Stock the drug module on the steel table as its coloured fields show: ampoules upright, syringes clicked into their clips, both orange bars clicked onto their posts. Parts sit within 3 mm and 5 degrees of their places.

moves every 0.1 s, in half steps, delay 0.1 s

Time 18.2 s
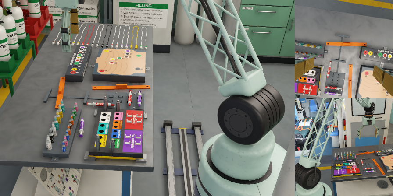C533 R430661591500600500500500600176e505517522

hold
B500503499
B500512497
B500524494
B500537491
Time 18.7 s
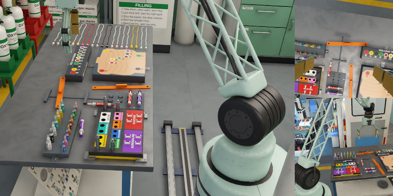C533 R431662589500600499501501600176e505517521

B500547488
B500554486
B499559485
B498561484
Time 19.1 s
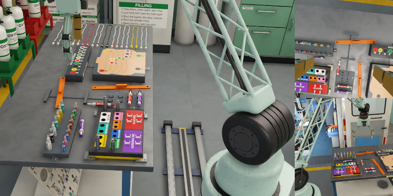C533 R436662574500600500505500600176e507517505

B498561484
B498558485
B497553486
B496545488
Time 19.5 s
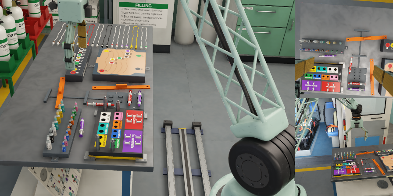C533 R442661555500600500509500600176e510517483

B497535491
B498524494
B499512497
hold
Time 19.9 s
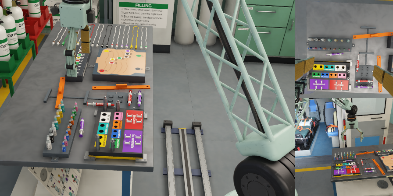C533 R446661545500600500512500599176e512517469

hold
hold
hold
hold
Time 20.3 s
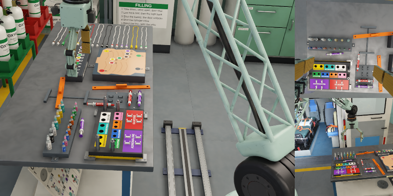C533 R446661545500600500512500599176e512517468

hold
R498504502500508500460
R497510504500518500460
R495518507500528500460
R495526507500534500500
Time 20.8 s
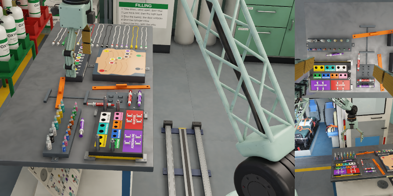C533 R445662546500600500518500598176e511517469

R493532507500536500460
R493532507500536500460
R492530509502536500460
R492532509502536500460
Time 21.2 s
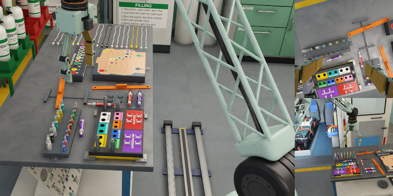C533 R444668547501600499543500590136e509521472

R493534507500536500460
R492532509500536502460
R494532509502536502460
R495534507502536500460
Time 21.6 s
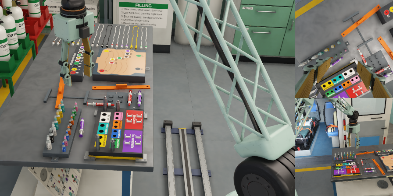C533 R442675549501600499566500575082e506525475

R493536507500536500460
R492534509500536500472
R494532509502536500500
R493536507502536500500
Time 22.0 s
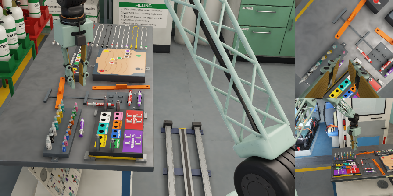C533 R441683551501600499584500555025e503529479

R493536505502536502500
R493536507500536502500
R495536507500536500500
R492538509500536500500
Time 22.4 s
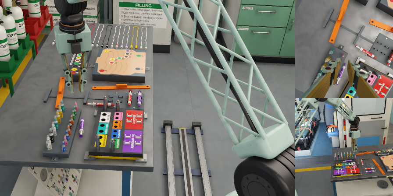C533 R440690552500600500595500530025e500533482

R493536507502534500500
R495534505502530500500
R495528503502522500500
R497518504502514502500
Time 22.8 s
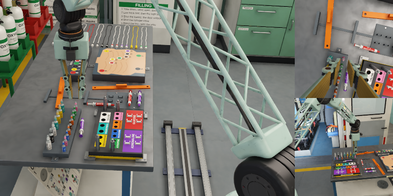C533 R438698554501600500600499505025e497538485

R500510502
hold
R500500500500500500500
hold
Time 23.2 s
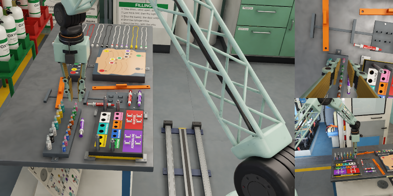C533 R438701554500600500600500499025e497539486

hold
R500520500
R500540500
R500552500
R500542498
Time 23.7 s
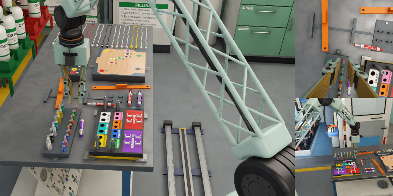C533 R438705554500600500600500499025e495542487

R500530500
R500520500
R500508500
hold
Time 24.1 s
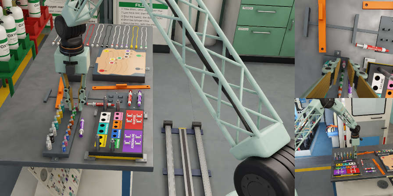C533 R438712554500600500600500499025e493546490

hold
R500500500500500500484
hold
hold
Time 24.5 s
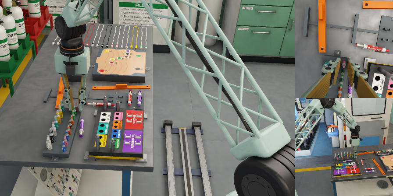C533 R438712554500600500600500499024e493546490

hold
hold
hold
R500474500
R502448500
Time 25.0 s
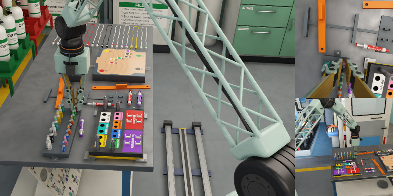C533 R438712554500600500600500499011e493546490

R514420498
R529414495
R550414490
R569424488
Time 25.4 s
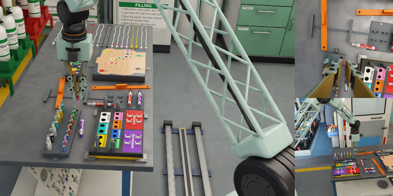C533 R442695553500600501600500499011e499536485

R582442486
R592458484
R598480483
R600502483
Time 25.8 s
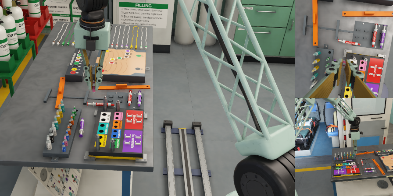C533 R460684550499600501600501499011e512523478

R592532484
R577560487
R552578491
R530578493
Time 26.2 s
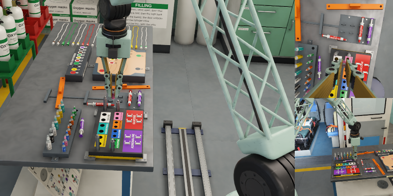C533 R478692547499600500600501498011e521519479

R513560496
R506538499
R502516500
hold
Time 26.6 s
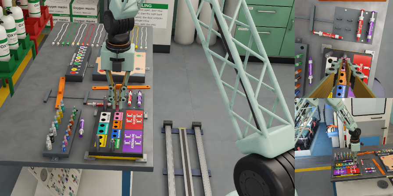C533 R481703547500600500600500499011e519525486

hold
hold
R500512500
R500524500
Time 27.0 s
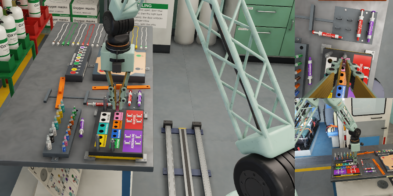C533 R481704547500600500600500499011e519525486

R500530502
R500528502
R500520500
R500512498500500500514
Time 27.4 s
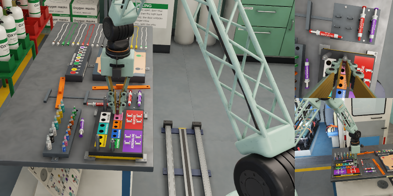C533 R481710547500600500600500499011e517529489

R500502500
hold
hold
hold
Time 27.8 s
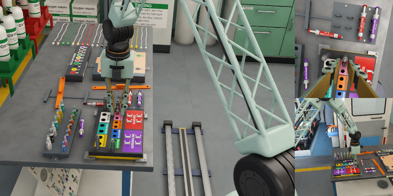C533 R481711547500600500600500499025e516530489

hold
hold
R500472500
R498440498
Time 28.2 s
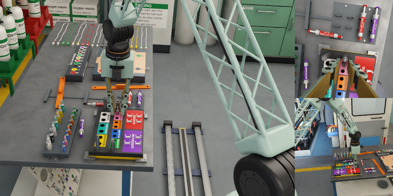C533 R481710547500600500600500499025e516530489

R490412488
R478410476
R456430452
R435458430
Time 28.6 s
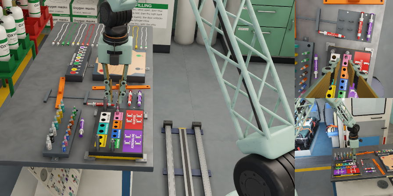C533 R478693543500600500600500498025e520520480

R421482417
R420492413
R422498413
R422508413
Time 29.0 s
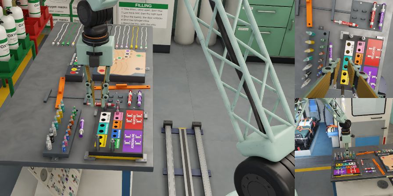C533 R461688526501600501600499498025e514516468

R421516415
R421526415
R427540420
R435556430
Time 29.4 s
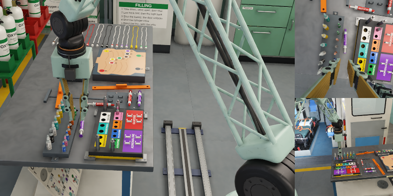C533 R445692508501600501600499498025e503517459

R455576454
R478588476
R493574491
R498550498
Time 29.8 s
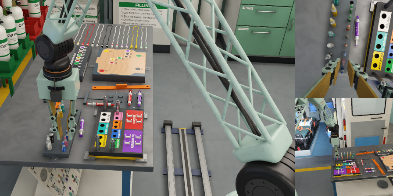C533 R437708500502600500600498499025e490525458

R500522500
R502508500
hold
hold
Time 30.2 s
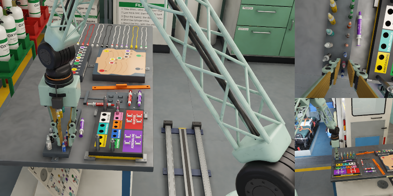C533 R437712500500600500600500499025e487528461

R500500500500500500484
hold
hold
hold
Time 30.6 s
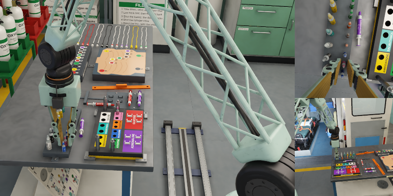C533 R437712500500600500600500499016e487528461

hold
hold
R500496500
R500476500
R502450500
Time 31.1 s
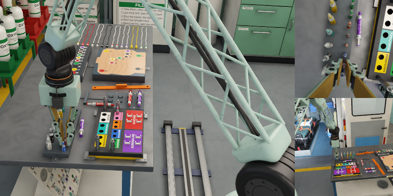C533 R437712500500600500600500499011e488528461

R509422508
R521414520
R543432542
R567462560
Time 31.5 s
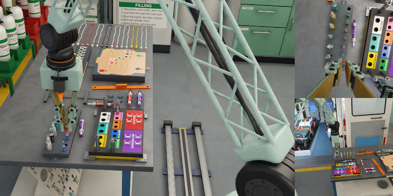C533 R440696503500600500600500499011e496520457

R577488570
R579502573
R579512573
R579518573
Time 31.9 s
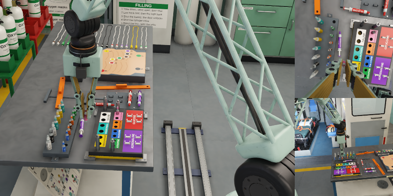C533 R456693517499600499600501499011e507517463

R577524572502500498500
R575528570
R570532565
R561530557
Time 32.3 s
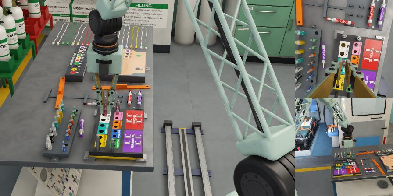C533 R472698532499600499600501499011e515519474

R544526540
R526520523
R510512510
R504504503
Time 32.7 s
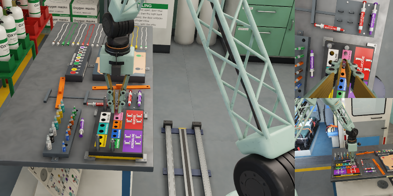C533 R480703540499600499600501499011e519523482

hold
hold
R500512500
R502524500
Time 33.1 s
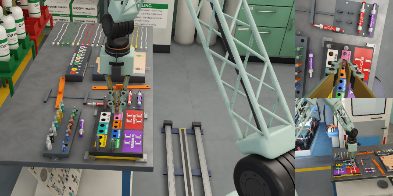C533 R480704540500600500600500499011e518523482

R502532502
R500530500
R500522500
R500512500500500500514
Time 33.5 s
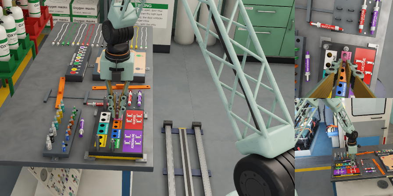C533 R481710540500600500600500499011e516526485

hold
hold
hold
hold
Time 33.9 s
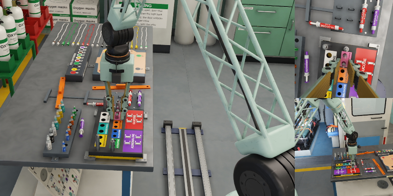C533 R481711540500600500600500499025e516527486

hold
R500476500
R498450500
R490428496
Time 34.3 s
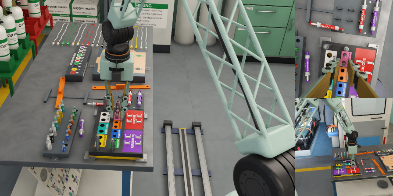C533 R481708540500600500600500499025e516526485

R475426494
R445444488
R416470483
R398492480
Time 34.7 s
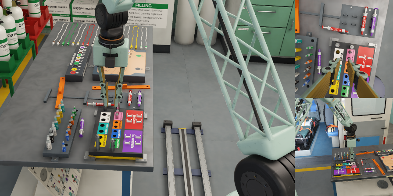C533 R473694538500600500600500499025e518519477

R396498478500500500500
R398504478
R400516479
R410534480
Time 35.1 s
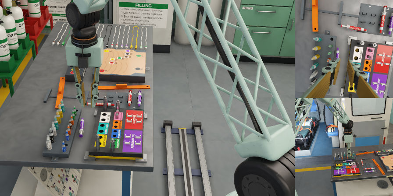C533 R451694534501600500600499498025e506523473

R424550483
R453570490
R482576497
R498560502
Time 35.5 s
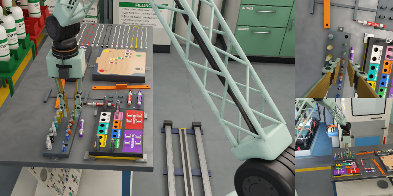C533 R438705531502600500600498498025e494532474

R500538500
R502516498
R500506500
R500500500
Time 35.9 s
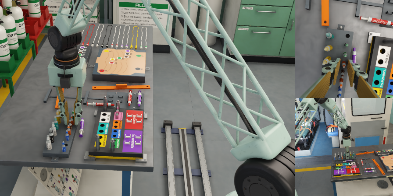C533 R438712531500600500600500499025e491537478

hold
R500502500500500500484
hold
R500500500
hold
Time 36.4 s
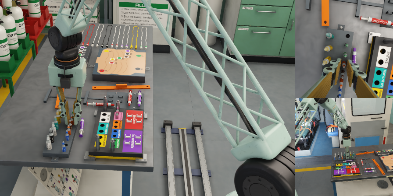C533 R438712531500600500600500499014e491537478

R500496498
R500478500
R502452500
R508426499
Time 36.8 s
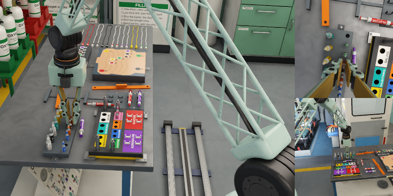C533 R438711531500600500600500499011e492536477

R522420500
R554438503
R584466506
R600490507
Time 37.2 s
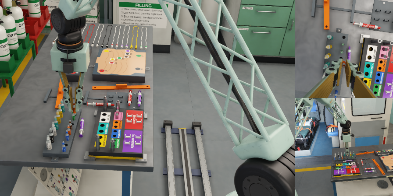C533 R443696531500600501600500499011e500526472

R603498504
R603508504
R601516505
R588528505
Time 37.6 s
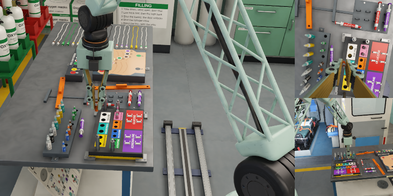C533 R464695532499600500600501499011e513519473

R572536504
R544536504
R520528501
R504516499
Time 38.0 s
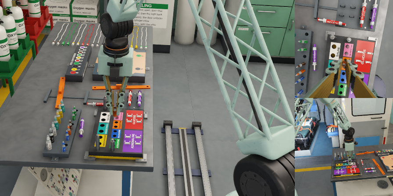C533 R480701533499600500600501499011e519519478

hold
hold
hold
R500512500
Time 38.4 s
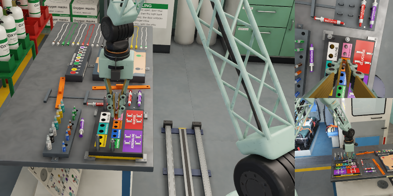C533 R480703533500600500600500499011e518521479

R500524500
R500532500
R500530500
R500520500
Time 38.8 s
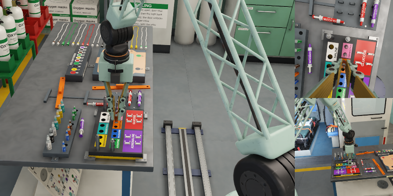C533 R480708533500600500600500499011e516523481

R500512500500500500514
hold
hold
hold
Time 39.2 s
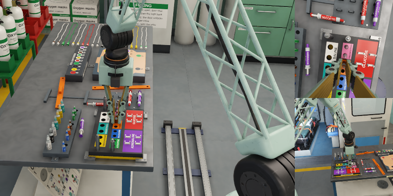C533 R480711533500600500600500499015e515525483

hold
hold
R500496500
R500474500
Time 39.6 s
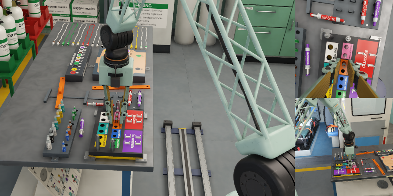C533 R480711533500600500600500499025e515525483

R498448500
R490422496
R477414490
R447434479
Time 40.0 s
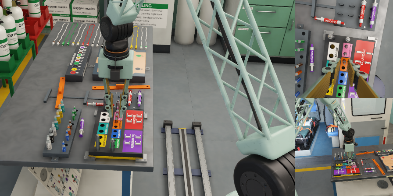C533 R480701533500600500600500499025e518519477

R418462468
R401488461
R400498458
R399512460
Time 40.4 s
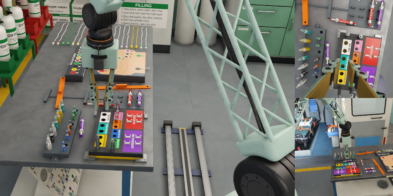C533 R465691526501600500600499498025e513516468

R401522461
R409540462
R420556468
R447574481
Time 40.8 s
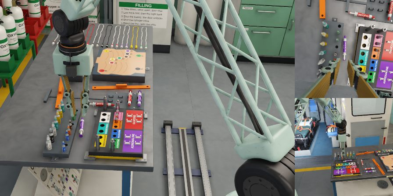C533 R444695518502600500600498498025e500522465

R477580492
R496566497
R502544498
R502518500
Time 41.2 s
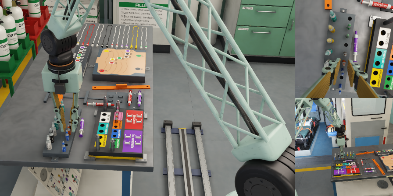C533 R437710515502600500600498499025e490531468

hold
hold
R500500500
R500502500500500500484
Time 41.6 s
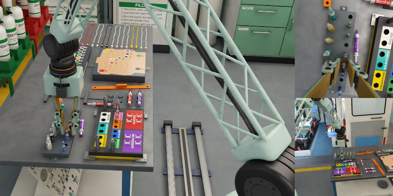C533 R437712515500600500600500499025e489532469

hold
hold
hold
R500496500
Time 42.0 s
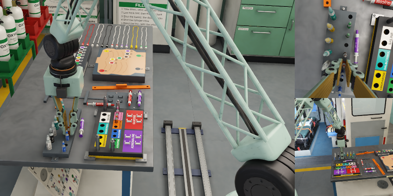C533 R437712515500600500600500499011e489532470

R500478500
R502454500500500500497
R510432502
R521426506
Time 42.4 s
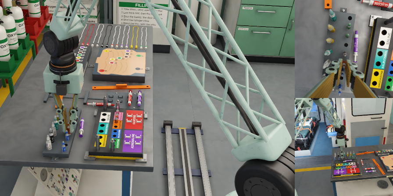C533 R438708515500600500600500499011e491529468

R553450513500500500500
R582480520
R597500525
R599506525
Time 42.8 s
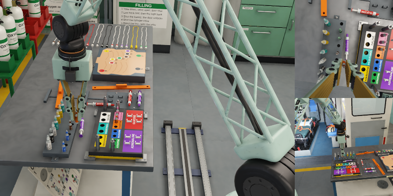C533 R448697518500600501600500499011e502521465

R598510523
R596512523
R588516521
R576520519
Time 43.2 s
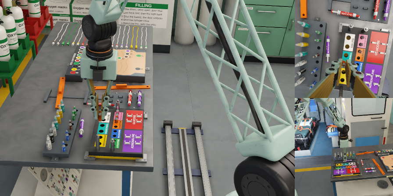C533 R468699523499600500600501499011e513518470

R551522513
R528520505
R508512501
R502504500
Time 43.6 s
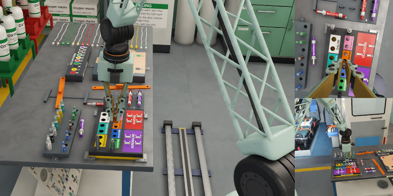C533 R480703526499600500600501499011e518518475

hold
hold
R500514500
R500526500
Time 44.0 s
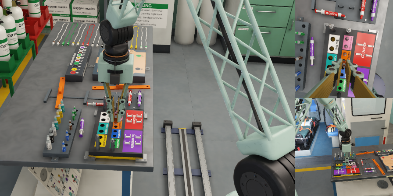C533 R480703526500600500600500499011e517519475

R500532502
R500528500
R500520500
R500512500500500500514
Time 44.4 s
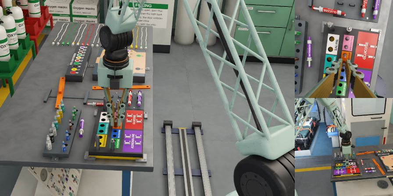C533 R480709526500600500600500499011e515522478

hold
hold
hold
hold
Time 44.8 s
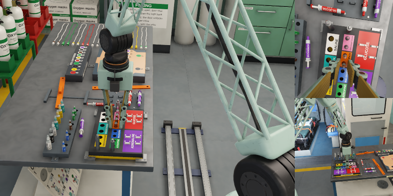C533 R480711526500600500600500499025e514523479

hold
R500474500
R498446500
R491420494
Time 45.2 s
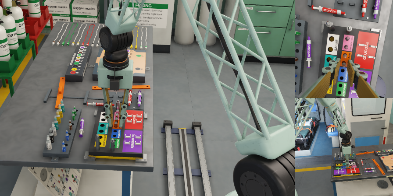C533 R480707526500600500600500499025e515522478

R475416490
R447434477
R419462466
R402488459
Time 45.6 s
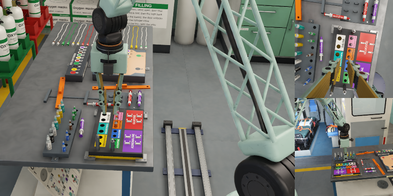C533 R473692522500600501600500499025e518513468

R398498456
R400510458
R402524459
R407540462
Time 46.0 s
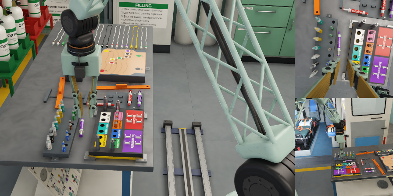C533 R452692514502600501600498499025e507516461

R419554466
R449574479
R477582490
R494568497
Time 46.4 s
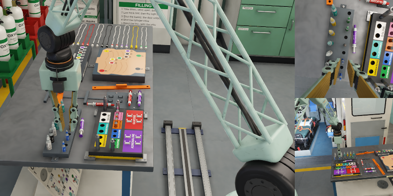C533 R438704508502600500600498499025e493525461

R498544498
R502518500
R500506500
R500500500
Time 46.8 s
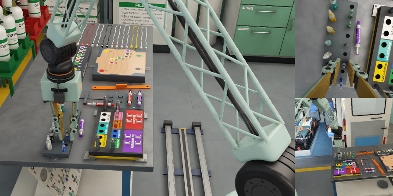C533 R437712508501600500600499499025e488530465

hold
R500500500500500500484
hold
hold
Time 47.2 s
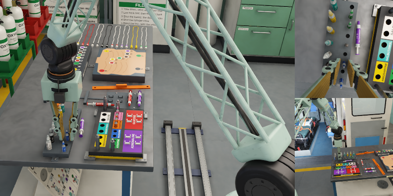C533 R437712508500600500600500499022e488530465

hold
R500498500
R500478500
R502454500
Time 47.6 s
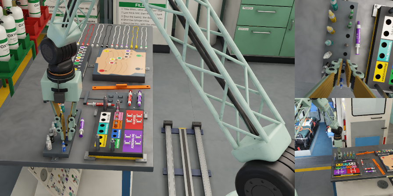C533 R437712508500600500600500499011e488530465

R510432502
R523430506
R553454513
R582486520
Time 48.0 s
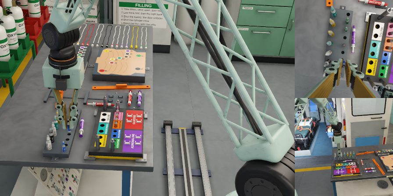C533 R441698508500600501600500499011e495522461

R595506527
R597508527
R597510525
R595514525
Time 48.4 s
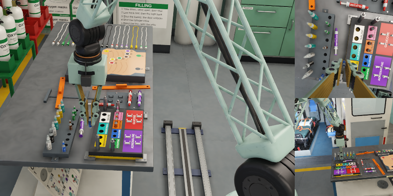C533 R460699514499600500600501499011e506518464

R587516523
R574516521
R551516513
R529512507
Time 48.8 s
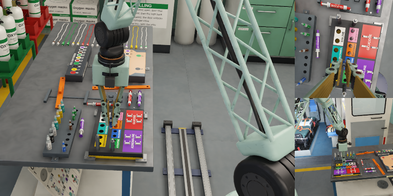C533 R478702518499600500600501499011e515516470

R512508502
hold
R500500500
R500500500
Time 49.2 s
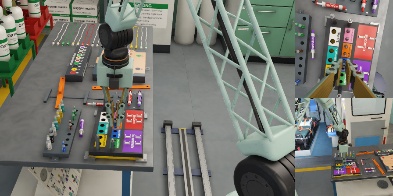C533 R480704519500600500600500499011e516517472

R500502500
R500512500
R500524500
R500532500
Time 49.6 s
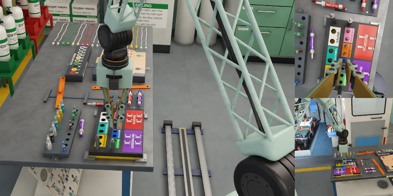C533 R480705519500600500600500499011e516517472

R500530500
R500520500
R500510500502500500514
hold
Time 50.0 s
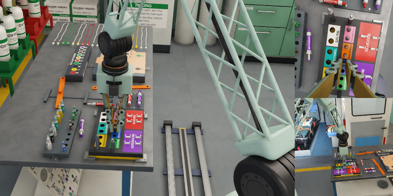C533 R480711519500600500600500499011e513521476

R500502500500500500500
hold
hold
hold
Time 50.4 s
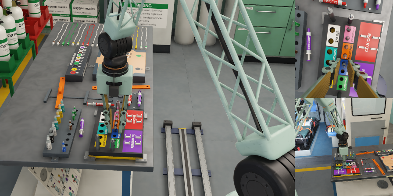C533 R480711519500600500600500499025e513521476

R500472500
R496442499
R487416492
R471418481
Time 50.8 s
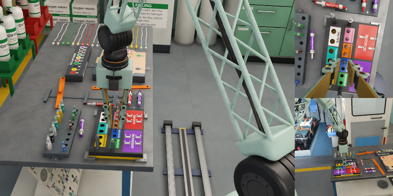C533 R480703519500600501600500499025e515518472

R441442463
R416474449
R401498440
R401504438
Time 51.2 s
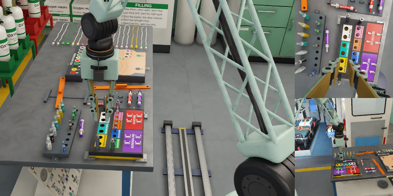C533 R466693510501600501600499499025e514511461

R403510439
R403516439
R407526441
R416538447
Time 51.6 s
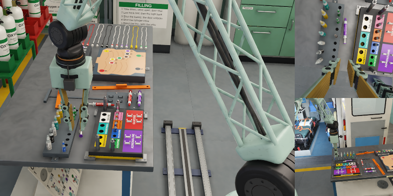C533 R446694498502600501600498499025e502515454

R447566466
R480582488
R498574500
R502548500
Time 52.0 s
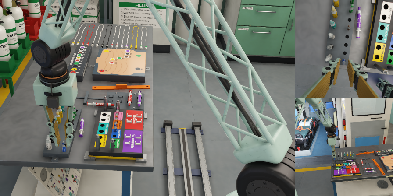C533 R437708492502600501600498499025e489523454

R502520498
hold
hold
R500500500
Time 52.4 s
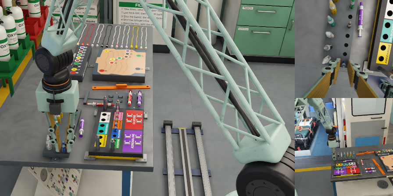C533 R437712492501600500600499499025e486527457

hold
hold
R500500500500500500484
hold
hold
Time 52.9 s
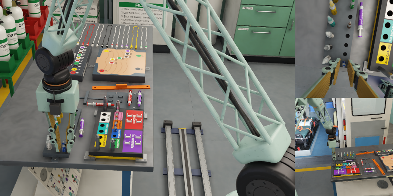C533 R437712492500600500600500499025e486527457

hold
hold
hold
R500486500
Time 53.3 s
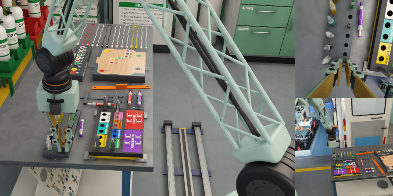C533 R437712492500600500600500499011e486527457

R500462500
R508436503
R521418510
R543422520
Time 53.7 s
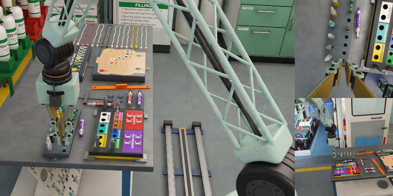C533 R438703493500600501600500499011e490522454

R572446531
R588478542
R596500545
R596516543
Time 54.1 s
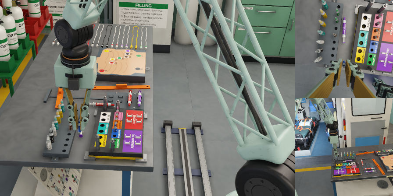C533 R453693500499600500600501499011e504513453

R594528543
R589534540
R581538536
R564536529
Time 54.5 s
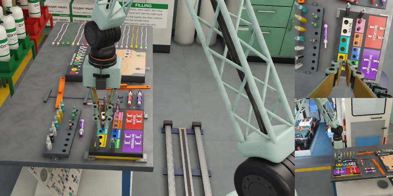C533 R472699508499600500600501499011e513513462

R542528517
R521518510
hold
hold
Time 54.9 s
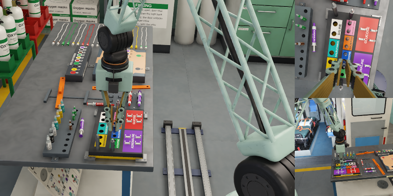C533 R480703512499600500600501499011e516515468

hold
R500514500501500496500
R500526500501500494500
R498532500
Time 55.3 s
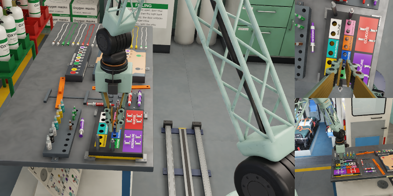C533 R480705512502600500600498499011e515516469

R500528500
R500520500502500500500
R500512500502500500514
R500502498
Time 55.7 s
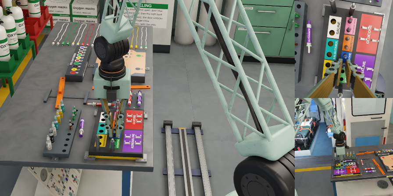C533 R480711512503600501600497499011e511520472

hold
hold
hold
hold
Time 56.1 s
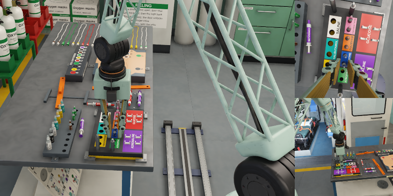C533 R480711512503600501600497499025e510520472

hold
R500476500
R498450502
R493422507
R479416517
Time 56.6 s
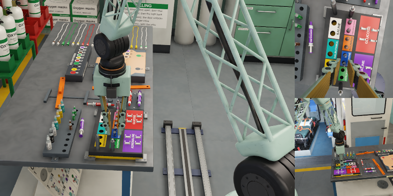C533 R480706512503600501600497499025e513517469

R457430535498500500500
R436452552
R422478564498500502500
R420488565
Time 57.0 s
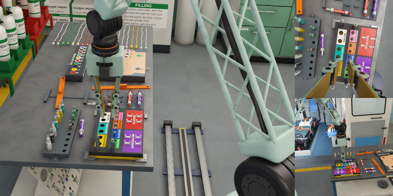C533 R472691519502600501600498499025e516512464

R419500567
R419512567
R422522566501500504500
R422530564
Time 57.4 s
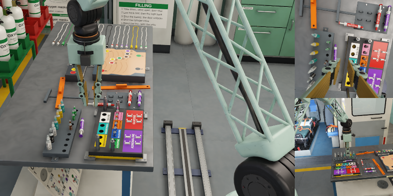C533 R455690532503600500600497499025e507521471

R429546559
R439562550503500505500
R462578532
R483580513
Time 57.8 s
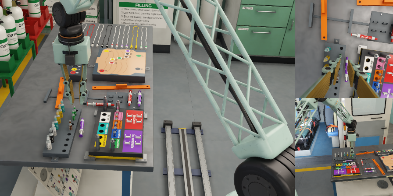C533 R440699544502600499600498499025e497535481

R497562504
R500540500
R502516500
R500506500
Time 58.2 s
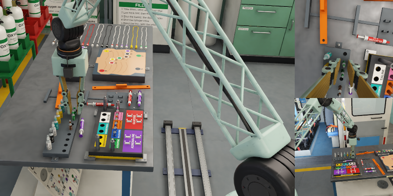C533 R438712546501600500600499499025e492542486

hold
hold
hold
hold
R500500500500500500484
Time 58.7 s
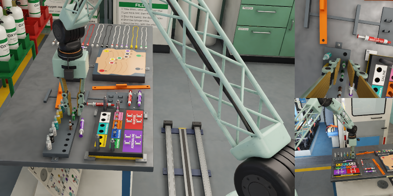C533 R438712546500600500600500499025e492542486

hold
hold
hold
hold
hold
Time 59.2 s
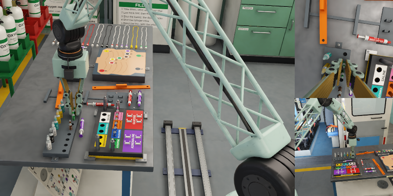C533 R438712546500600500600500499011e492542486

R500486500
R500460500500500500497
R507434493
R517418483
R536428466
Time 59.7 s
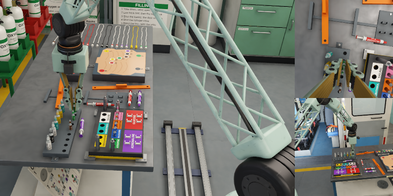C533 R438705546500600501600500499011e495538483

R559454443
R573480427
R579490420
R579494420
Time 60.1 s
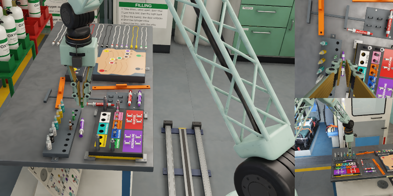C533 R449694535499600501600501499011e504524473

R579498420
R579504420
R581512421
R575524428
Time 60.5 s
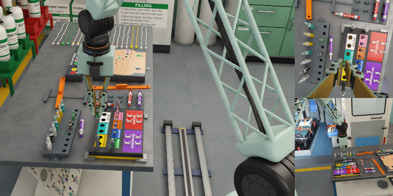C533 R466693519499600502600501499011e513514464

R564538438
R544544455
R522540477
R507526495
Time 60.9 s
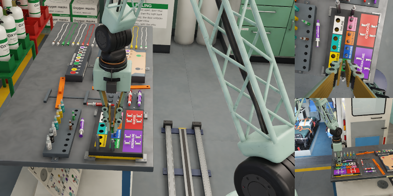C533 R479700506499600502600501499011e516511462

R500512502
hold
hold
hold
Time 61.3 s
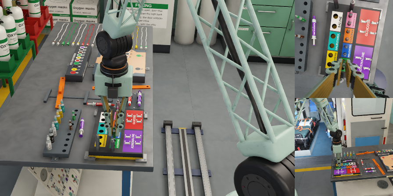C533 R480704505500600500600500499011e515513465

R500512500
R500524500
R498532500
R500530500
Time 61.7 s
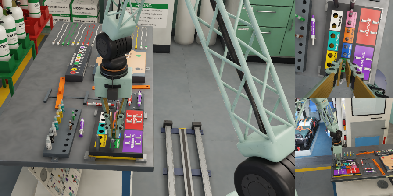C533 R480706505500600500600500499011e513515466

R500520500
R500510500500500500514
hold
R500502500
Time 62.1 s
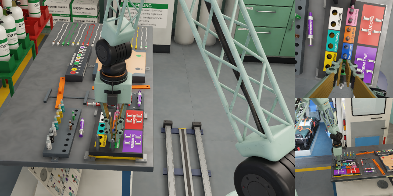C533 R480710505500600500600500499011e511518469

hold
hold
hold
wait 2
R500476500
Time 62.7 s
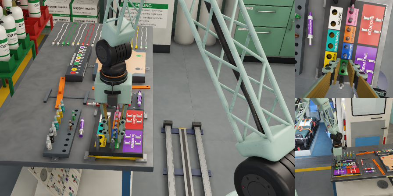C533 R480711505500600500600500499025e511518469

R498450502
R491424507
R479418517
R458428533
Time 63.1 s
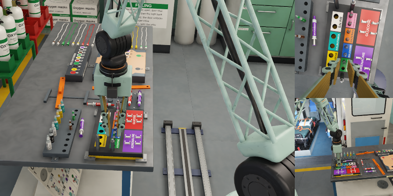C533 R479701505500600501600500499025e515512463

R437450550
R422476562
R420490565
R417500567
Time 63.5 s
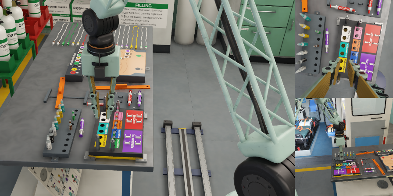C533 R468690515501600500600499499025e515512461

R418512565
R420522563
R422532562
R427546558
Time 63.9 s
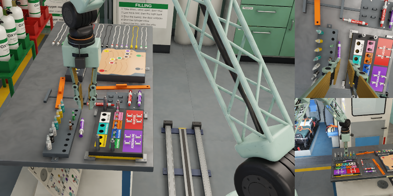C533 R451691528502600499600498499025e505521470

R439562550
R460576530
R484578511
R496562501
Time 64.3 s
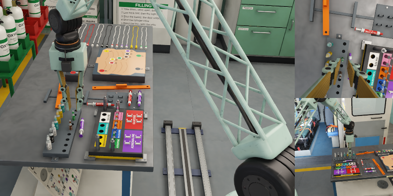C533 R438703538502600498600498499025e494535479

R500540500
R500518500
hold
hold
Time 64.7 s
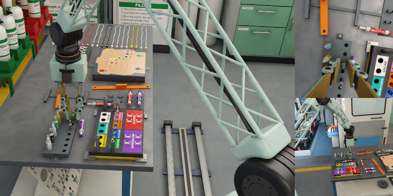C533 R438712539501600500600499499025e491540482

hold
R500500500500500502484
hold
R500500500
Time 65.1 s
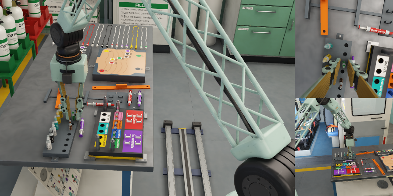C533 R438712539500600500600500499025e492539482

hold
hold
hold
hold
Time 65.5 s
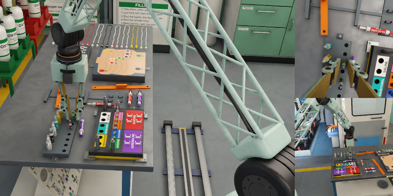C533 R438712539500600500600500499025e492539482

hold
hold
hold
R500486500
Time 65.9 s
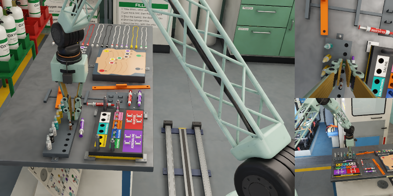C533 R438712539500600500600500499011e492539482

R500462500
R507436493
R520420481
R539426460
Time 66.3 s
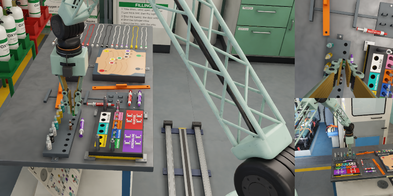C533 R439703538499600500600501499011e495535479

R559448443
R571472431
R578486424
R578496422
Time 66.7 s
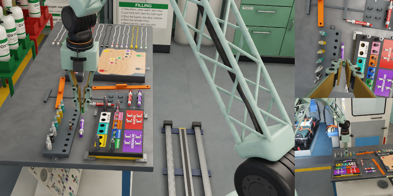C533 R451693525498600501600502499011e505521469

R578504424
R578510424
R580516425
R573524429
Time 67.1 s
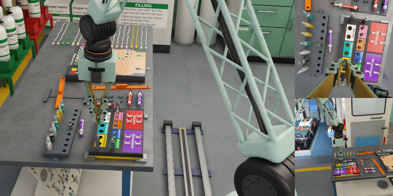C533 R468694509498600501600502499011e513512461

R564536438
R544540457
R522538479
R505526495
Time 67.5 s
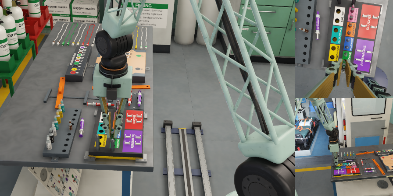C533 R480701498498600501600502499011e516510459

R500512500
hold
hold
hold
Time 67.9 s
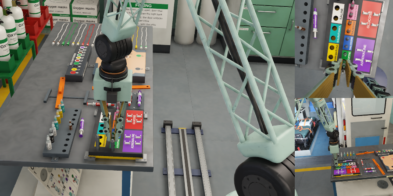C533 R480704498500600500600500499011e514512461

R502512500
R502526500
R500532502
R500528500
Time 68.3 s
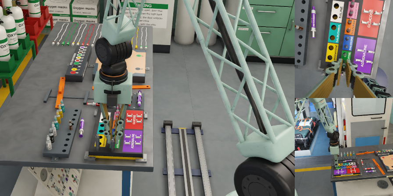C533 R480707498500600500600500499011e512514463

R500520500
R500512500500500500514
hold
R500502500
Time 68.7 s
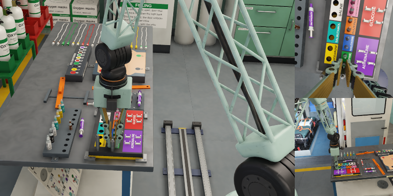C533 R480711498500600499600500499011e510517466

hold
hold
hold
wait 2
R500474500
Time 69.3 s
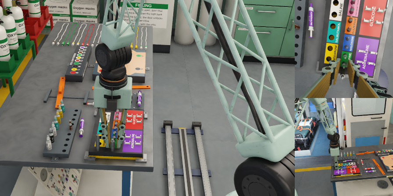C533 R480711498500600500600500499025e510517466

R498444502
R489416506
R475412516
R450424530
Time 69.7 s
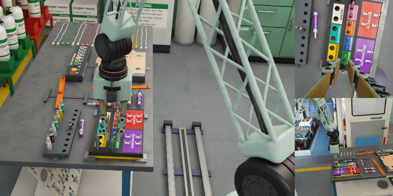C533 R479701498499600500600501499025e515510460

R429442545
R413462556
R409474557
R405486559
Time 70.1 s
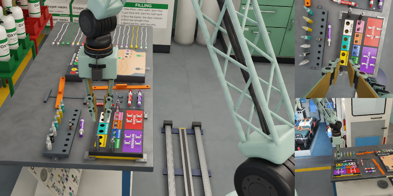C533 R466687507500600499600500499025e515509456

R405496559
R405504559
R405510559
R407522559
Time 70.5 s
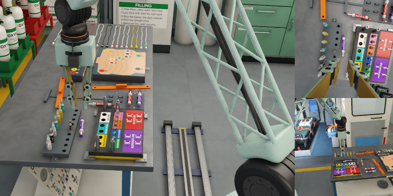C533 R446685519501600499600499499025e505517462

R411532558
R425556548
R444576533
R468590519
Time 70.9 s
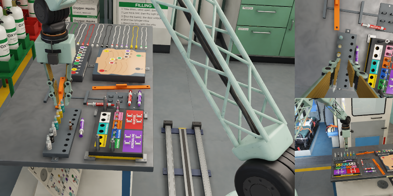C533 R428691531502600498600498499025e493530471

R487590506
R498570500
R500546498
R500520498504502503500
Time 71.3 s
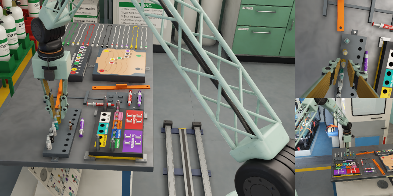C533 R424709533501600499600499499025e485541477

R500506500
hold
hold
hold
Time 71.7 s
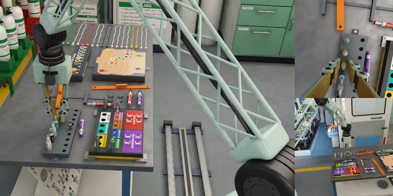C533 R424711533500600500600500498025e485542477

hold
R500500500500500500487
hold
hold
hold
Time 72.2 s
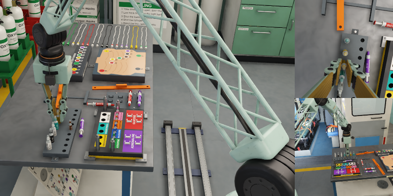C533 R424711533500600500600500498016e485542477

R500486500
R500458500
R507428493
R521410483
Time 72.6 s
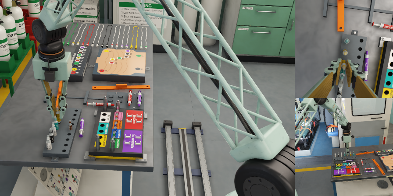C533 R424705533500600501600500498015e486539476

R544422467
R570452447
R587486434
R592504429
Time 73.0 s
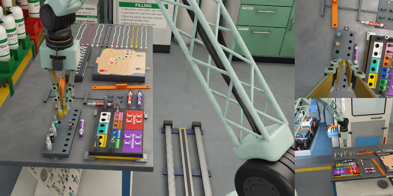C533 R435692525498600502600502498015e496525467

R592518429
R589526430
R587532434
R582534439
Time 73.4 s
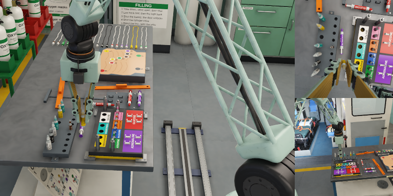C533 R454696510498600502600502498015e505516461

R565534450
R542528467
R521518483
hold
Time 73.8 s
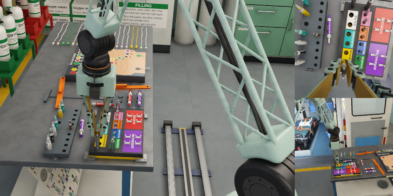C533 R467702500499600501600501498015e508514460

hold
hold
hold
R500512500
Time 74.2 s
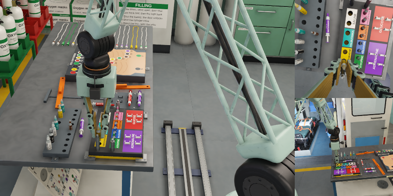C533 R467702500500600500600500498015e508514460

R500526498
R500534500
R500528500
R500518500
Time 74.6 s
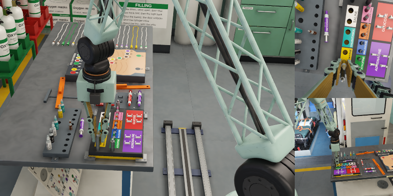C533 R467708500500600500600500498015e505517463

R500510500500498500510
R500504500
R500502500
hold
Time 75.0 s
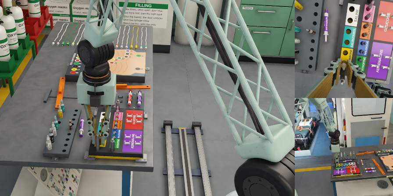C533 R467709500500600500600500499022e504519464

hold
hold
R500476500
R500448500
R498418502
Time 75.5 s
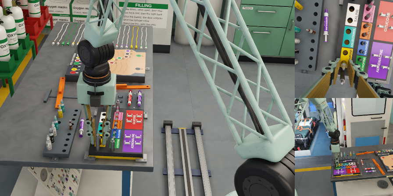C533 R467708500500600500600500499026e505518463

R490408510
R470418531
R448436552
R431460567
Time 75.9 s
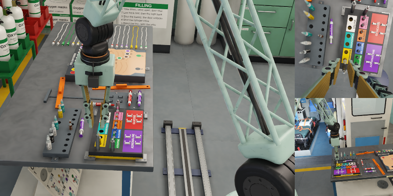C533 R464690503499600501600501499026e513509455

R427472573
R424486574
R424496576
R424506576
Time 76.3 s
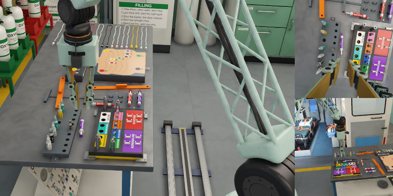C533 R449683517501600499600499499026e508514460

R424516574
R427530573
R431544567
R443566557
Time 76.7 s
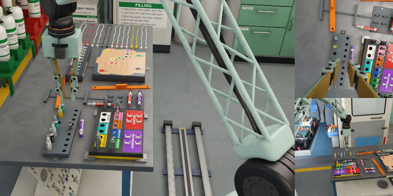C533 R434686533502600499600498499026e498526470

R456584543
R476592524
R490588510
R500566502
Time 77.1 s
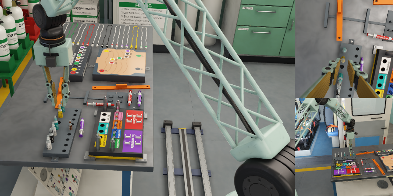C533 R424701542502600498600498499026e488541480

R500542500
R500518498
hold
R500500500
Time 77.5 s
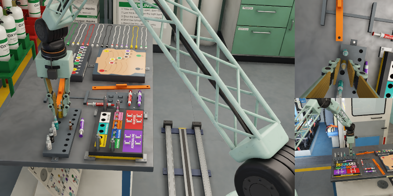C533 R424711542501600500600499499026e485546482

hold
R500500500500500500486
hold
R500500500
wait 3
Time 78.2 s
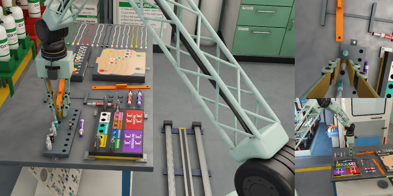C533 R424711542500600500600500499026e485545482

hold
hold
R500496500
R500472500
R502444498
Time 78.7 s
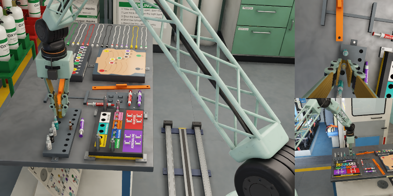C533 R424711542500600500600500499015e485545482

R516426489
R533428475
R557454455
R578484438
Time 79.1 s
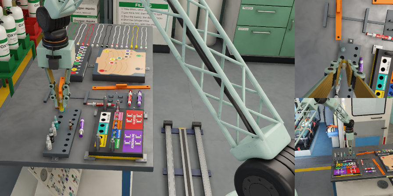C533 R428698540499600501600501499015e492535477

R587508430
R590510428
R589512430
R589516432
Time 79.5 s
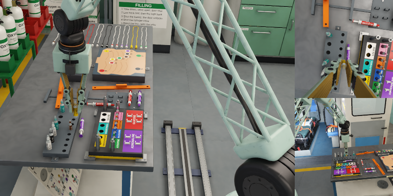C533 R445697526498600502600502499015e501523469

R584520435
R575522442
R554520459
R533514475
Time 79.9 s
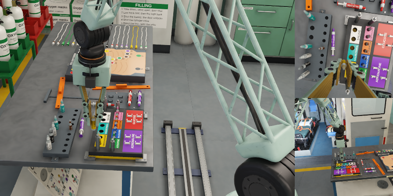C533 R463700512499600501600501499015e508517465

R514508490
R503504496
hold
hold
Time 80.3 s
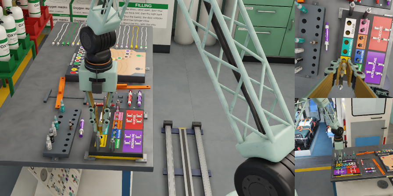C533 R467702509500600500600500499015e509517465

hold
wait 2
R500500502
hold
hold
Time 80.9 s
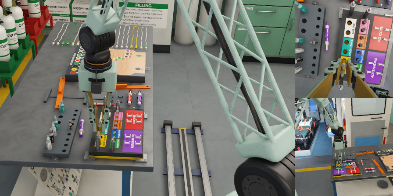C533 R467702509500600500600500499015e508517465

hold
R500512500
R500524500
R500532502
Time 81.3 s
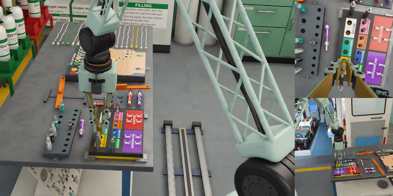C533 R467704509500600500600500499015e508517465

R500528500
R500520500
R500510500500500500510
R500504500
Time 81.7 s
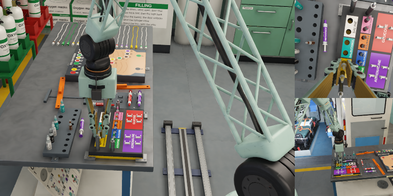C533 R467709509500600500600500499015e505521469

hold
hold
hold
hold
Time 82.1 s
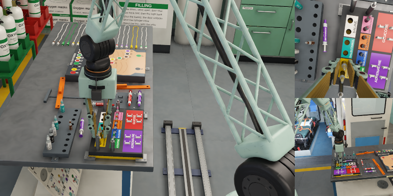C533 R467710509500600500600500499026e505521469

R500476500
R500450500
R498420500
R489410504
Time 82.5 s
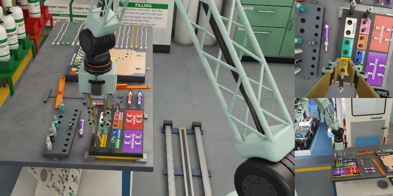C533 R467702509500600500600500499026e507518466

R463418512500500500500
R435438521
R414462530
R405478532
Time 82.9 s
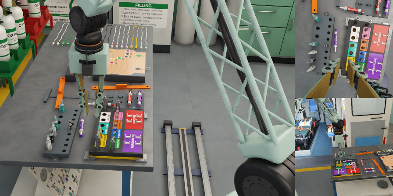C533 R457687512500600500600500499026e512511458

R401496534
R399508533
R403522534
R409538531
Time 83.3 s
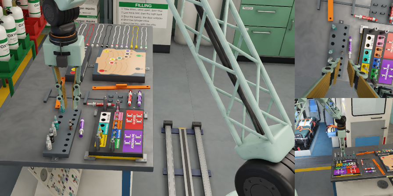C533 R437685519502600499600498499026e501519461

R431564525
R455582514
R479590506
R493584503
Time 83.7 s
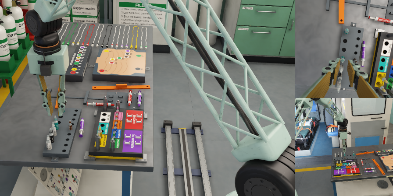C533 R424699523502600499600498499026e489531468

R500564502
R500540500
R500518500
hold
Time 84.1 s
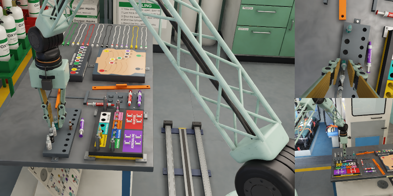C533 R424711523501600500600499499026e484539472

hold
hold
R500500500500500500486
hold
hold
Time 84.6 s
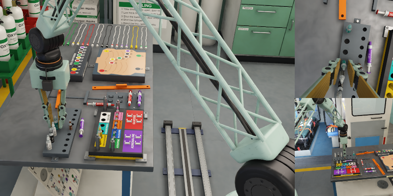C533 R424711523500600500600500499026e484539472

hold
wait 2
R500496500
R500476500
R500452500
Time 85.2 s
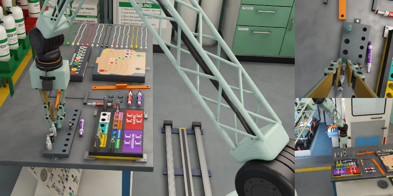C533 R424711523500600500600500499015e484538472

R506426499
R519418497
R552438495
R583470490
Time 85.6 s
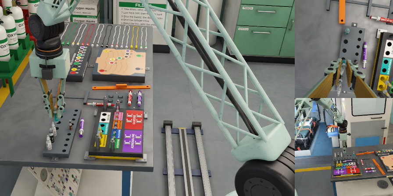C533 R426697523500600501600500499015e490530467

R600498487
R602506487
R599516489
R597522488
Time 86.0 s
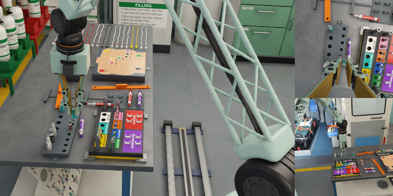C533 R445694521498600501600502499015e502521466

R589526489
R577528491
R552528495
R527524497
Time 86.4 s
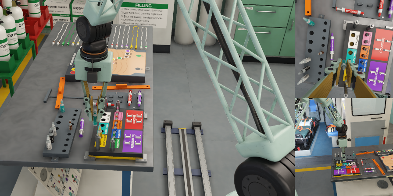C533 R464699519498600500600502499015e510518468

R509514497
hold
hold
hold
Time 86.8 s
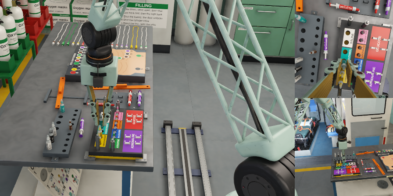C533 R467703518500600500600500499015e509519470

R500512502
R500524502
R500532502
R500528498
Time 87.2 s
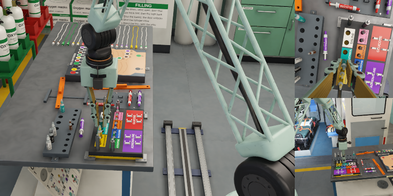C533 R467705519500600500600500499015e508521471

R500520498
R500512500502500500510
hold
hold
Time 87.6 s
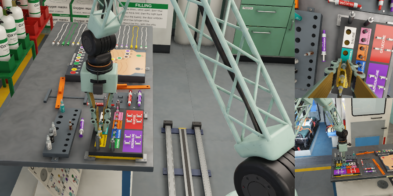C533 R467709518500600500600500499015e506523473

hold
hold
hold
hold
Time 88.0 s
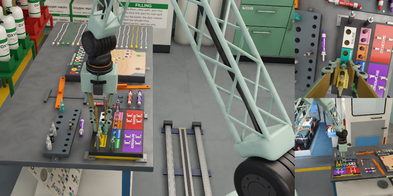C533 R467710518500600500600500499026e506523473

R500472500
R498442500
R495412503
R486406512
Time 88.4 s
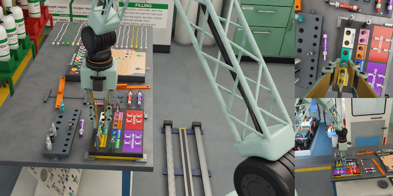C533 R467704518500600501600500499026e509520470

R462418530498500500500
R437440550
R418470565
R413486568
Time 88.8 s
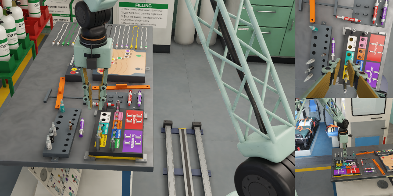C533 R460687524500600501600500499026e513514465

R410500572
R410512572
R411522570
R413534566
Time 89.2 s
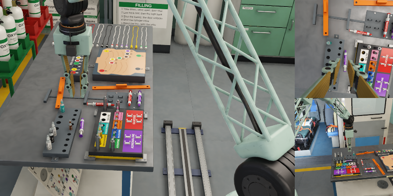C533 R441685539501600499600499499026e502525473

R425554558
R441574547
R467590527
R488592508
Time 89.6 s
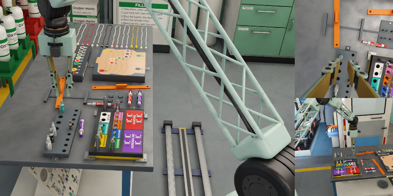C533 R426695551502600498600498499026e491541483

R498572500
R498546500
R500522500
hold
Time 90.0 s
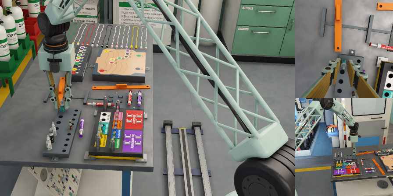C533 R424710552501600499600499499026e486549487

hold
hold
R500500500500502500486
hold
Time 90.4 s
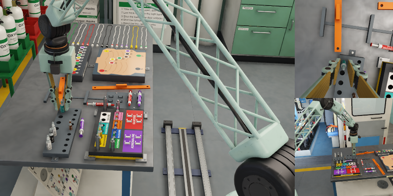C533 R424711552500600500600500499026e486549487

hold
hold
R500486500
R500462500
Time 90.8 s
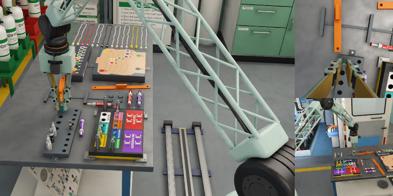C533 R425711552500600500600500498015e486549487

R505436497
R518424489
R541436477
R570468459
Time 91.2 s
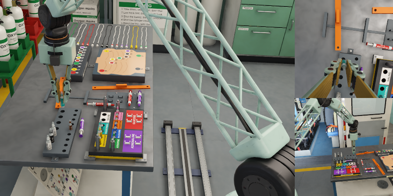C533 R426699551500600501600500498015e490542483

R586496450
R593508445
R592512447
R592516447
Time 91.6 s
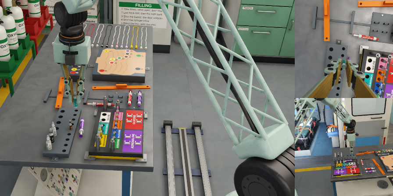C533 R443696541498600501600502498015e501529477

R590518449
R583520454
R565522463
R541518475
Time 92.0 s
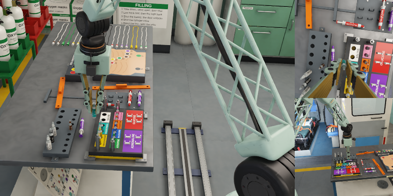C533 R461700531498600501600502498015e509522474

R520512487
R507506497
hold
hold
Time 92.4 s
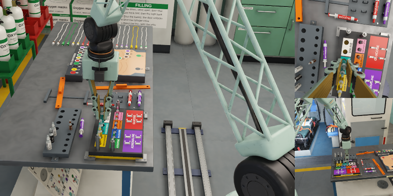C533 R467702527500600500600500498015e510521474

hold
R500512500
R500524500
R500532502
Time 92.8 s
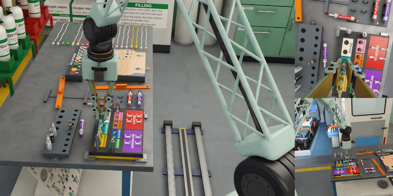C533 R467703527500600500600500498015e510522475

R500528502
R500520500
R500512498502500502510
hold
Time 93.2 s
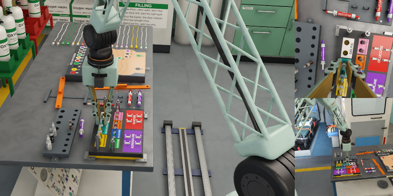C533 R467709528500600500600500498015e508525478

R500502500500500500500
hold
hold
hold
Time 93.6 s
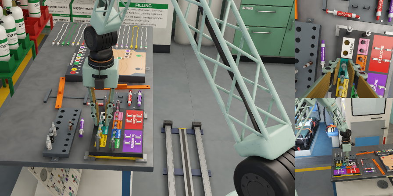C533 R467710527500600500600500498026e508525478

R500474500
R500442500
R497412495
R486404489
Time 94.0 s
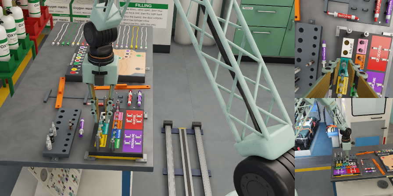C533 R467704527500600500600500498026e510522475

R460418471
R433440452
R415468439
R410484434
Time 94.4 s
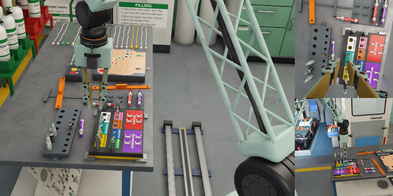C533 R460687522499600501600501498026e513514463

R408498433
R408510433
R410520434
R414532436
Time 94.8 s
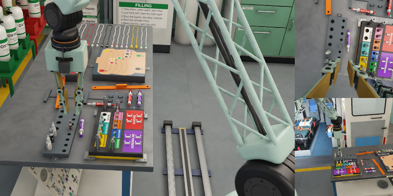C533 R441685508501600501600499498026e502515455

R424554444
R441572455
R466588476
R487590492
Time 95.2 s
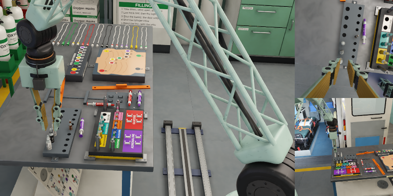C533 R425695496502600501600498498026e489522452

R500572500
R502546500
R502520500
hold
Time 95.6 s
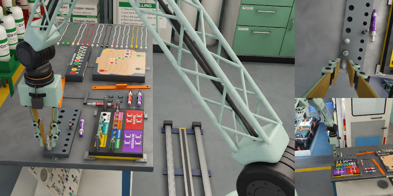C533 R424710495501600500600499498026e481530456

hold
hold
R500500500500500500486
hold
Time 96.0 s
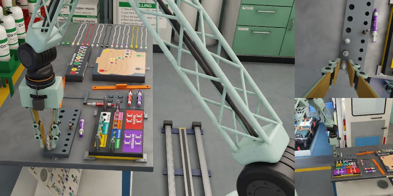C533 R423711495500600500600500498026e481531456

hold
hold
R500496500
R500476500
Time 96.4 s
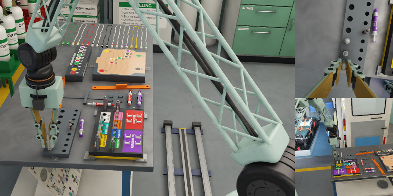C533 R423711495500600500600500498015e481531456

R502452500
R506426503
R514416513
R537428535
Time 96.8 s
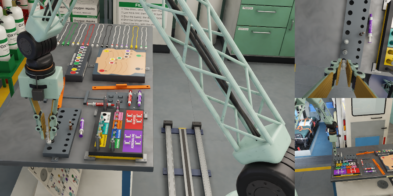C533 R424699496499600501600501498015e486525453

R557452557
R571474569
R577482570
R577490570
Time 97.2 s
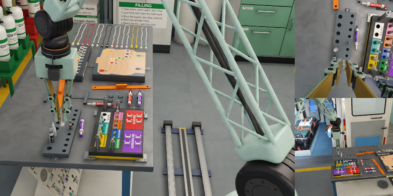C533 R437689507499600499600501498015e498518456

R575494572
R575500572
R575508572
R573518570
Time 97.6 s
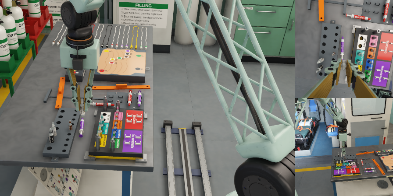C533 R452689522499600499600501498015e507517464

R570528567
R556546554
R540558537
R519552518
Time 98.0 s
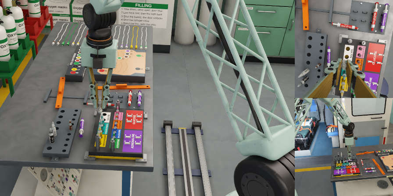C533 R466696535499600499600501498015e513520474

R507534505
R500516500
hold
hold
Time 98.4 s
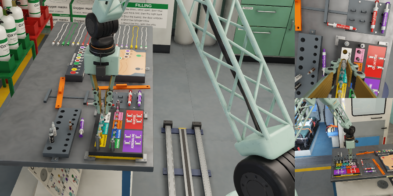C533 R467702536500600500600500498015e511524479

R498514500
R498528500
R498534502
R500528500
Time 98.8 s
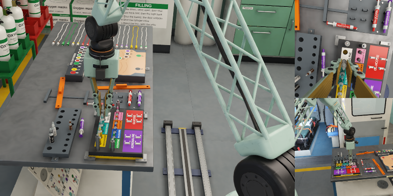C533 R467706536500600500600500498015e510526480

R500518500
R500512500500500500510
hold
hold
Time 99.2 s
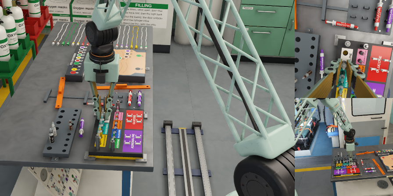C533 R467709536500600500600500498020e509528482

hold
hold
hold
hold
R500476500
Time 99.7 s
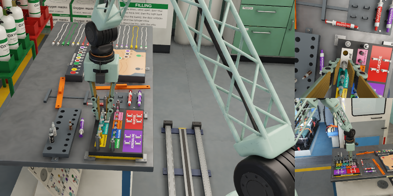C533 R467709536500600500600500498026e508528482

R500448500
R498418498
R487410494
R461420479500500500500
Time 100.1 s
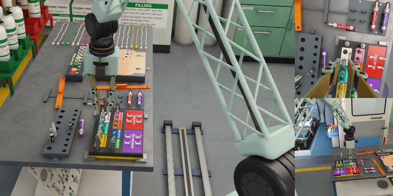C533 R467700536500600500600500498026e512523478

R433442466
R414468455
R407486453
R405498451
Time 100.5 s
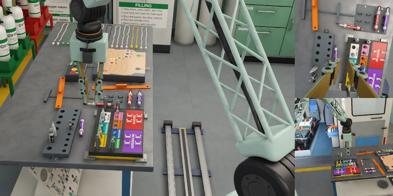C533 R455686530500600501600500498026e510517468

R405508451
R407520451
R410530456
R429554463
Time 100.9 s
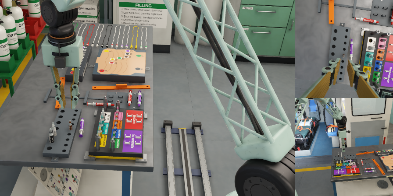C533 R435687520501600501600499498026e498521462

R450574473
R474588485
R490584496
R500564500
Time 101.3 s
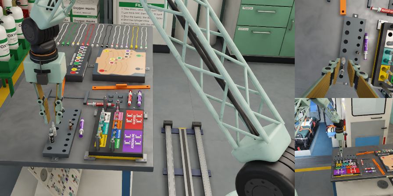C533 R424701514502600500600498498026e486531463

R502540500
R502516500
hold
hold
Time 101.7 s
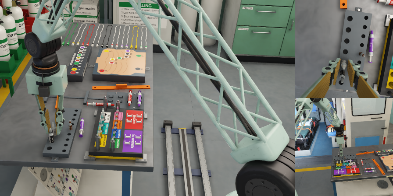C533 R424711514500600500600500498026e483536467

hold
R500500500500498500486
hold
hold
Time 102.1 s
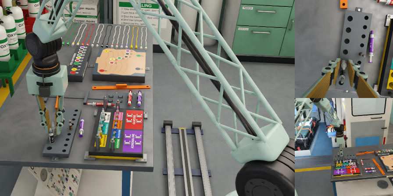C533 R424711514500600500600500499026e483535467

hold
hold
hold
R500486500
R500462500
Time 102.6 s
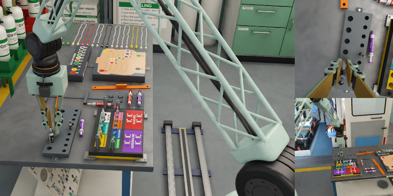C533 R424711514500600500600500499015e483535467

R507434505
R518416513
R540420527
R564438543
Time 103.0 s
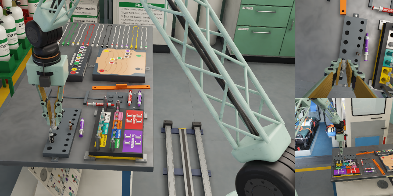C533 R425699515499600501600501499015e489528463

R578462556
R585476561
R586486564
R589496562
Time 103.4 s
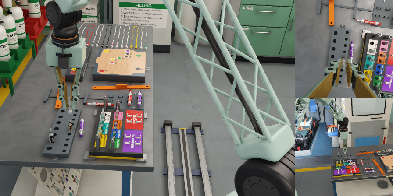C533 R440689526499600500600501499015e502522467

R589510562
R585522561
R574538553
R558556540
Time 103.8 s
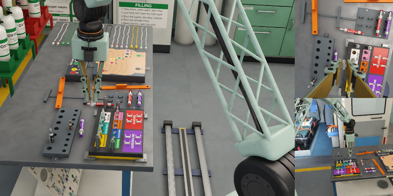C533 R459690539499600499600501499015e512521475

R536560527
R514548511
R502528500
hold
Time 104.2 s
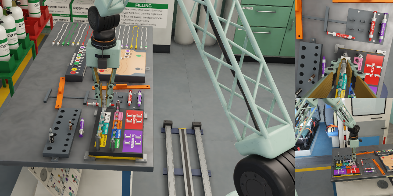C533 R468701545499600499600501499015e513527483

hold
hold
hold
R500512500
R500526500
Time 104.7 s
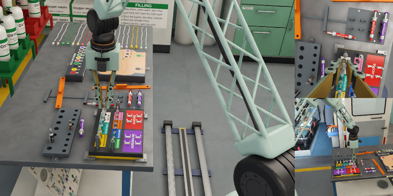C533 R468702545500600500600500499015e512527483

R498532502
R498530500
R500520500
R500510500500500500510
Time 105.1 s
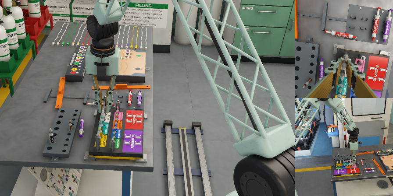C533 R467708545500600500600500499015e510531486

R500502500
hold
hold
hold
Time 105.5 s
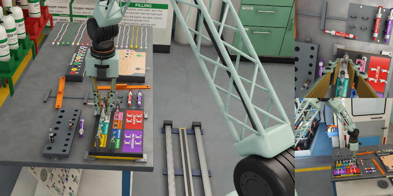C533 R467710545500600500600500499026e509531487

hold
hold
R500474500500500500496
R500446502500498500500
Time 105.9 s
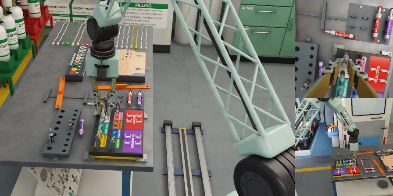C533 R467709545500600500600500499026e509531487

R499414506498490500500
R496404510495484495500
R496414513493476493500
R495434517491468492500
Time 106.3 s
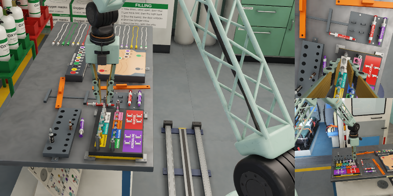C533 R467694546501600499600499505022e514524481

R494458521490466490500
R494472521490466490500
R492488521490464490500
R494496521490464490500
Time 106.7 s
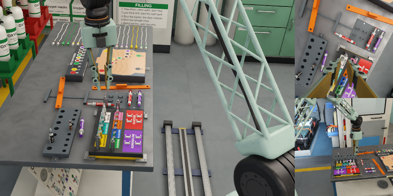C533 R466683550508600494596494529022e513524481

R494504521492466490500
R495508519492466490500
R495514519492466490500
R493518519492466490500
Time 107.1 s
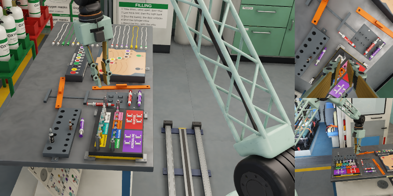C533 R465682554516598490585492553022e508531486

R495520519491466492500
R495522519493466493500
R494526521493466491500
R493526519493466491500
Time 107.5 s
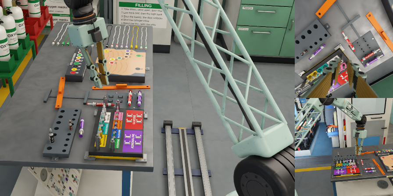C533 R463686559525596488568492573022e502540491

R493530519493466491500
R495532519493466493500
R495536519493466493500
R494538521493464491500
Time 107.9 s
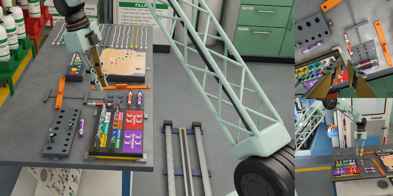C533 R462692563533594490547493588022e495549494

R492542521493464491500
R495544519493466491500
R497548518493468493500
R493548515495472495500
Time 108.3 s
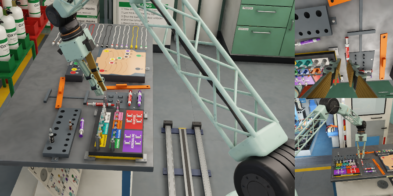C533 R461701567542591493522497597022e489559498

R496542511497480495500
R499530508498488498500
R499516504
R500504502502498500500
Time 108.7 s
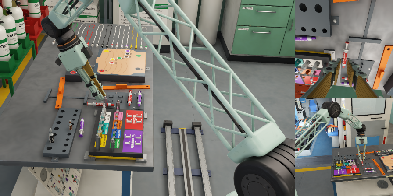C533 R460710570546589496507501600022e484567500

hold
hold
R500518500
R500534500
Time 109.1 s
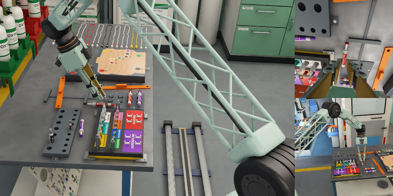C533 R460710570546589497506500600022e484567500

R500536500
R500522500
hold
R500504500
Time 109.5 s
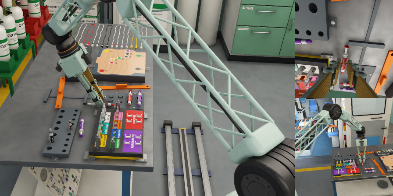C533 R460716570546589497506500600022e483570501

hold
R500500500500500500486
hold
hold
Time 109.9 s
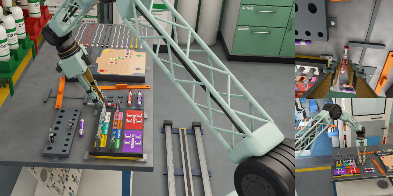C533 R460717570546589497506500600022e483571501

hold
hold
hold
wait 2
R502472498500502500500
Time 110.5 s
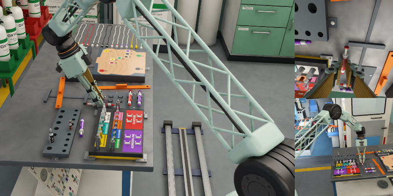C533 R460717570546589497506500600013e483571501

R505442497500506500500
R512416490500514502500
R519412483500526502500
R526422476498534500500
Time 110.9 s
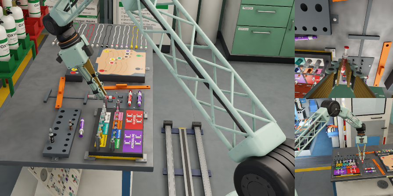C533 R462704569545589495513499599013e486563499

R527442474498538500500
R529462473496538497500
R529472473496538497500
R529480475498540500500
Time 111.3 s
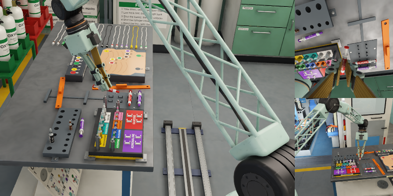C533 R467693563541590484539499592013e493554498

R529486473498540500500
R529492473498538502500
R527496474498538502500
R529496475498538500500
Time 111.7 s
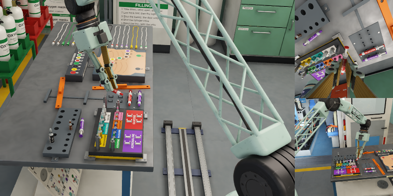C533 R473690558535590473563499578013e500550499

R529500475500538500500
R527504474500538502500
R529506475500538502500
R528508477498538502500
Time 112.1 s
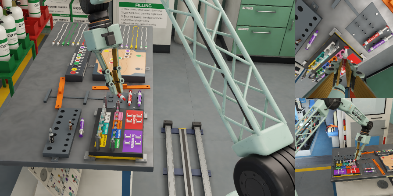C533 R479690552526590465582499557013e508545500

R529512475498538502500
R527516474500536502500
R527518474500536502500
R527522474500538500500
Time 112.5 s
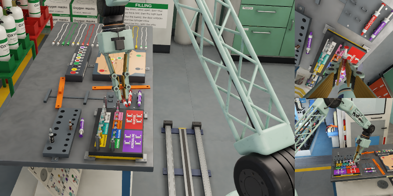C533 R485693547514590460595500533013e516541502

R528526477500538500500
R526534476500534502500
R524540480502530502500
R517540487502522500500
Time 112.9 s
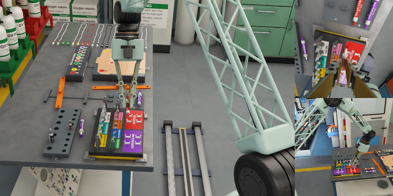C533 R491700541503590457600500507013e523539503

R509530493500512500500
R502518498
R500506500
hold
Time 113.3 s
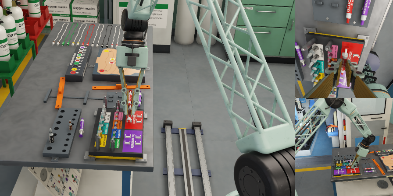C533 R493705540499590457600500498013e526540505

hold
R500510500502500500500
R500520500
R500522500502500500500
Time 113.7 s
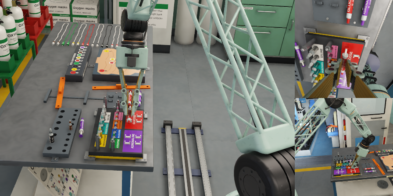C533 R493707540499591458600500499013e526540505

R500518500
R500516500
R500520500
R500524500
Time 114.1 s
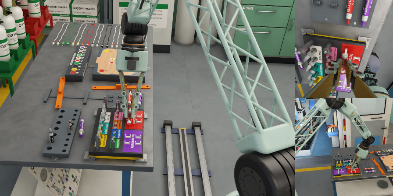C533 R493709540499591458600501499012e525542507

R500528500
hold
hold
hold
R500512500
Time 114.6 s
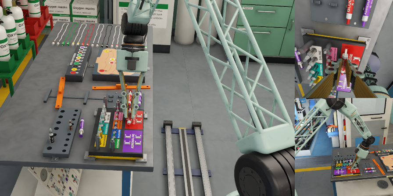C533 R493709540499591458600501499013e525542507

R500500500
R500496500
R500496500
hold
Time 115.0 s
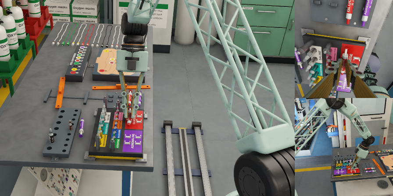C533 R493709540499591458600501499013e525542506

hold
hold
R500496500500500500510
R500496500500500500509
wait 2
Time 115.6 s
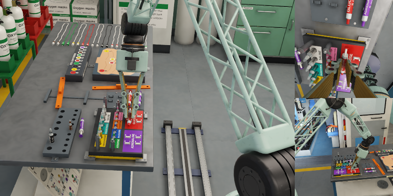C533 R493709540499591459600501499017e525541506

hold
hold
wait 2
R500476500
R499456506
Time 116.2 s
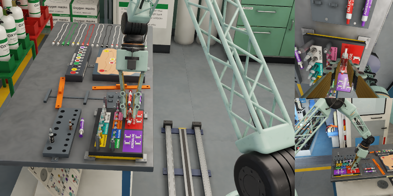C533 R493709540499591459600501499022e525541506

R499458542
R498482581
R498502603
R498510605498500500500
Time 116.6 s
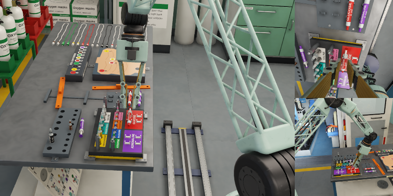C533 R493701548499591459600501499022e527540506

R498516605
R498520603500502500500
R498524595
R498528583
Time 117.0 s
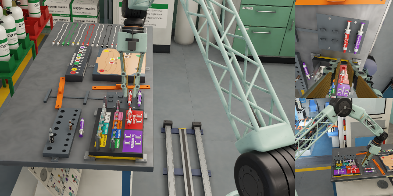C533 R492703570499590457600500498022e527556519

R500526557502500500500
R500524533
R498516512
hold
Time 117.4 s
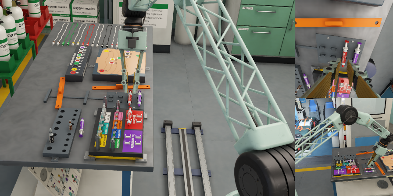C533 R492708583499590456600500498022e527568527

hold
hold
R500518502
R500534502
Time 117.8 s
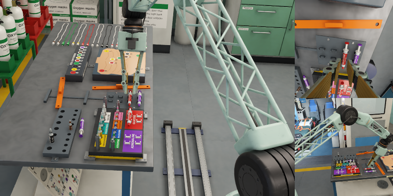C533 R492709583499590457600500498022e527568526

R500538500
R502524500
hold
R500502500
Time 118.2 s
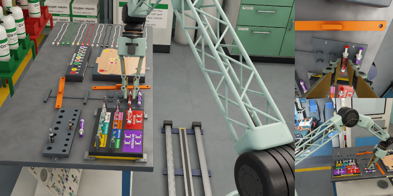C533 R492715583499590457600500498022e527572528

R498500500502500500485
hold
hold
hold
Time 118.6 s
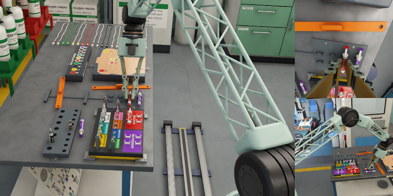C533 R492716584499591458600500498014e527572528

hold
hold
R500474498
R503446492
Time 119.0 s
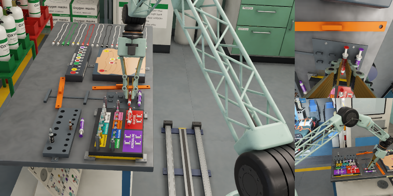C533 R492715583499591458600500498012e527572528

R510432465
R516440434
R522458408
R526474397
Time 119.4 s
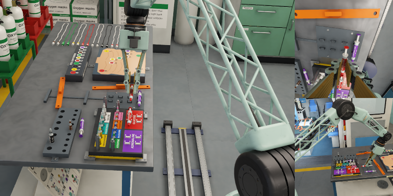C533 R494703574498591459600501498012e529558521

R527492393
R525500393496498497500
R523510401
R522518410
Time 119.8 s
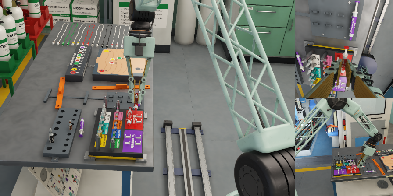C533 R500701551499591460600501498012e531542509

R515520438
R506520465
R502512488
R501506496
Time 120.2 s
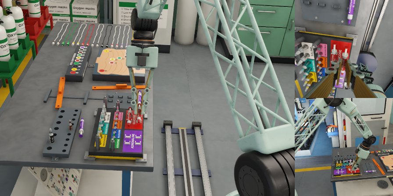C533 R502705540499591459600500498012e532537505

hold
hold
R500510500
R500520500
R500524500
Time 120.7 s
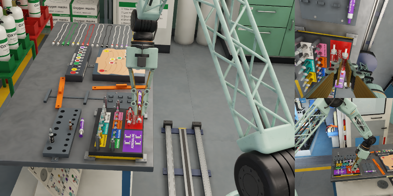C533 R502706540500591458600500499012e531538506

R500520500
R500518500502502500500
R500520500
R500526500
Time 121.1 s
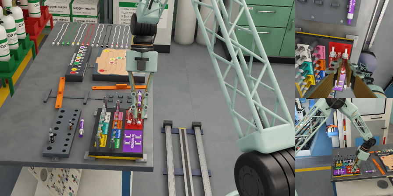C533 R502709540500591458600500498012e530540507

R500528500
hold
hold
hold
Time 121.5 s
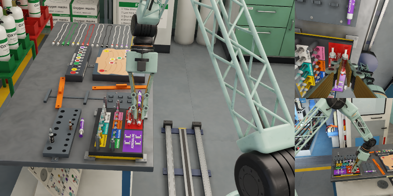C533 R502710540499590457600500498013e530541508

R500520500
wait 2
R500508500
R500500500
R500498500
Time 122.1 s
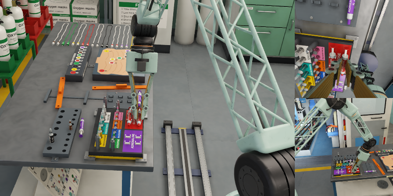C533 R502710540499591458600500498012e530541508

hold
R500498500
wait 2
R500498500500500500510
hold
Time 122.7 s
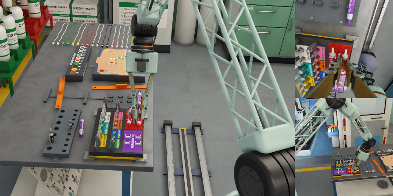C533 R502710540499591459600500498012e531540507

hold
hold
hold
hold
R500474500
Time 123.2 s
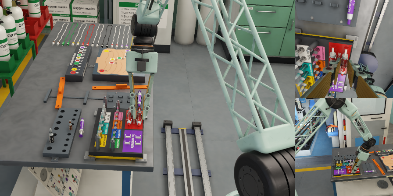C533 R502710540499591459600500498023e531540507

R499450506
R500444536
R500460571
R501486598
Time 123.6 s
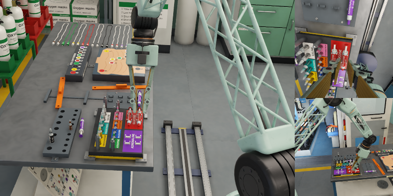C533 R502702542499591460600500498023e532536504

R500506604498500502500
R500524608498500502500
R500530606
R501534598
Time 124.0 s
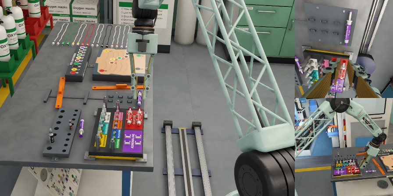C533 R502701564499591457600500498023e533548515

R501534585502500500500
R500530561
R498526536
R499514516
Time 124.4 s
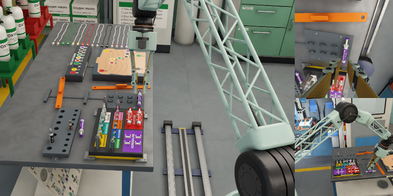C533 R502707581499590456600500498023e533564526

hold
hold
hold
R500518500
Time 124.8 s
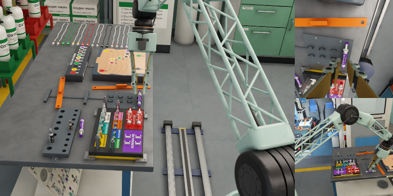C533 R502709583499590457600500498023e533565527

R500534500500498500500
R500536500
R500522500
R502508500
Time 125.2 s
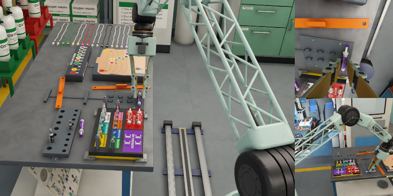C533 R502714583499590457600500499023e533568528

hold
hold
R500500500500500500484
hold
hold
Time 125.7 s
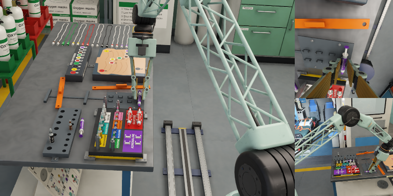C533 R503715583499590457600500499023e533569529

hold
hold
hold
hold
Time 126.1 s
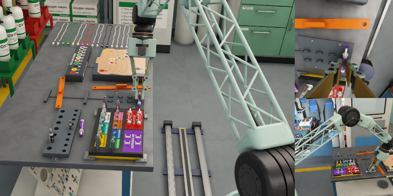C533 R502715583499590457600500499012e533569529

hold
R500474500
R499450494
R500436465
R500442431
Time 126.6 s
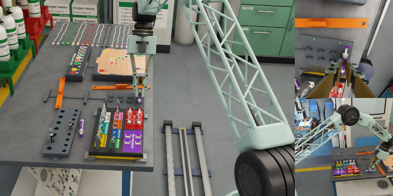C533 R502710583499591457600500499012e533566527

R498454406
R497466398
R498480394
R500484392496500499500
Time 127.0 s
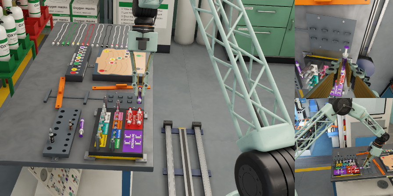C533 R502701565499591459600501499012e534547515

R501490391
R500492392
R498496392
R498500392
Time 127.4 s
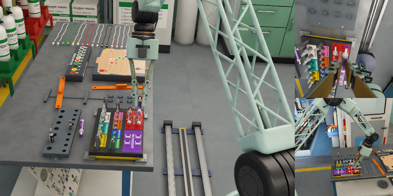C533 R502698542499591459600501499012e533534503

R498506392
R500510394
R499518402
R498524416
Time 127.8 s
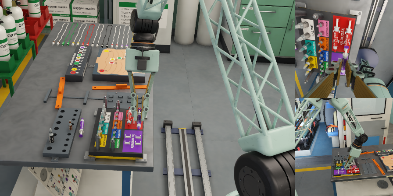C533 R502699520499591459600501499012e531526493

R499528445
R499526471
R500516490
hold
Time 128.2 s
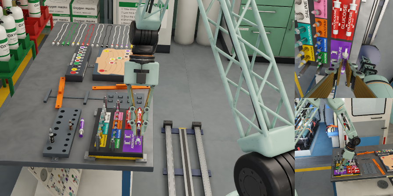C533 R502705507499591458600500499012e528525490

R502500500
hold
hold
hold
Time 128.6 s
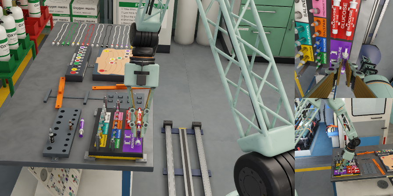C533 R502705507499591458600500499012e528526491

R500510500
R500518500
R498522500
R500518500
R500518500
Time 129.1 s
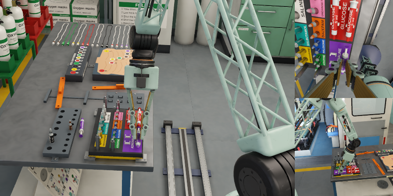C533 R502708507499590457600500499012e527528493

R500522500
R500526500
R500528500
hold
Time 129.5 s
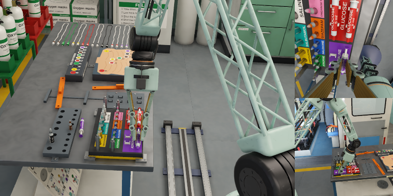C533 R502710507499590457600500499013e527529494

hold
hold
R500508500
R500500500
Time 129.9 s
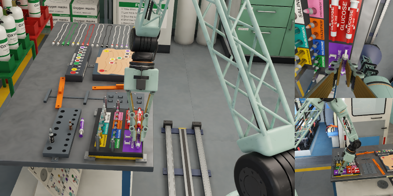C533 R502710507499590456600500499012e527530495

R500498500
hold
R500498500
hold
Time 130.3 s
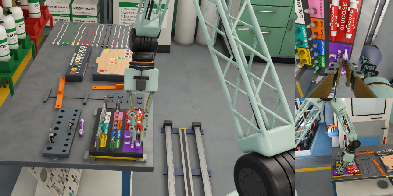C533 R502710507499591458600500499012e527529494

hold
R500498500500500500510
hold
hold
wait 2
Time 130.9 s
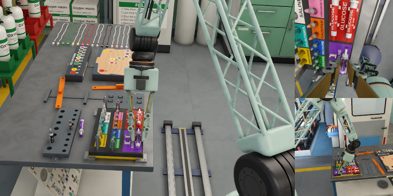C533 R502710507499591458600500499023e527528494

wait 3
R500476500500500500496
R500448500
R494422501
R481414503500498500500
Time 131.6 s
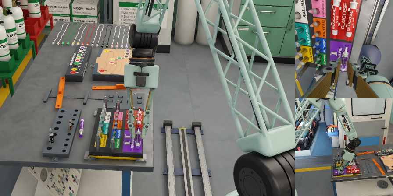C533 R502705507499591458600500499019e528525491

R452426508502496498500
R423448513504494499500
R400470515506494499500
R398482517506494501500
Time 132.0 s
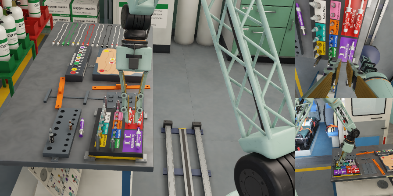C533 R493689508500592461600500501019e527517480

R396494516506494503500
R395506518508494503500
R397520519508496503500
R402532517508496503500
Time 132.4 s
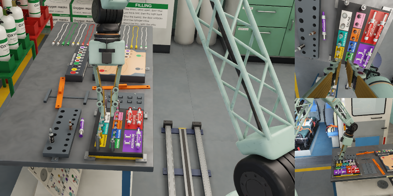C533 R471687512503594465600499506019e515521477

R410554515508496503500
R423568511508498503500
R446578509507498505500
R468580507
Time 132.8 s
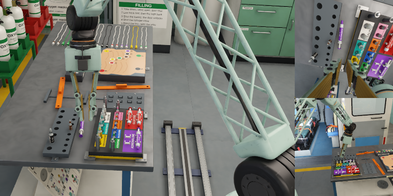C533 R453697515505595469600498509019e502531480

R485562504
R494540501
R498516500
hold
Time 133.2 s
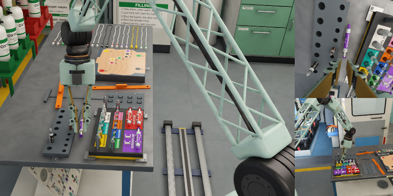C533 R448710516504595471600499510019e496539484

hold
hold
R500518500
R500534500
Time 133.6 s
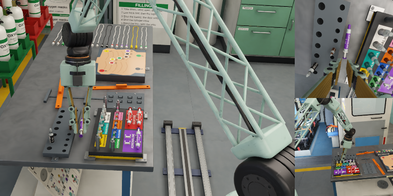C533 R448711516502596471600500509019e496538484

R500536500
R500522500
R500508500
R500504500
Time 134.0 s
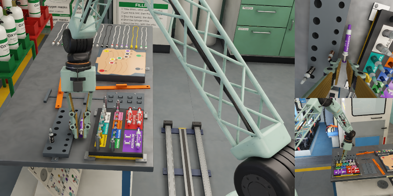C533 R448717516503596471600500509019e494542486

hold
R500500500500500500481
hold
hold
hold
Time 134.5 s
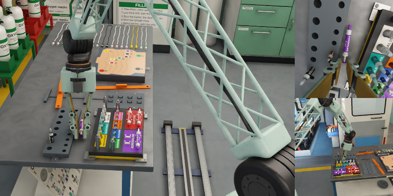C533 R448717516502596471600500509018e494542487

hold
hold
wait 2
R500474500
R498446500
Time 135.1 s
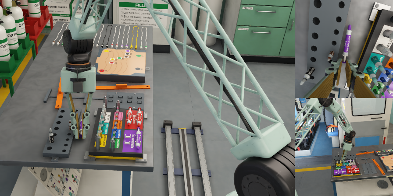C533 R448717516502596471600500509013e494542487

R492418499
R480414501
R449432499500500498500
R416466502
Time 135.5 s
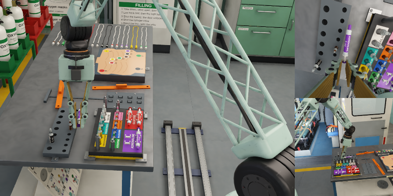C533 R446702516502596472600501509013e498534480

R398506501500500498500
R398532503
R402550501503500505500
R408560502
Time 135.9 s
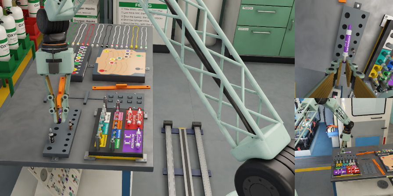C533 R428700516505596472600498510013e487540478

R420564502
R435564503503502505500
R459552501
R480536501
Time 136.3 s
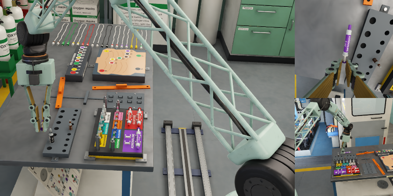C533 R411713516504596473600498510013e475554480

R494520501
R498512500502500502512
R500504500
hold
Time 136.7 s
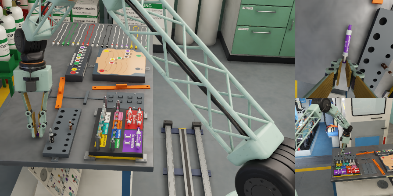C533 R408718516502597475600500509013e473557481

hold
hold
hold
R500476502500494500497
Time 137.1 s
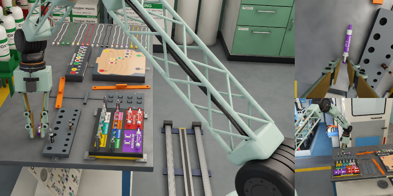C533 R408718516502597475600500510025e473557481

R500452502498486500500
R499446504498476500500
R501460504498466500500
R499470504498462498500
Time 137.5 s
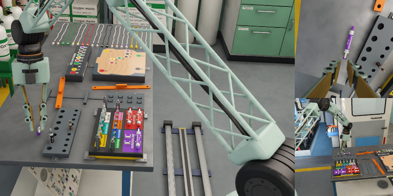C533 R408709517505597475597500522022e474554479

R501474504498462498500
R499484506498462498500
R501488506496462497500
R499490504498462498500
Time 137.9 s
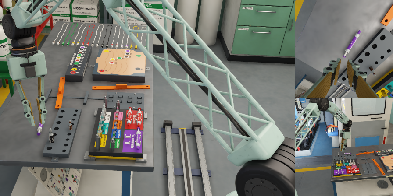C533 R408704518513596476587500549022e473555478

R499494504498462498500
R499494504498464498500
R501496508499464496500
R501496506499462496500
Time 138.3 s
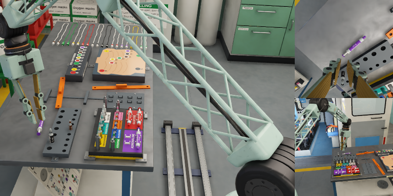C533 R408703519520596479571501571022e470557476

R499496504500462498500
R499498504500462498500
R499496506500464498500
R499498506501464496500
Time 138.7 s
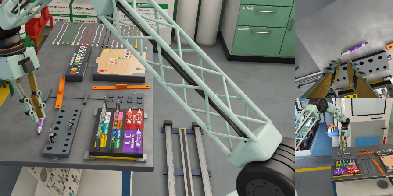C533 R408702520527595485548500588022e467559474

R501498506501462496500
R499500504500462498500
R499502506500462498500
R499500506500462498500
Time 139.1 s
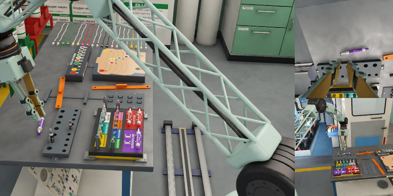C533 R408702522531595493522500597022e464559471

R499502506501464496500
R499502506503464496500
R499502506502462498500
R499502504500462498500
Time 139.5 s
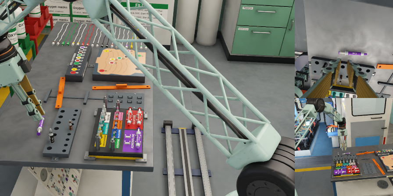C533 R408702523534594502495500600022e462559468

R501502506500464498500
R499504506502464498500
R501502504502462498500
R497504504502462498500
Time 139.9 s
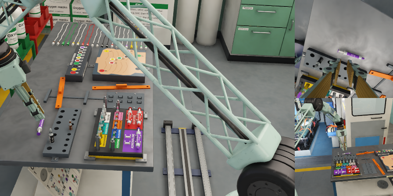C533 R408703524533594511468500595022e462556464

R499506506502462498500
R499504506502462498500
R501502506502464498500
R499504506502464498500
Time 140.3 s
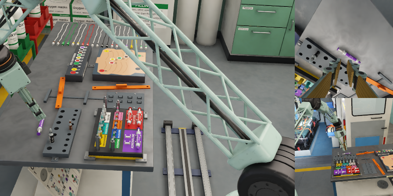C533 R408704526530593521443500582022e462553461

R499506506502462498500
R499506504502462498500
R499506504502462498500
R499506506502464500500
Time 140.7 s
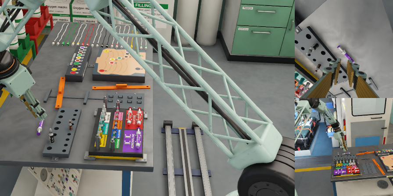C533 R408705527524592530422500563022e463549458

R499506506502464500500
R499506506502462500500
R499506506502462498500
R499508506502464500500
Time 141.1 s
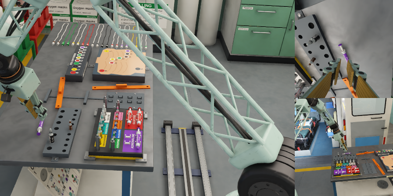C533 R407707528515592537408500539022e466545456

R499510506502464500500
R501508506502462500500
R499510506502462500500
R499510506502466500500
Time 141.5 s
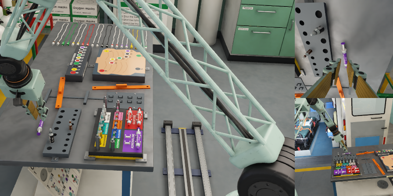C533 R407709529505591541401500512022e468542456

R499510504502470500500
R500508502500476500500
R500506502500486500500
R500506502500494500500
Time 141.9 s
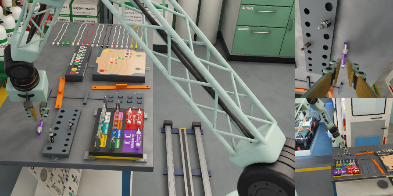C533 R407710530497591542400500492022e471540457

hold
hold
hold
R502516500
R502532502
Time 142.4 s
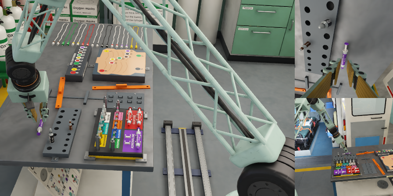C533 R407711530496591542400500490022e471540457

R502534502
R500522500
R500510498500500502500
hold
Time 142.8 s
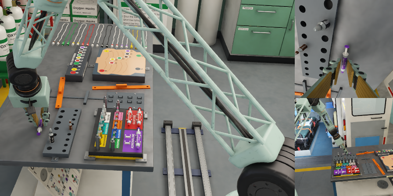C533 R407717530496591542400500490022e469544459

hold
R500498500500500500485
hold
R500500500
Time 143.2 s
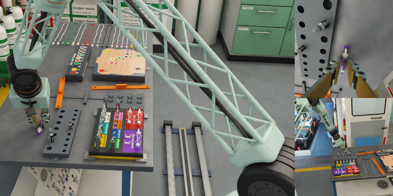C533 R407717530496591542400500491022e469544459

hold
hold
hold
R502474500500502500500
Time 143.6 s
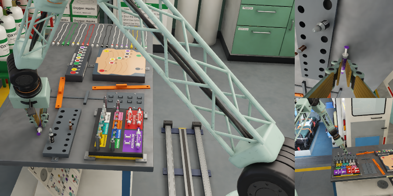C533 R407717530496591542400500491012e469544459

R506446499500508500500
R519432493498520500500
R530440493498530500500
R536454492500538498500
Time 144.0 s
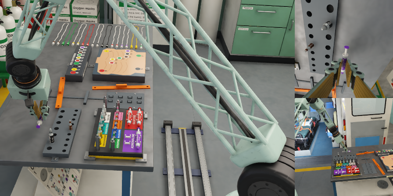C533 R410707530499591542400499500012e472538456

R536462490500540498500
R534474490501540496500
R536478490501538496500
R536480490500538498500
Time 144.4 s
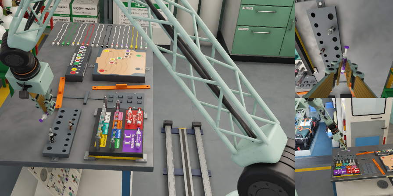C533 R417699528511591541404499528012e475534453

R536482492498538498500
R534484492498540498500
R534488492498540498500
R536490490500538498500
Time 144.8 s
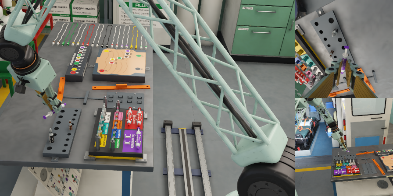C533 R425695526522591536415499553012e476533453

R536490490500538498500
R536490490498538498500
R536492492498538498500
R536494492498538498500
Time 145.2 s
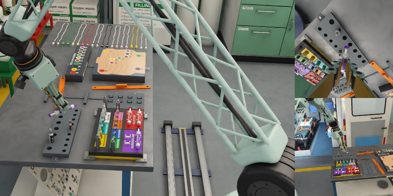C533 R432693524531591529433499575012e477533454

R534494490498538498500
R534494490500538498500
R534494492500538500500
R534494492498538500500
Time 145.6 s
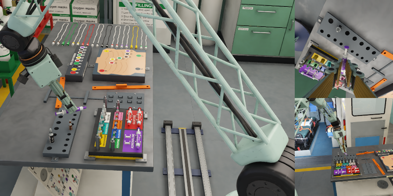C533 R440692521538591519457499590012e478533457

R534494492498538500500
R534498490498538498500
R536498490498538498500
R534498490498538498500
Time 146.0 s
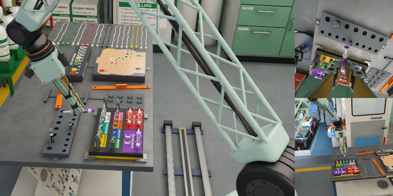C533 R447691519541591508483499599012e481533461

R536498490498538500500
R534500492498538500500
R534500490498538500500
R534500490498538500500
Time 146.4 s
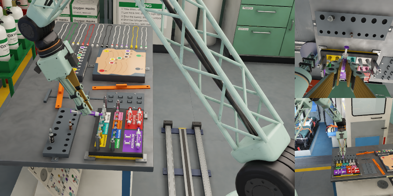C533 R454691517542591496511499599012e485533466

R534500490498538500500
R534500492498538500500
R534502492498538500500
R536502490500536500500
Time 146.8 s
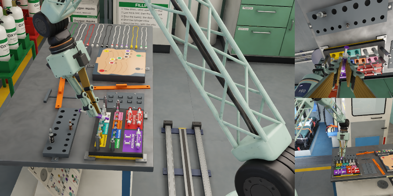C533 R462691515539591484539500592012e491532471

R534502490500536500500
R534502490498538500500
R534504492498538500500
R534506492498538500500
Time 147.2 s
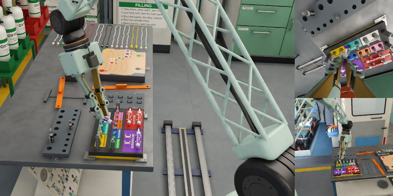C533 R469691513533591474562500578012e497530475

R534504492498538500500
R534506490498538500500
R534508490500536500500
R534510492500536500500
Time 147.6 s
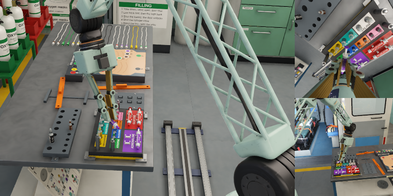C533 R476693511524591465582500558012e505528479

R534510492500538500500
R534512492500538500500
R534512490500538500500
R534516492500536500500
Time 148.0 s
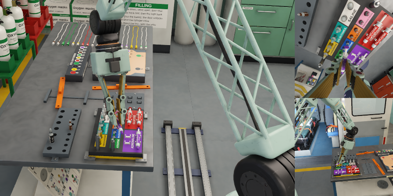C533 R484695509514591460594500533012e513526482

R534520492498536500500
R532528491498534500500
R528530493500530500500
R517520495502518500500
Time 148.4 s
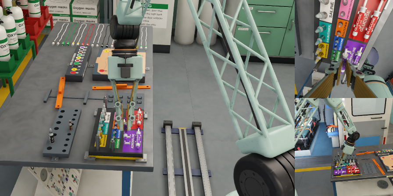C533 R491700507503590457600500507012e520525487

hold
R500500500500500498500
hold
R500502500500500500500
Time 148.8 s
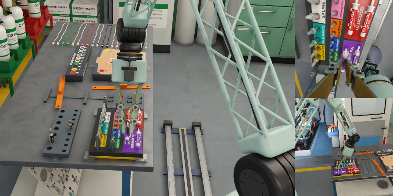C533 R492702507501591458600500501012e523525488

R502512498500504502500
R504522499500506500500
R504518501500504500500
hold
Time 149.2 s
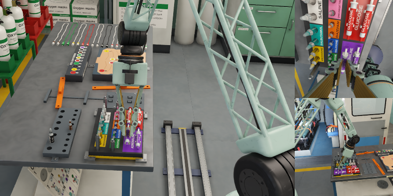C533 R492705507500590457600500499012e522527490

hold
hold
R500510500498500500500
R500518500496500501500
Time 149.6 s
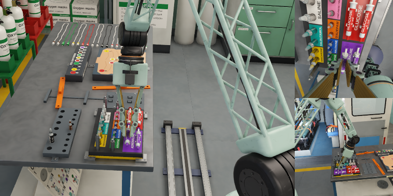C533 R493705507499591458600500499012e523527490

R498522500496500501500
R500518500498500500500
R500518502
R500520502
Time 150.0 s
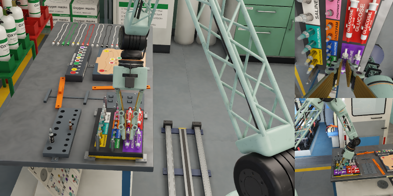C533 R492709507499589455600500499013e521531493

R500524500
R500526500
R500526500
hold
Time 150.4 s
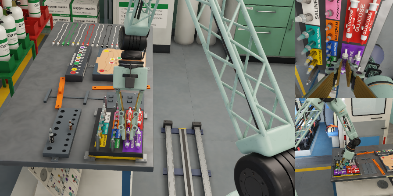C533 R492709507499589455600500499013e521531494

hold
R500512500
R500500500
R500498500
hold
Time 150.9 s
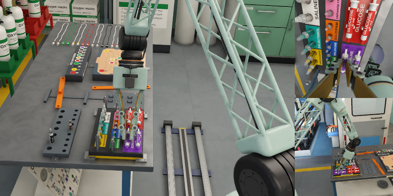C533 R492709507499589455600500499013e521531494

hold
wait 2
R500498500500500500510
hold
hold
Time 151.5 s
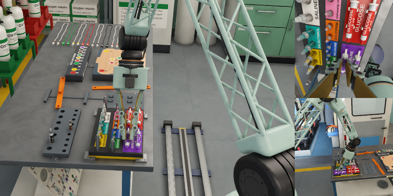C533 R492709507499589455600500499015e521531494

hold
R500500500
hold
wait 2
R500474502500502500503
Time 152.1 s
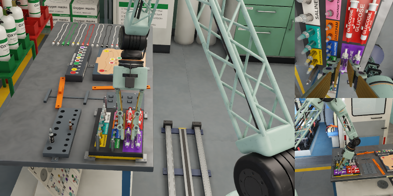C533 R492709507499590455600500499023e521531493

R498448510502504498500
R498432534505514497500
R494438560505524495500
R492454580507530493500
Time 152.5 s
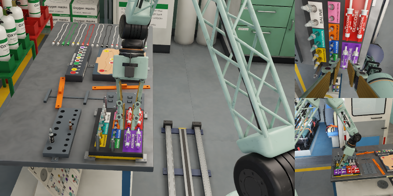C533 R492698512498591458600499492026e525525489

R489472585508534491500
R489488589508536491500
R491496590510536492500
R491502588512534492500
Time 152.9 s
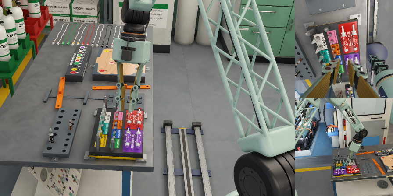C533 R490692530494593464594494467026e529524490

R491506588512534492500
R491510588511534494500
R491510588511536494500
R491514588514536492500
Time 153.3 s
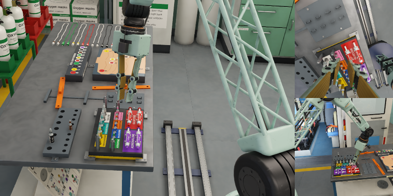C533 R488693548491595471583491445026e530529495

R491516590514536492500
R491518588514534492500
R491520590514534492500
R489522587514536492500
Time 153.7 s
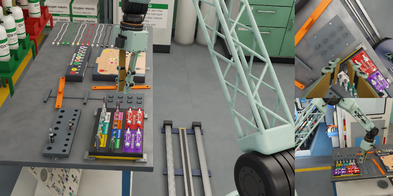C533 R486696567492598480565490425026e529535502

R491522588514536492500
R491524588514534492500
R491526588514534492500
R491530588514536492500
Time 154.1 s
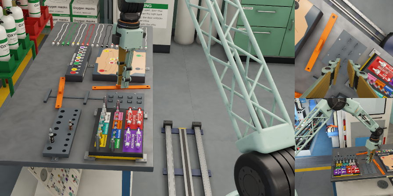C533 R484701585494599488544492410026e527543508

R491532588514536492500
R490534583514532492500
R491534574513528494500
R493530554511520496500
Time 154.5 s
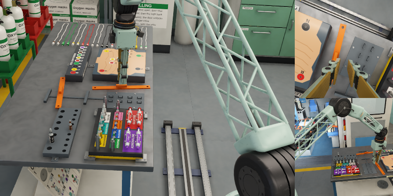C533 R482707603498600496520496402026e523555516

R497524532509512497500
R498514514506506499500
hold
hold
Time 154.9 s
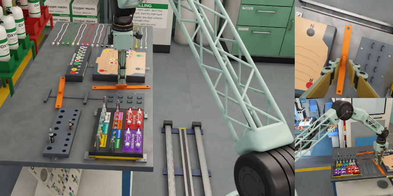C533 R481711609500600499512499401026e521561520

R500500500
R500504500
R500518500
R498532500
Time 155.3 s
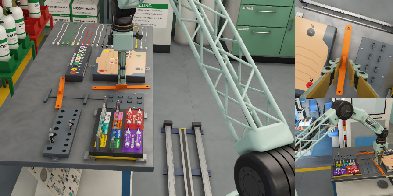C533 R481711609500600500512500401026e521561519

R498534500
R498522500
R500508500
R500504500
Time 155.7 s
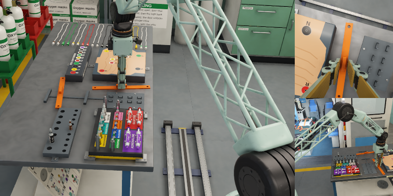C533 R481717609500600500512500401026e520564521

hold
R500500500500500500474
hold
hold
hold
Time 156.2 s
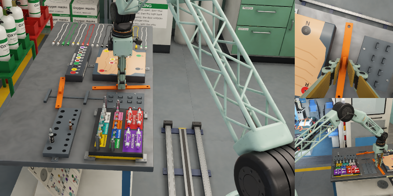C533 R481717609500600500512500401022e520564521

hold
hold
hold
hold
R500472500
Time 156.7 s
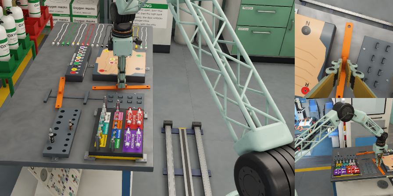C533 R481717609500600500512500401011e520564521

R500442500
R501410494500498500500
R500400486500494500500
R499408461498482498500
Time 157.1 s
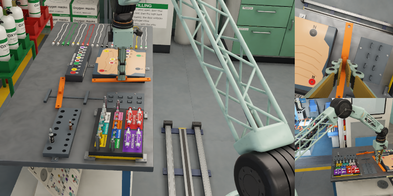C533 R481704608499600501513501401011e522558518

R499428437498470498500
R499458423498464498500
R500470419496462499500
R500482421496462499500
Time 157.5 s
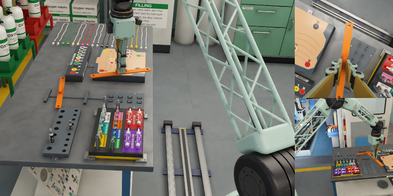C533 R481690595499600502534502406011e524542506

R500488421496462497500
R500494421496462497500
R498496420496462499500
R498498418496462499500
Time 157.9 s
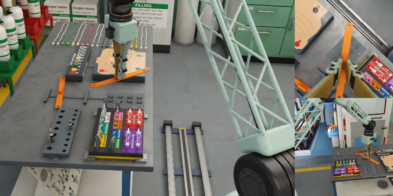C533 R481688578500600502559502419011e524531496

R500500419496464499500
R500504421496464499500
R499504423496462499500
R498506420496462497500
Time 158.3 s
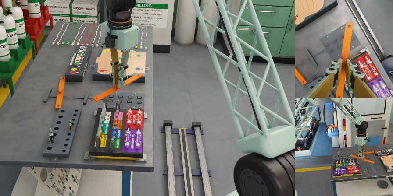C533 R481688561499600502579502439011e524523486

R500506421496464497500
R498508420496464499500
R500508421496462499500
R499512423498462500500
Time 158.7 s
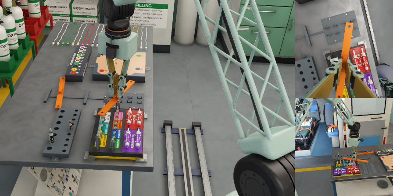C533 R480690544500600501593501463011e523518478

R497514422498464500500
R499514425496466499500
R500516431496468499500
R500514451496476499500
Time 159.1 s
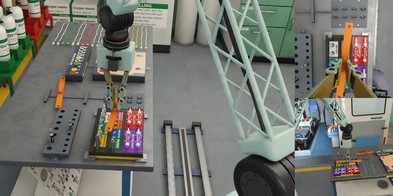C533 R480693528500600501599500489011e522514471

R501510470498486500500
R500506488498494500500
hold
R500500500
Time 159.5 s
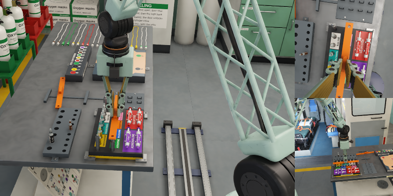C533 R480695522500600501600500499011e520513468

hold
hold
R500508500
R500516500
R498518500
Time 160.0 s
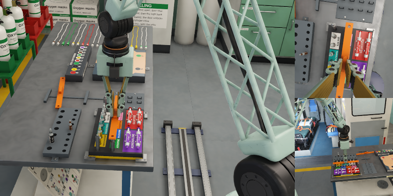C533 R480695522500600500600500498011e520513469

R500516498
R500514498
R500516500
R500518500
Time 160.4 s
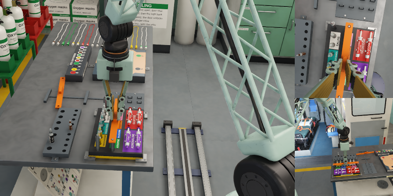C533 R480699522500600500600500498011e518515471

R500526500
R500530498
R500534498
hold
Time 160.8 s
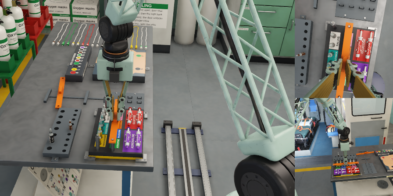C533 R480699522500600500600500498011e518515471

hold
hold
R500516498
R500500498
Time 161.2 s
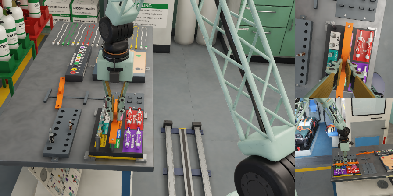C533 R480699522500600501600500498011e518515471

R500496498
hold
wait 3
R500496498500500500514
hold
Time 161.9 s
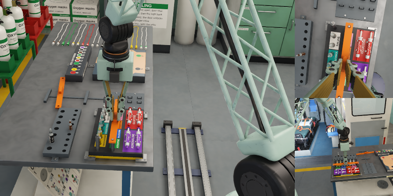C533 R480699522500600501600500498011e518515471

hold
hold
hold
hold
R497474504
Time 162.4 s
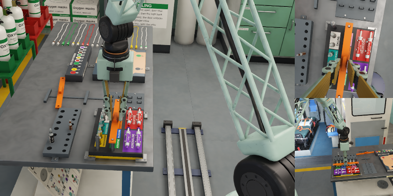C533 R480699522500600501600500498025e519515470

R490452510
R465458537500498500500
R437486568498496500500
R423508584496496499500
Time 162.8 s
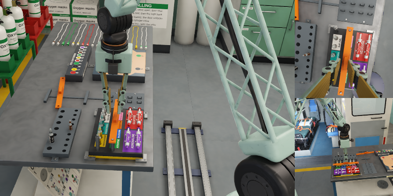C533 R477691525499600501600501499025e520513468

R422512586498496500500
R422516586502496502500
R422520586502494502500
R422520586
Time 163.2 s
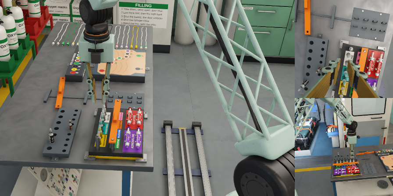C533 R461693543501600498600499502025e511524479

R420522586504496503500
R422524586504496503500
R423524584503496505500
R423526584503496505500
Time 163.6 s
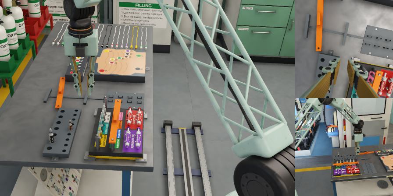C533 R445697561502600497600498505025e501540490

R423526584504496503500
R422528586504496503500
R423532584503496505500
R427534579505496505500
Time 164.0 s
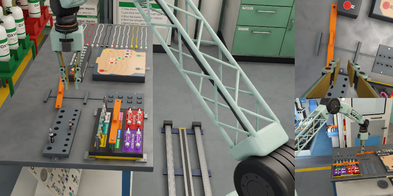C533 R429702578502600496600498508025e491560501

R435534570505496505500
R455530551
R472526532
R487514514
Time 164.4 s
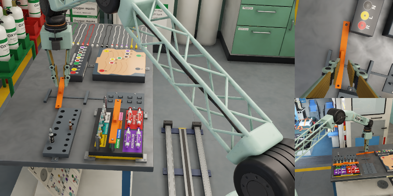C533 R416708592502600496599499511025e484582509

R495506505504498503500
hold
hold
R500518502
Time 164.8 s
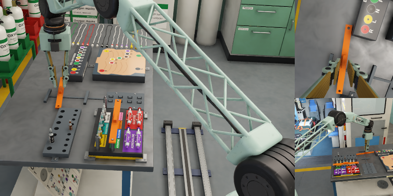C533 R414710594501600497599500512025e483584510

R500534502
R500538500
R500522500
R500508500
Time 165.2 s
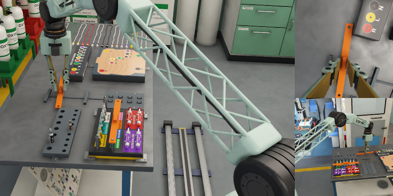C533 R414715594501600497599500512025e482587511

hold
hold
R500500500500500500475
hold
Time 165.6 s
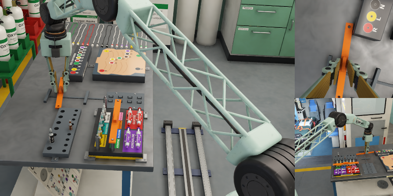C533 R414716594500600498599500512025e482587511

hold
hold
hold
hold
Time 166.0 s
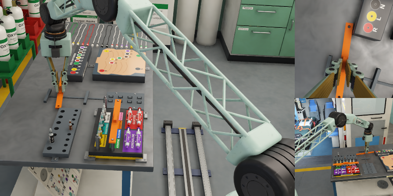C533 R414717594500600497599500512011e482587511

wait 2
R500474500
R500446500
R500416500
R503408494500500500500
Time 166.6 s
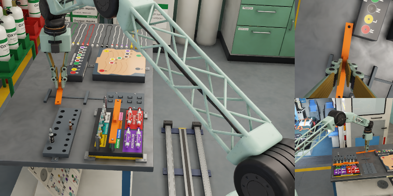C533 R414709594500600498599500512011e483584510

R522422469500502500500
R542444442500504500500
R556468424
R561478417498504498500
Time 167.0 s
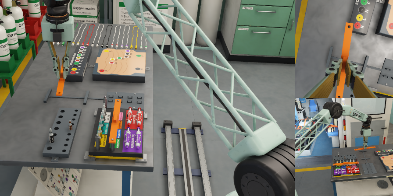C533 R420695586499600500600501510011e488567503

R563486416
R563488416497504495500
R563490416497506495500
R563492416
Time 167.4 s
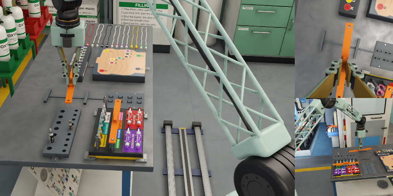C533 R433692568499600501600501507011e496545492

R561492415494504497500
R561494415494504497500
R561494415496504497500
R561496415496504497500
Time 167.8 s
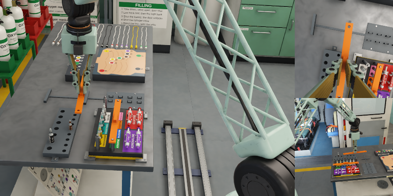C533 R447691550499600501600501504011e504531481

R562496413496506497500
R561498415
R558500421497504495500
R550502432
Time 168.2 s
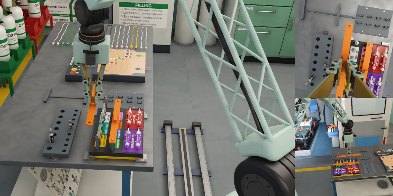C533 R460690532498600501600502501011e511519471

R535506451496502497500
R522506469496502497500
R508506487
hold
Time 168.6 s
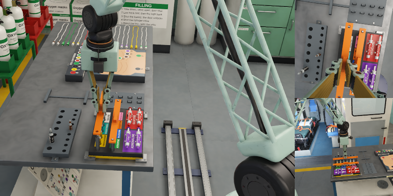C533 R467691522499600501600501499011e515514466

hold
hold
hold
R500508500502500500500
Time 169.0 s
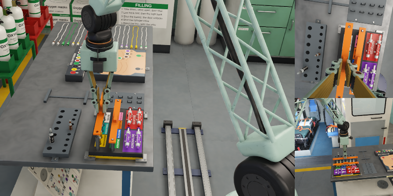C533 R467691523500600500600500499011e515514466

R500516500
R500518500502500500500
R500516500
R500514500
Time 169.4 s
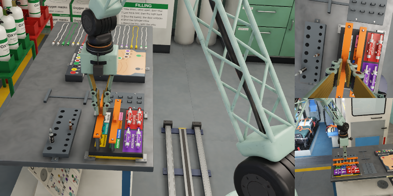C533 R467694522500600501600500498011e514515467

R500516500
R500520500
R500528500
R500532500
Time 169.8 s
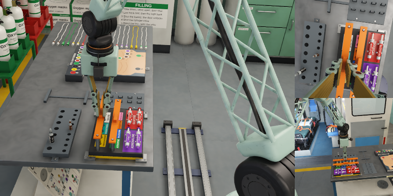C533 R467695523500600501600500499011e513516468

R498534500
hold
hold
R500536500
hold
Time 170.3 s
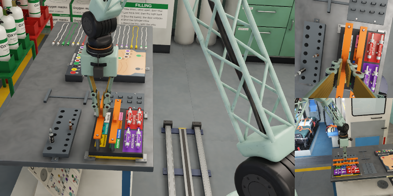C533 R467695523500600501600500498011e513516468

hold
R498516498
R498500498
R500496498
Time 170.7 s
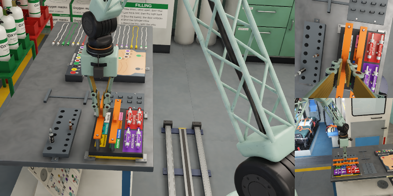C533 R467695523500600501600500498011e513516468

R500496500
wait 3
R500496500500500500514
hold
hold
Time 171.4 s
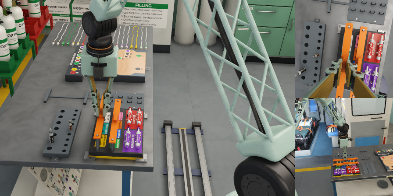C533 R467695523500600501600500499011e513516468

hold
hold
hold
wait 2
R500474500
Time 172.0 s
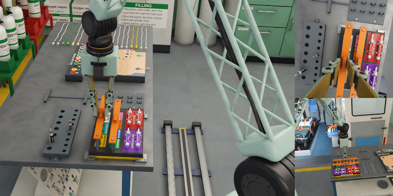C533 R467695523500600501600500499025e513516468

R500444498500500500540
R500412498500500500540
R498400500500500500540
R500396500498500500540
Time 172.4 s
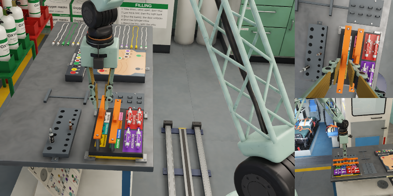C533 R467684522499600502600501499026e518511462

R502406500498500500532
R500432500
R500458500
R498482500
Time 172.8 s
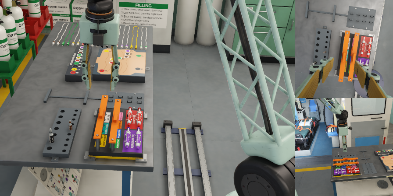C533 R467665522499600501600501499070e526503453

hold
R500500500
hold
hold
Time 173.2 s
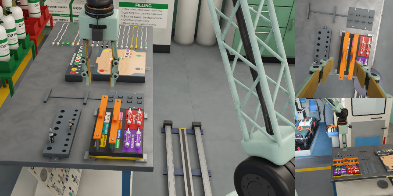C533 R467662522500600501600500499070e526502452

hold
hold
hold
hold
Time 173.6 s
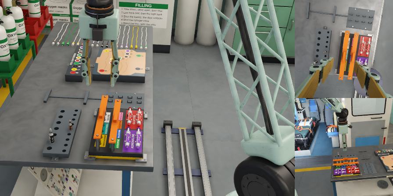C533 R467662522500600501600500499070e526502452

hold
hold
hold
hold
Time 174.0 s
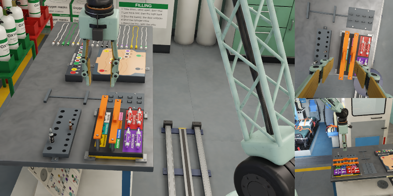C533 R467662522500600501600500499070e526502452

done
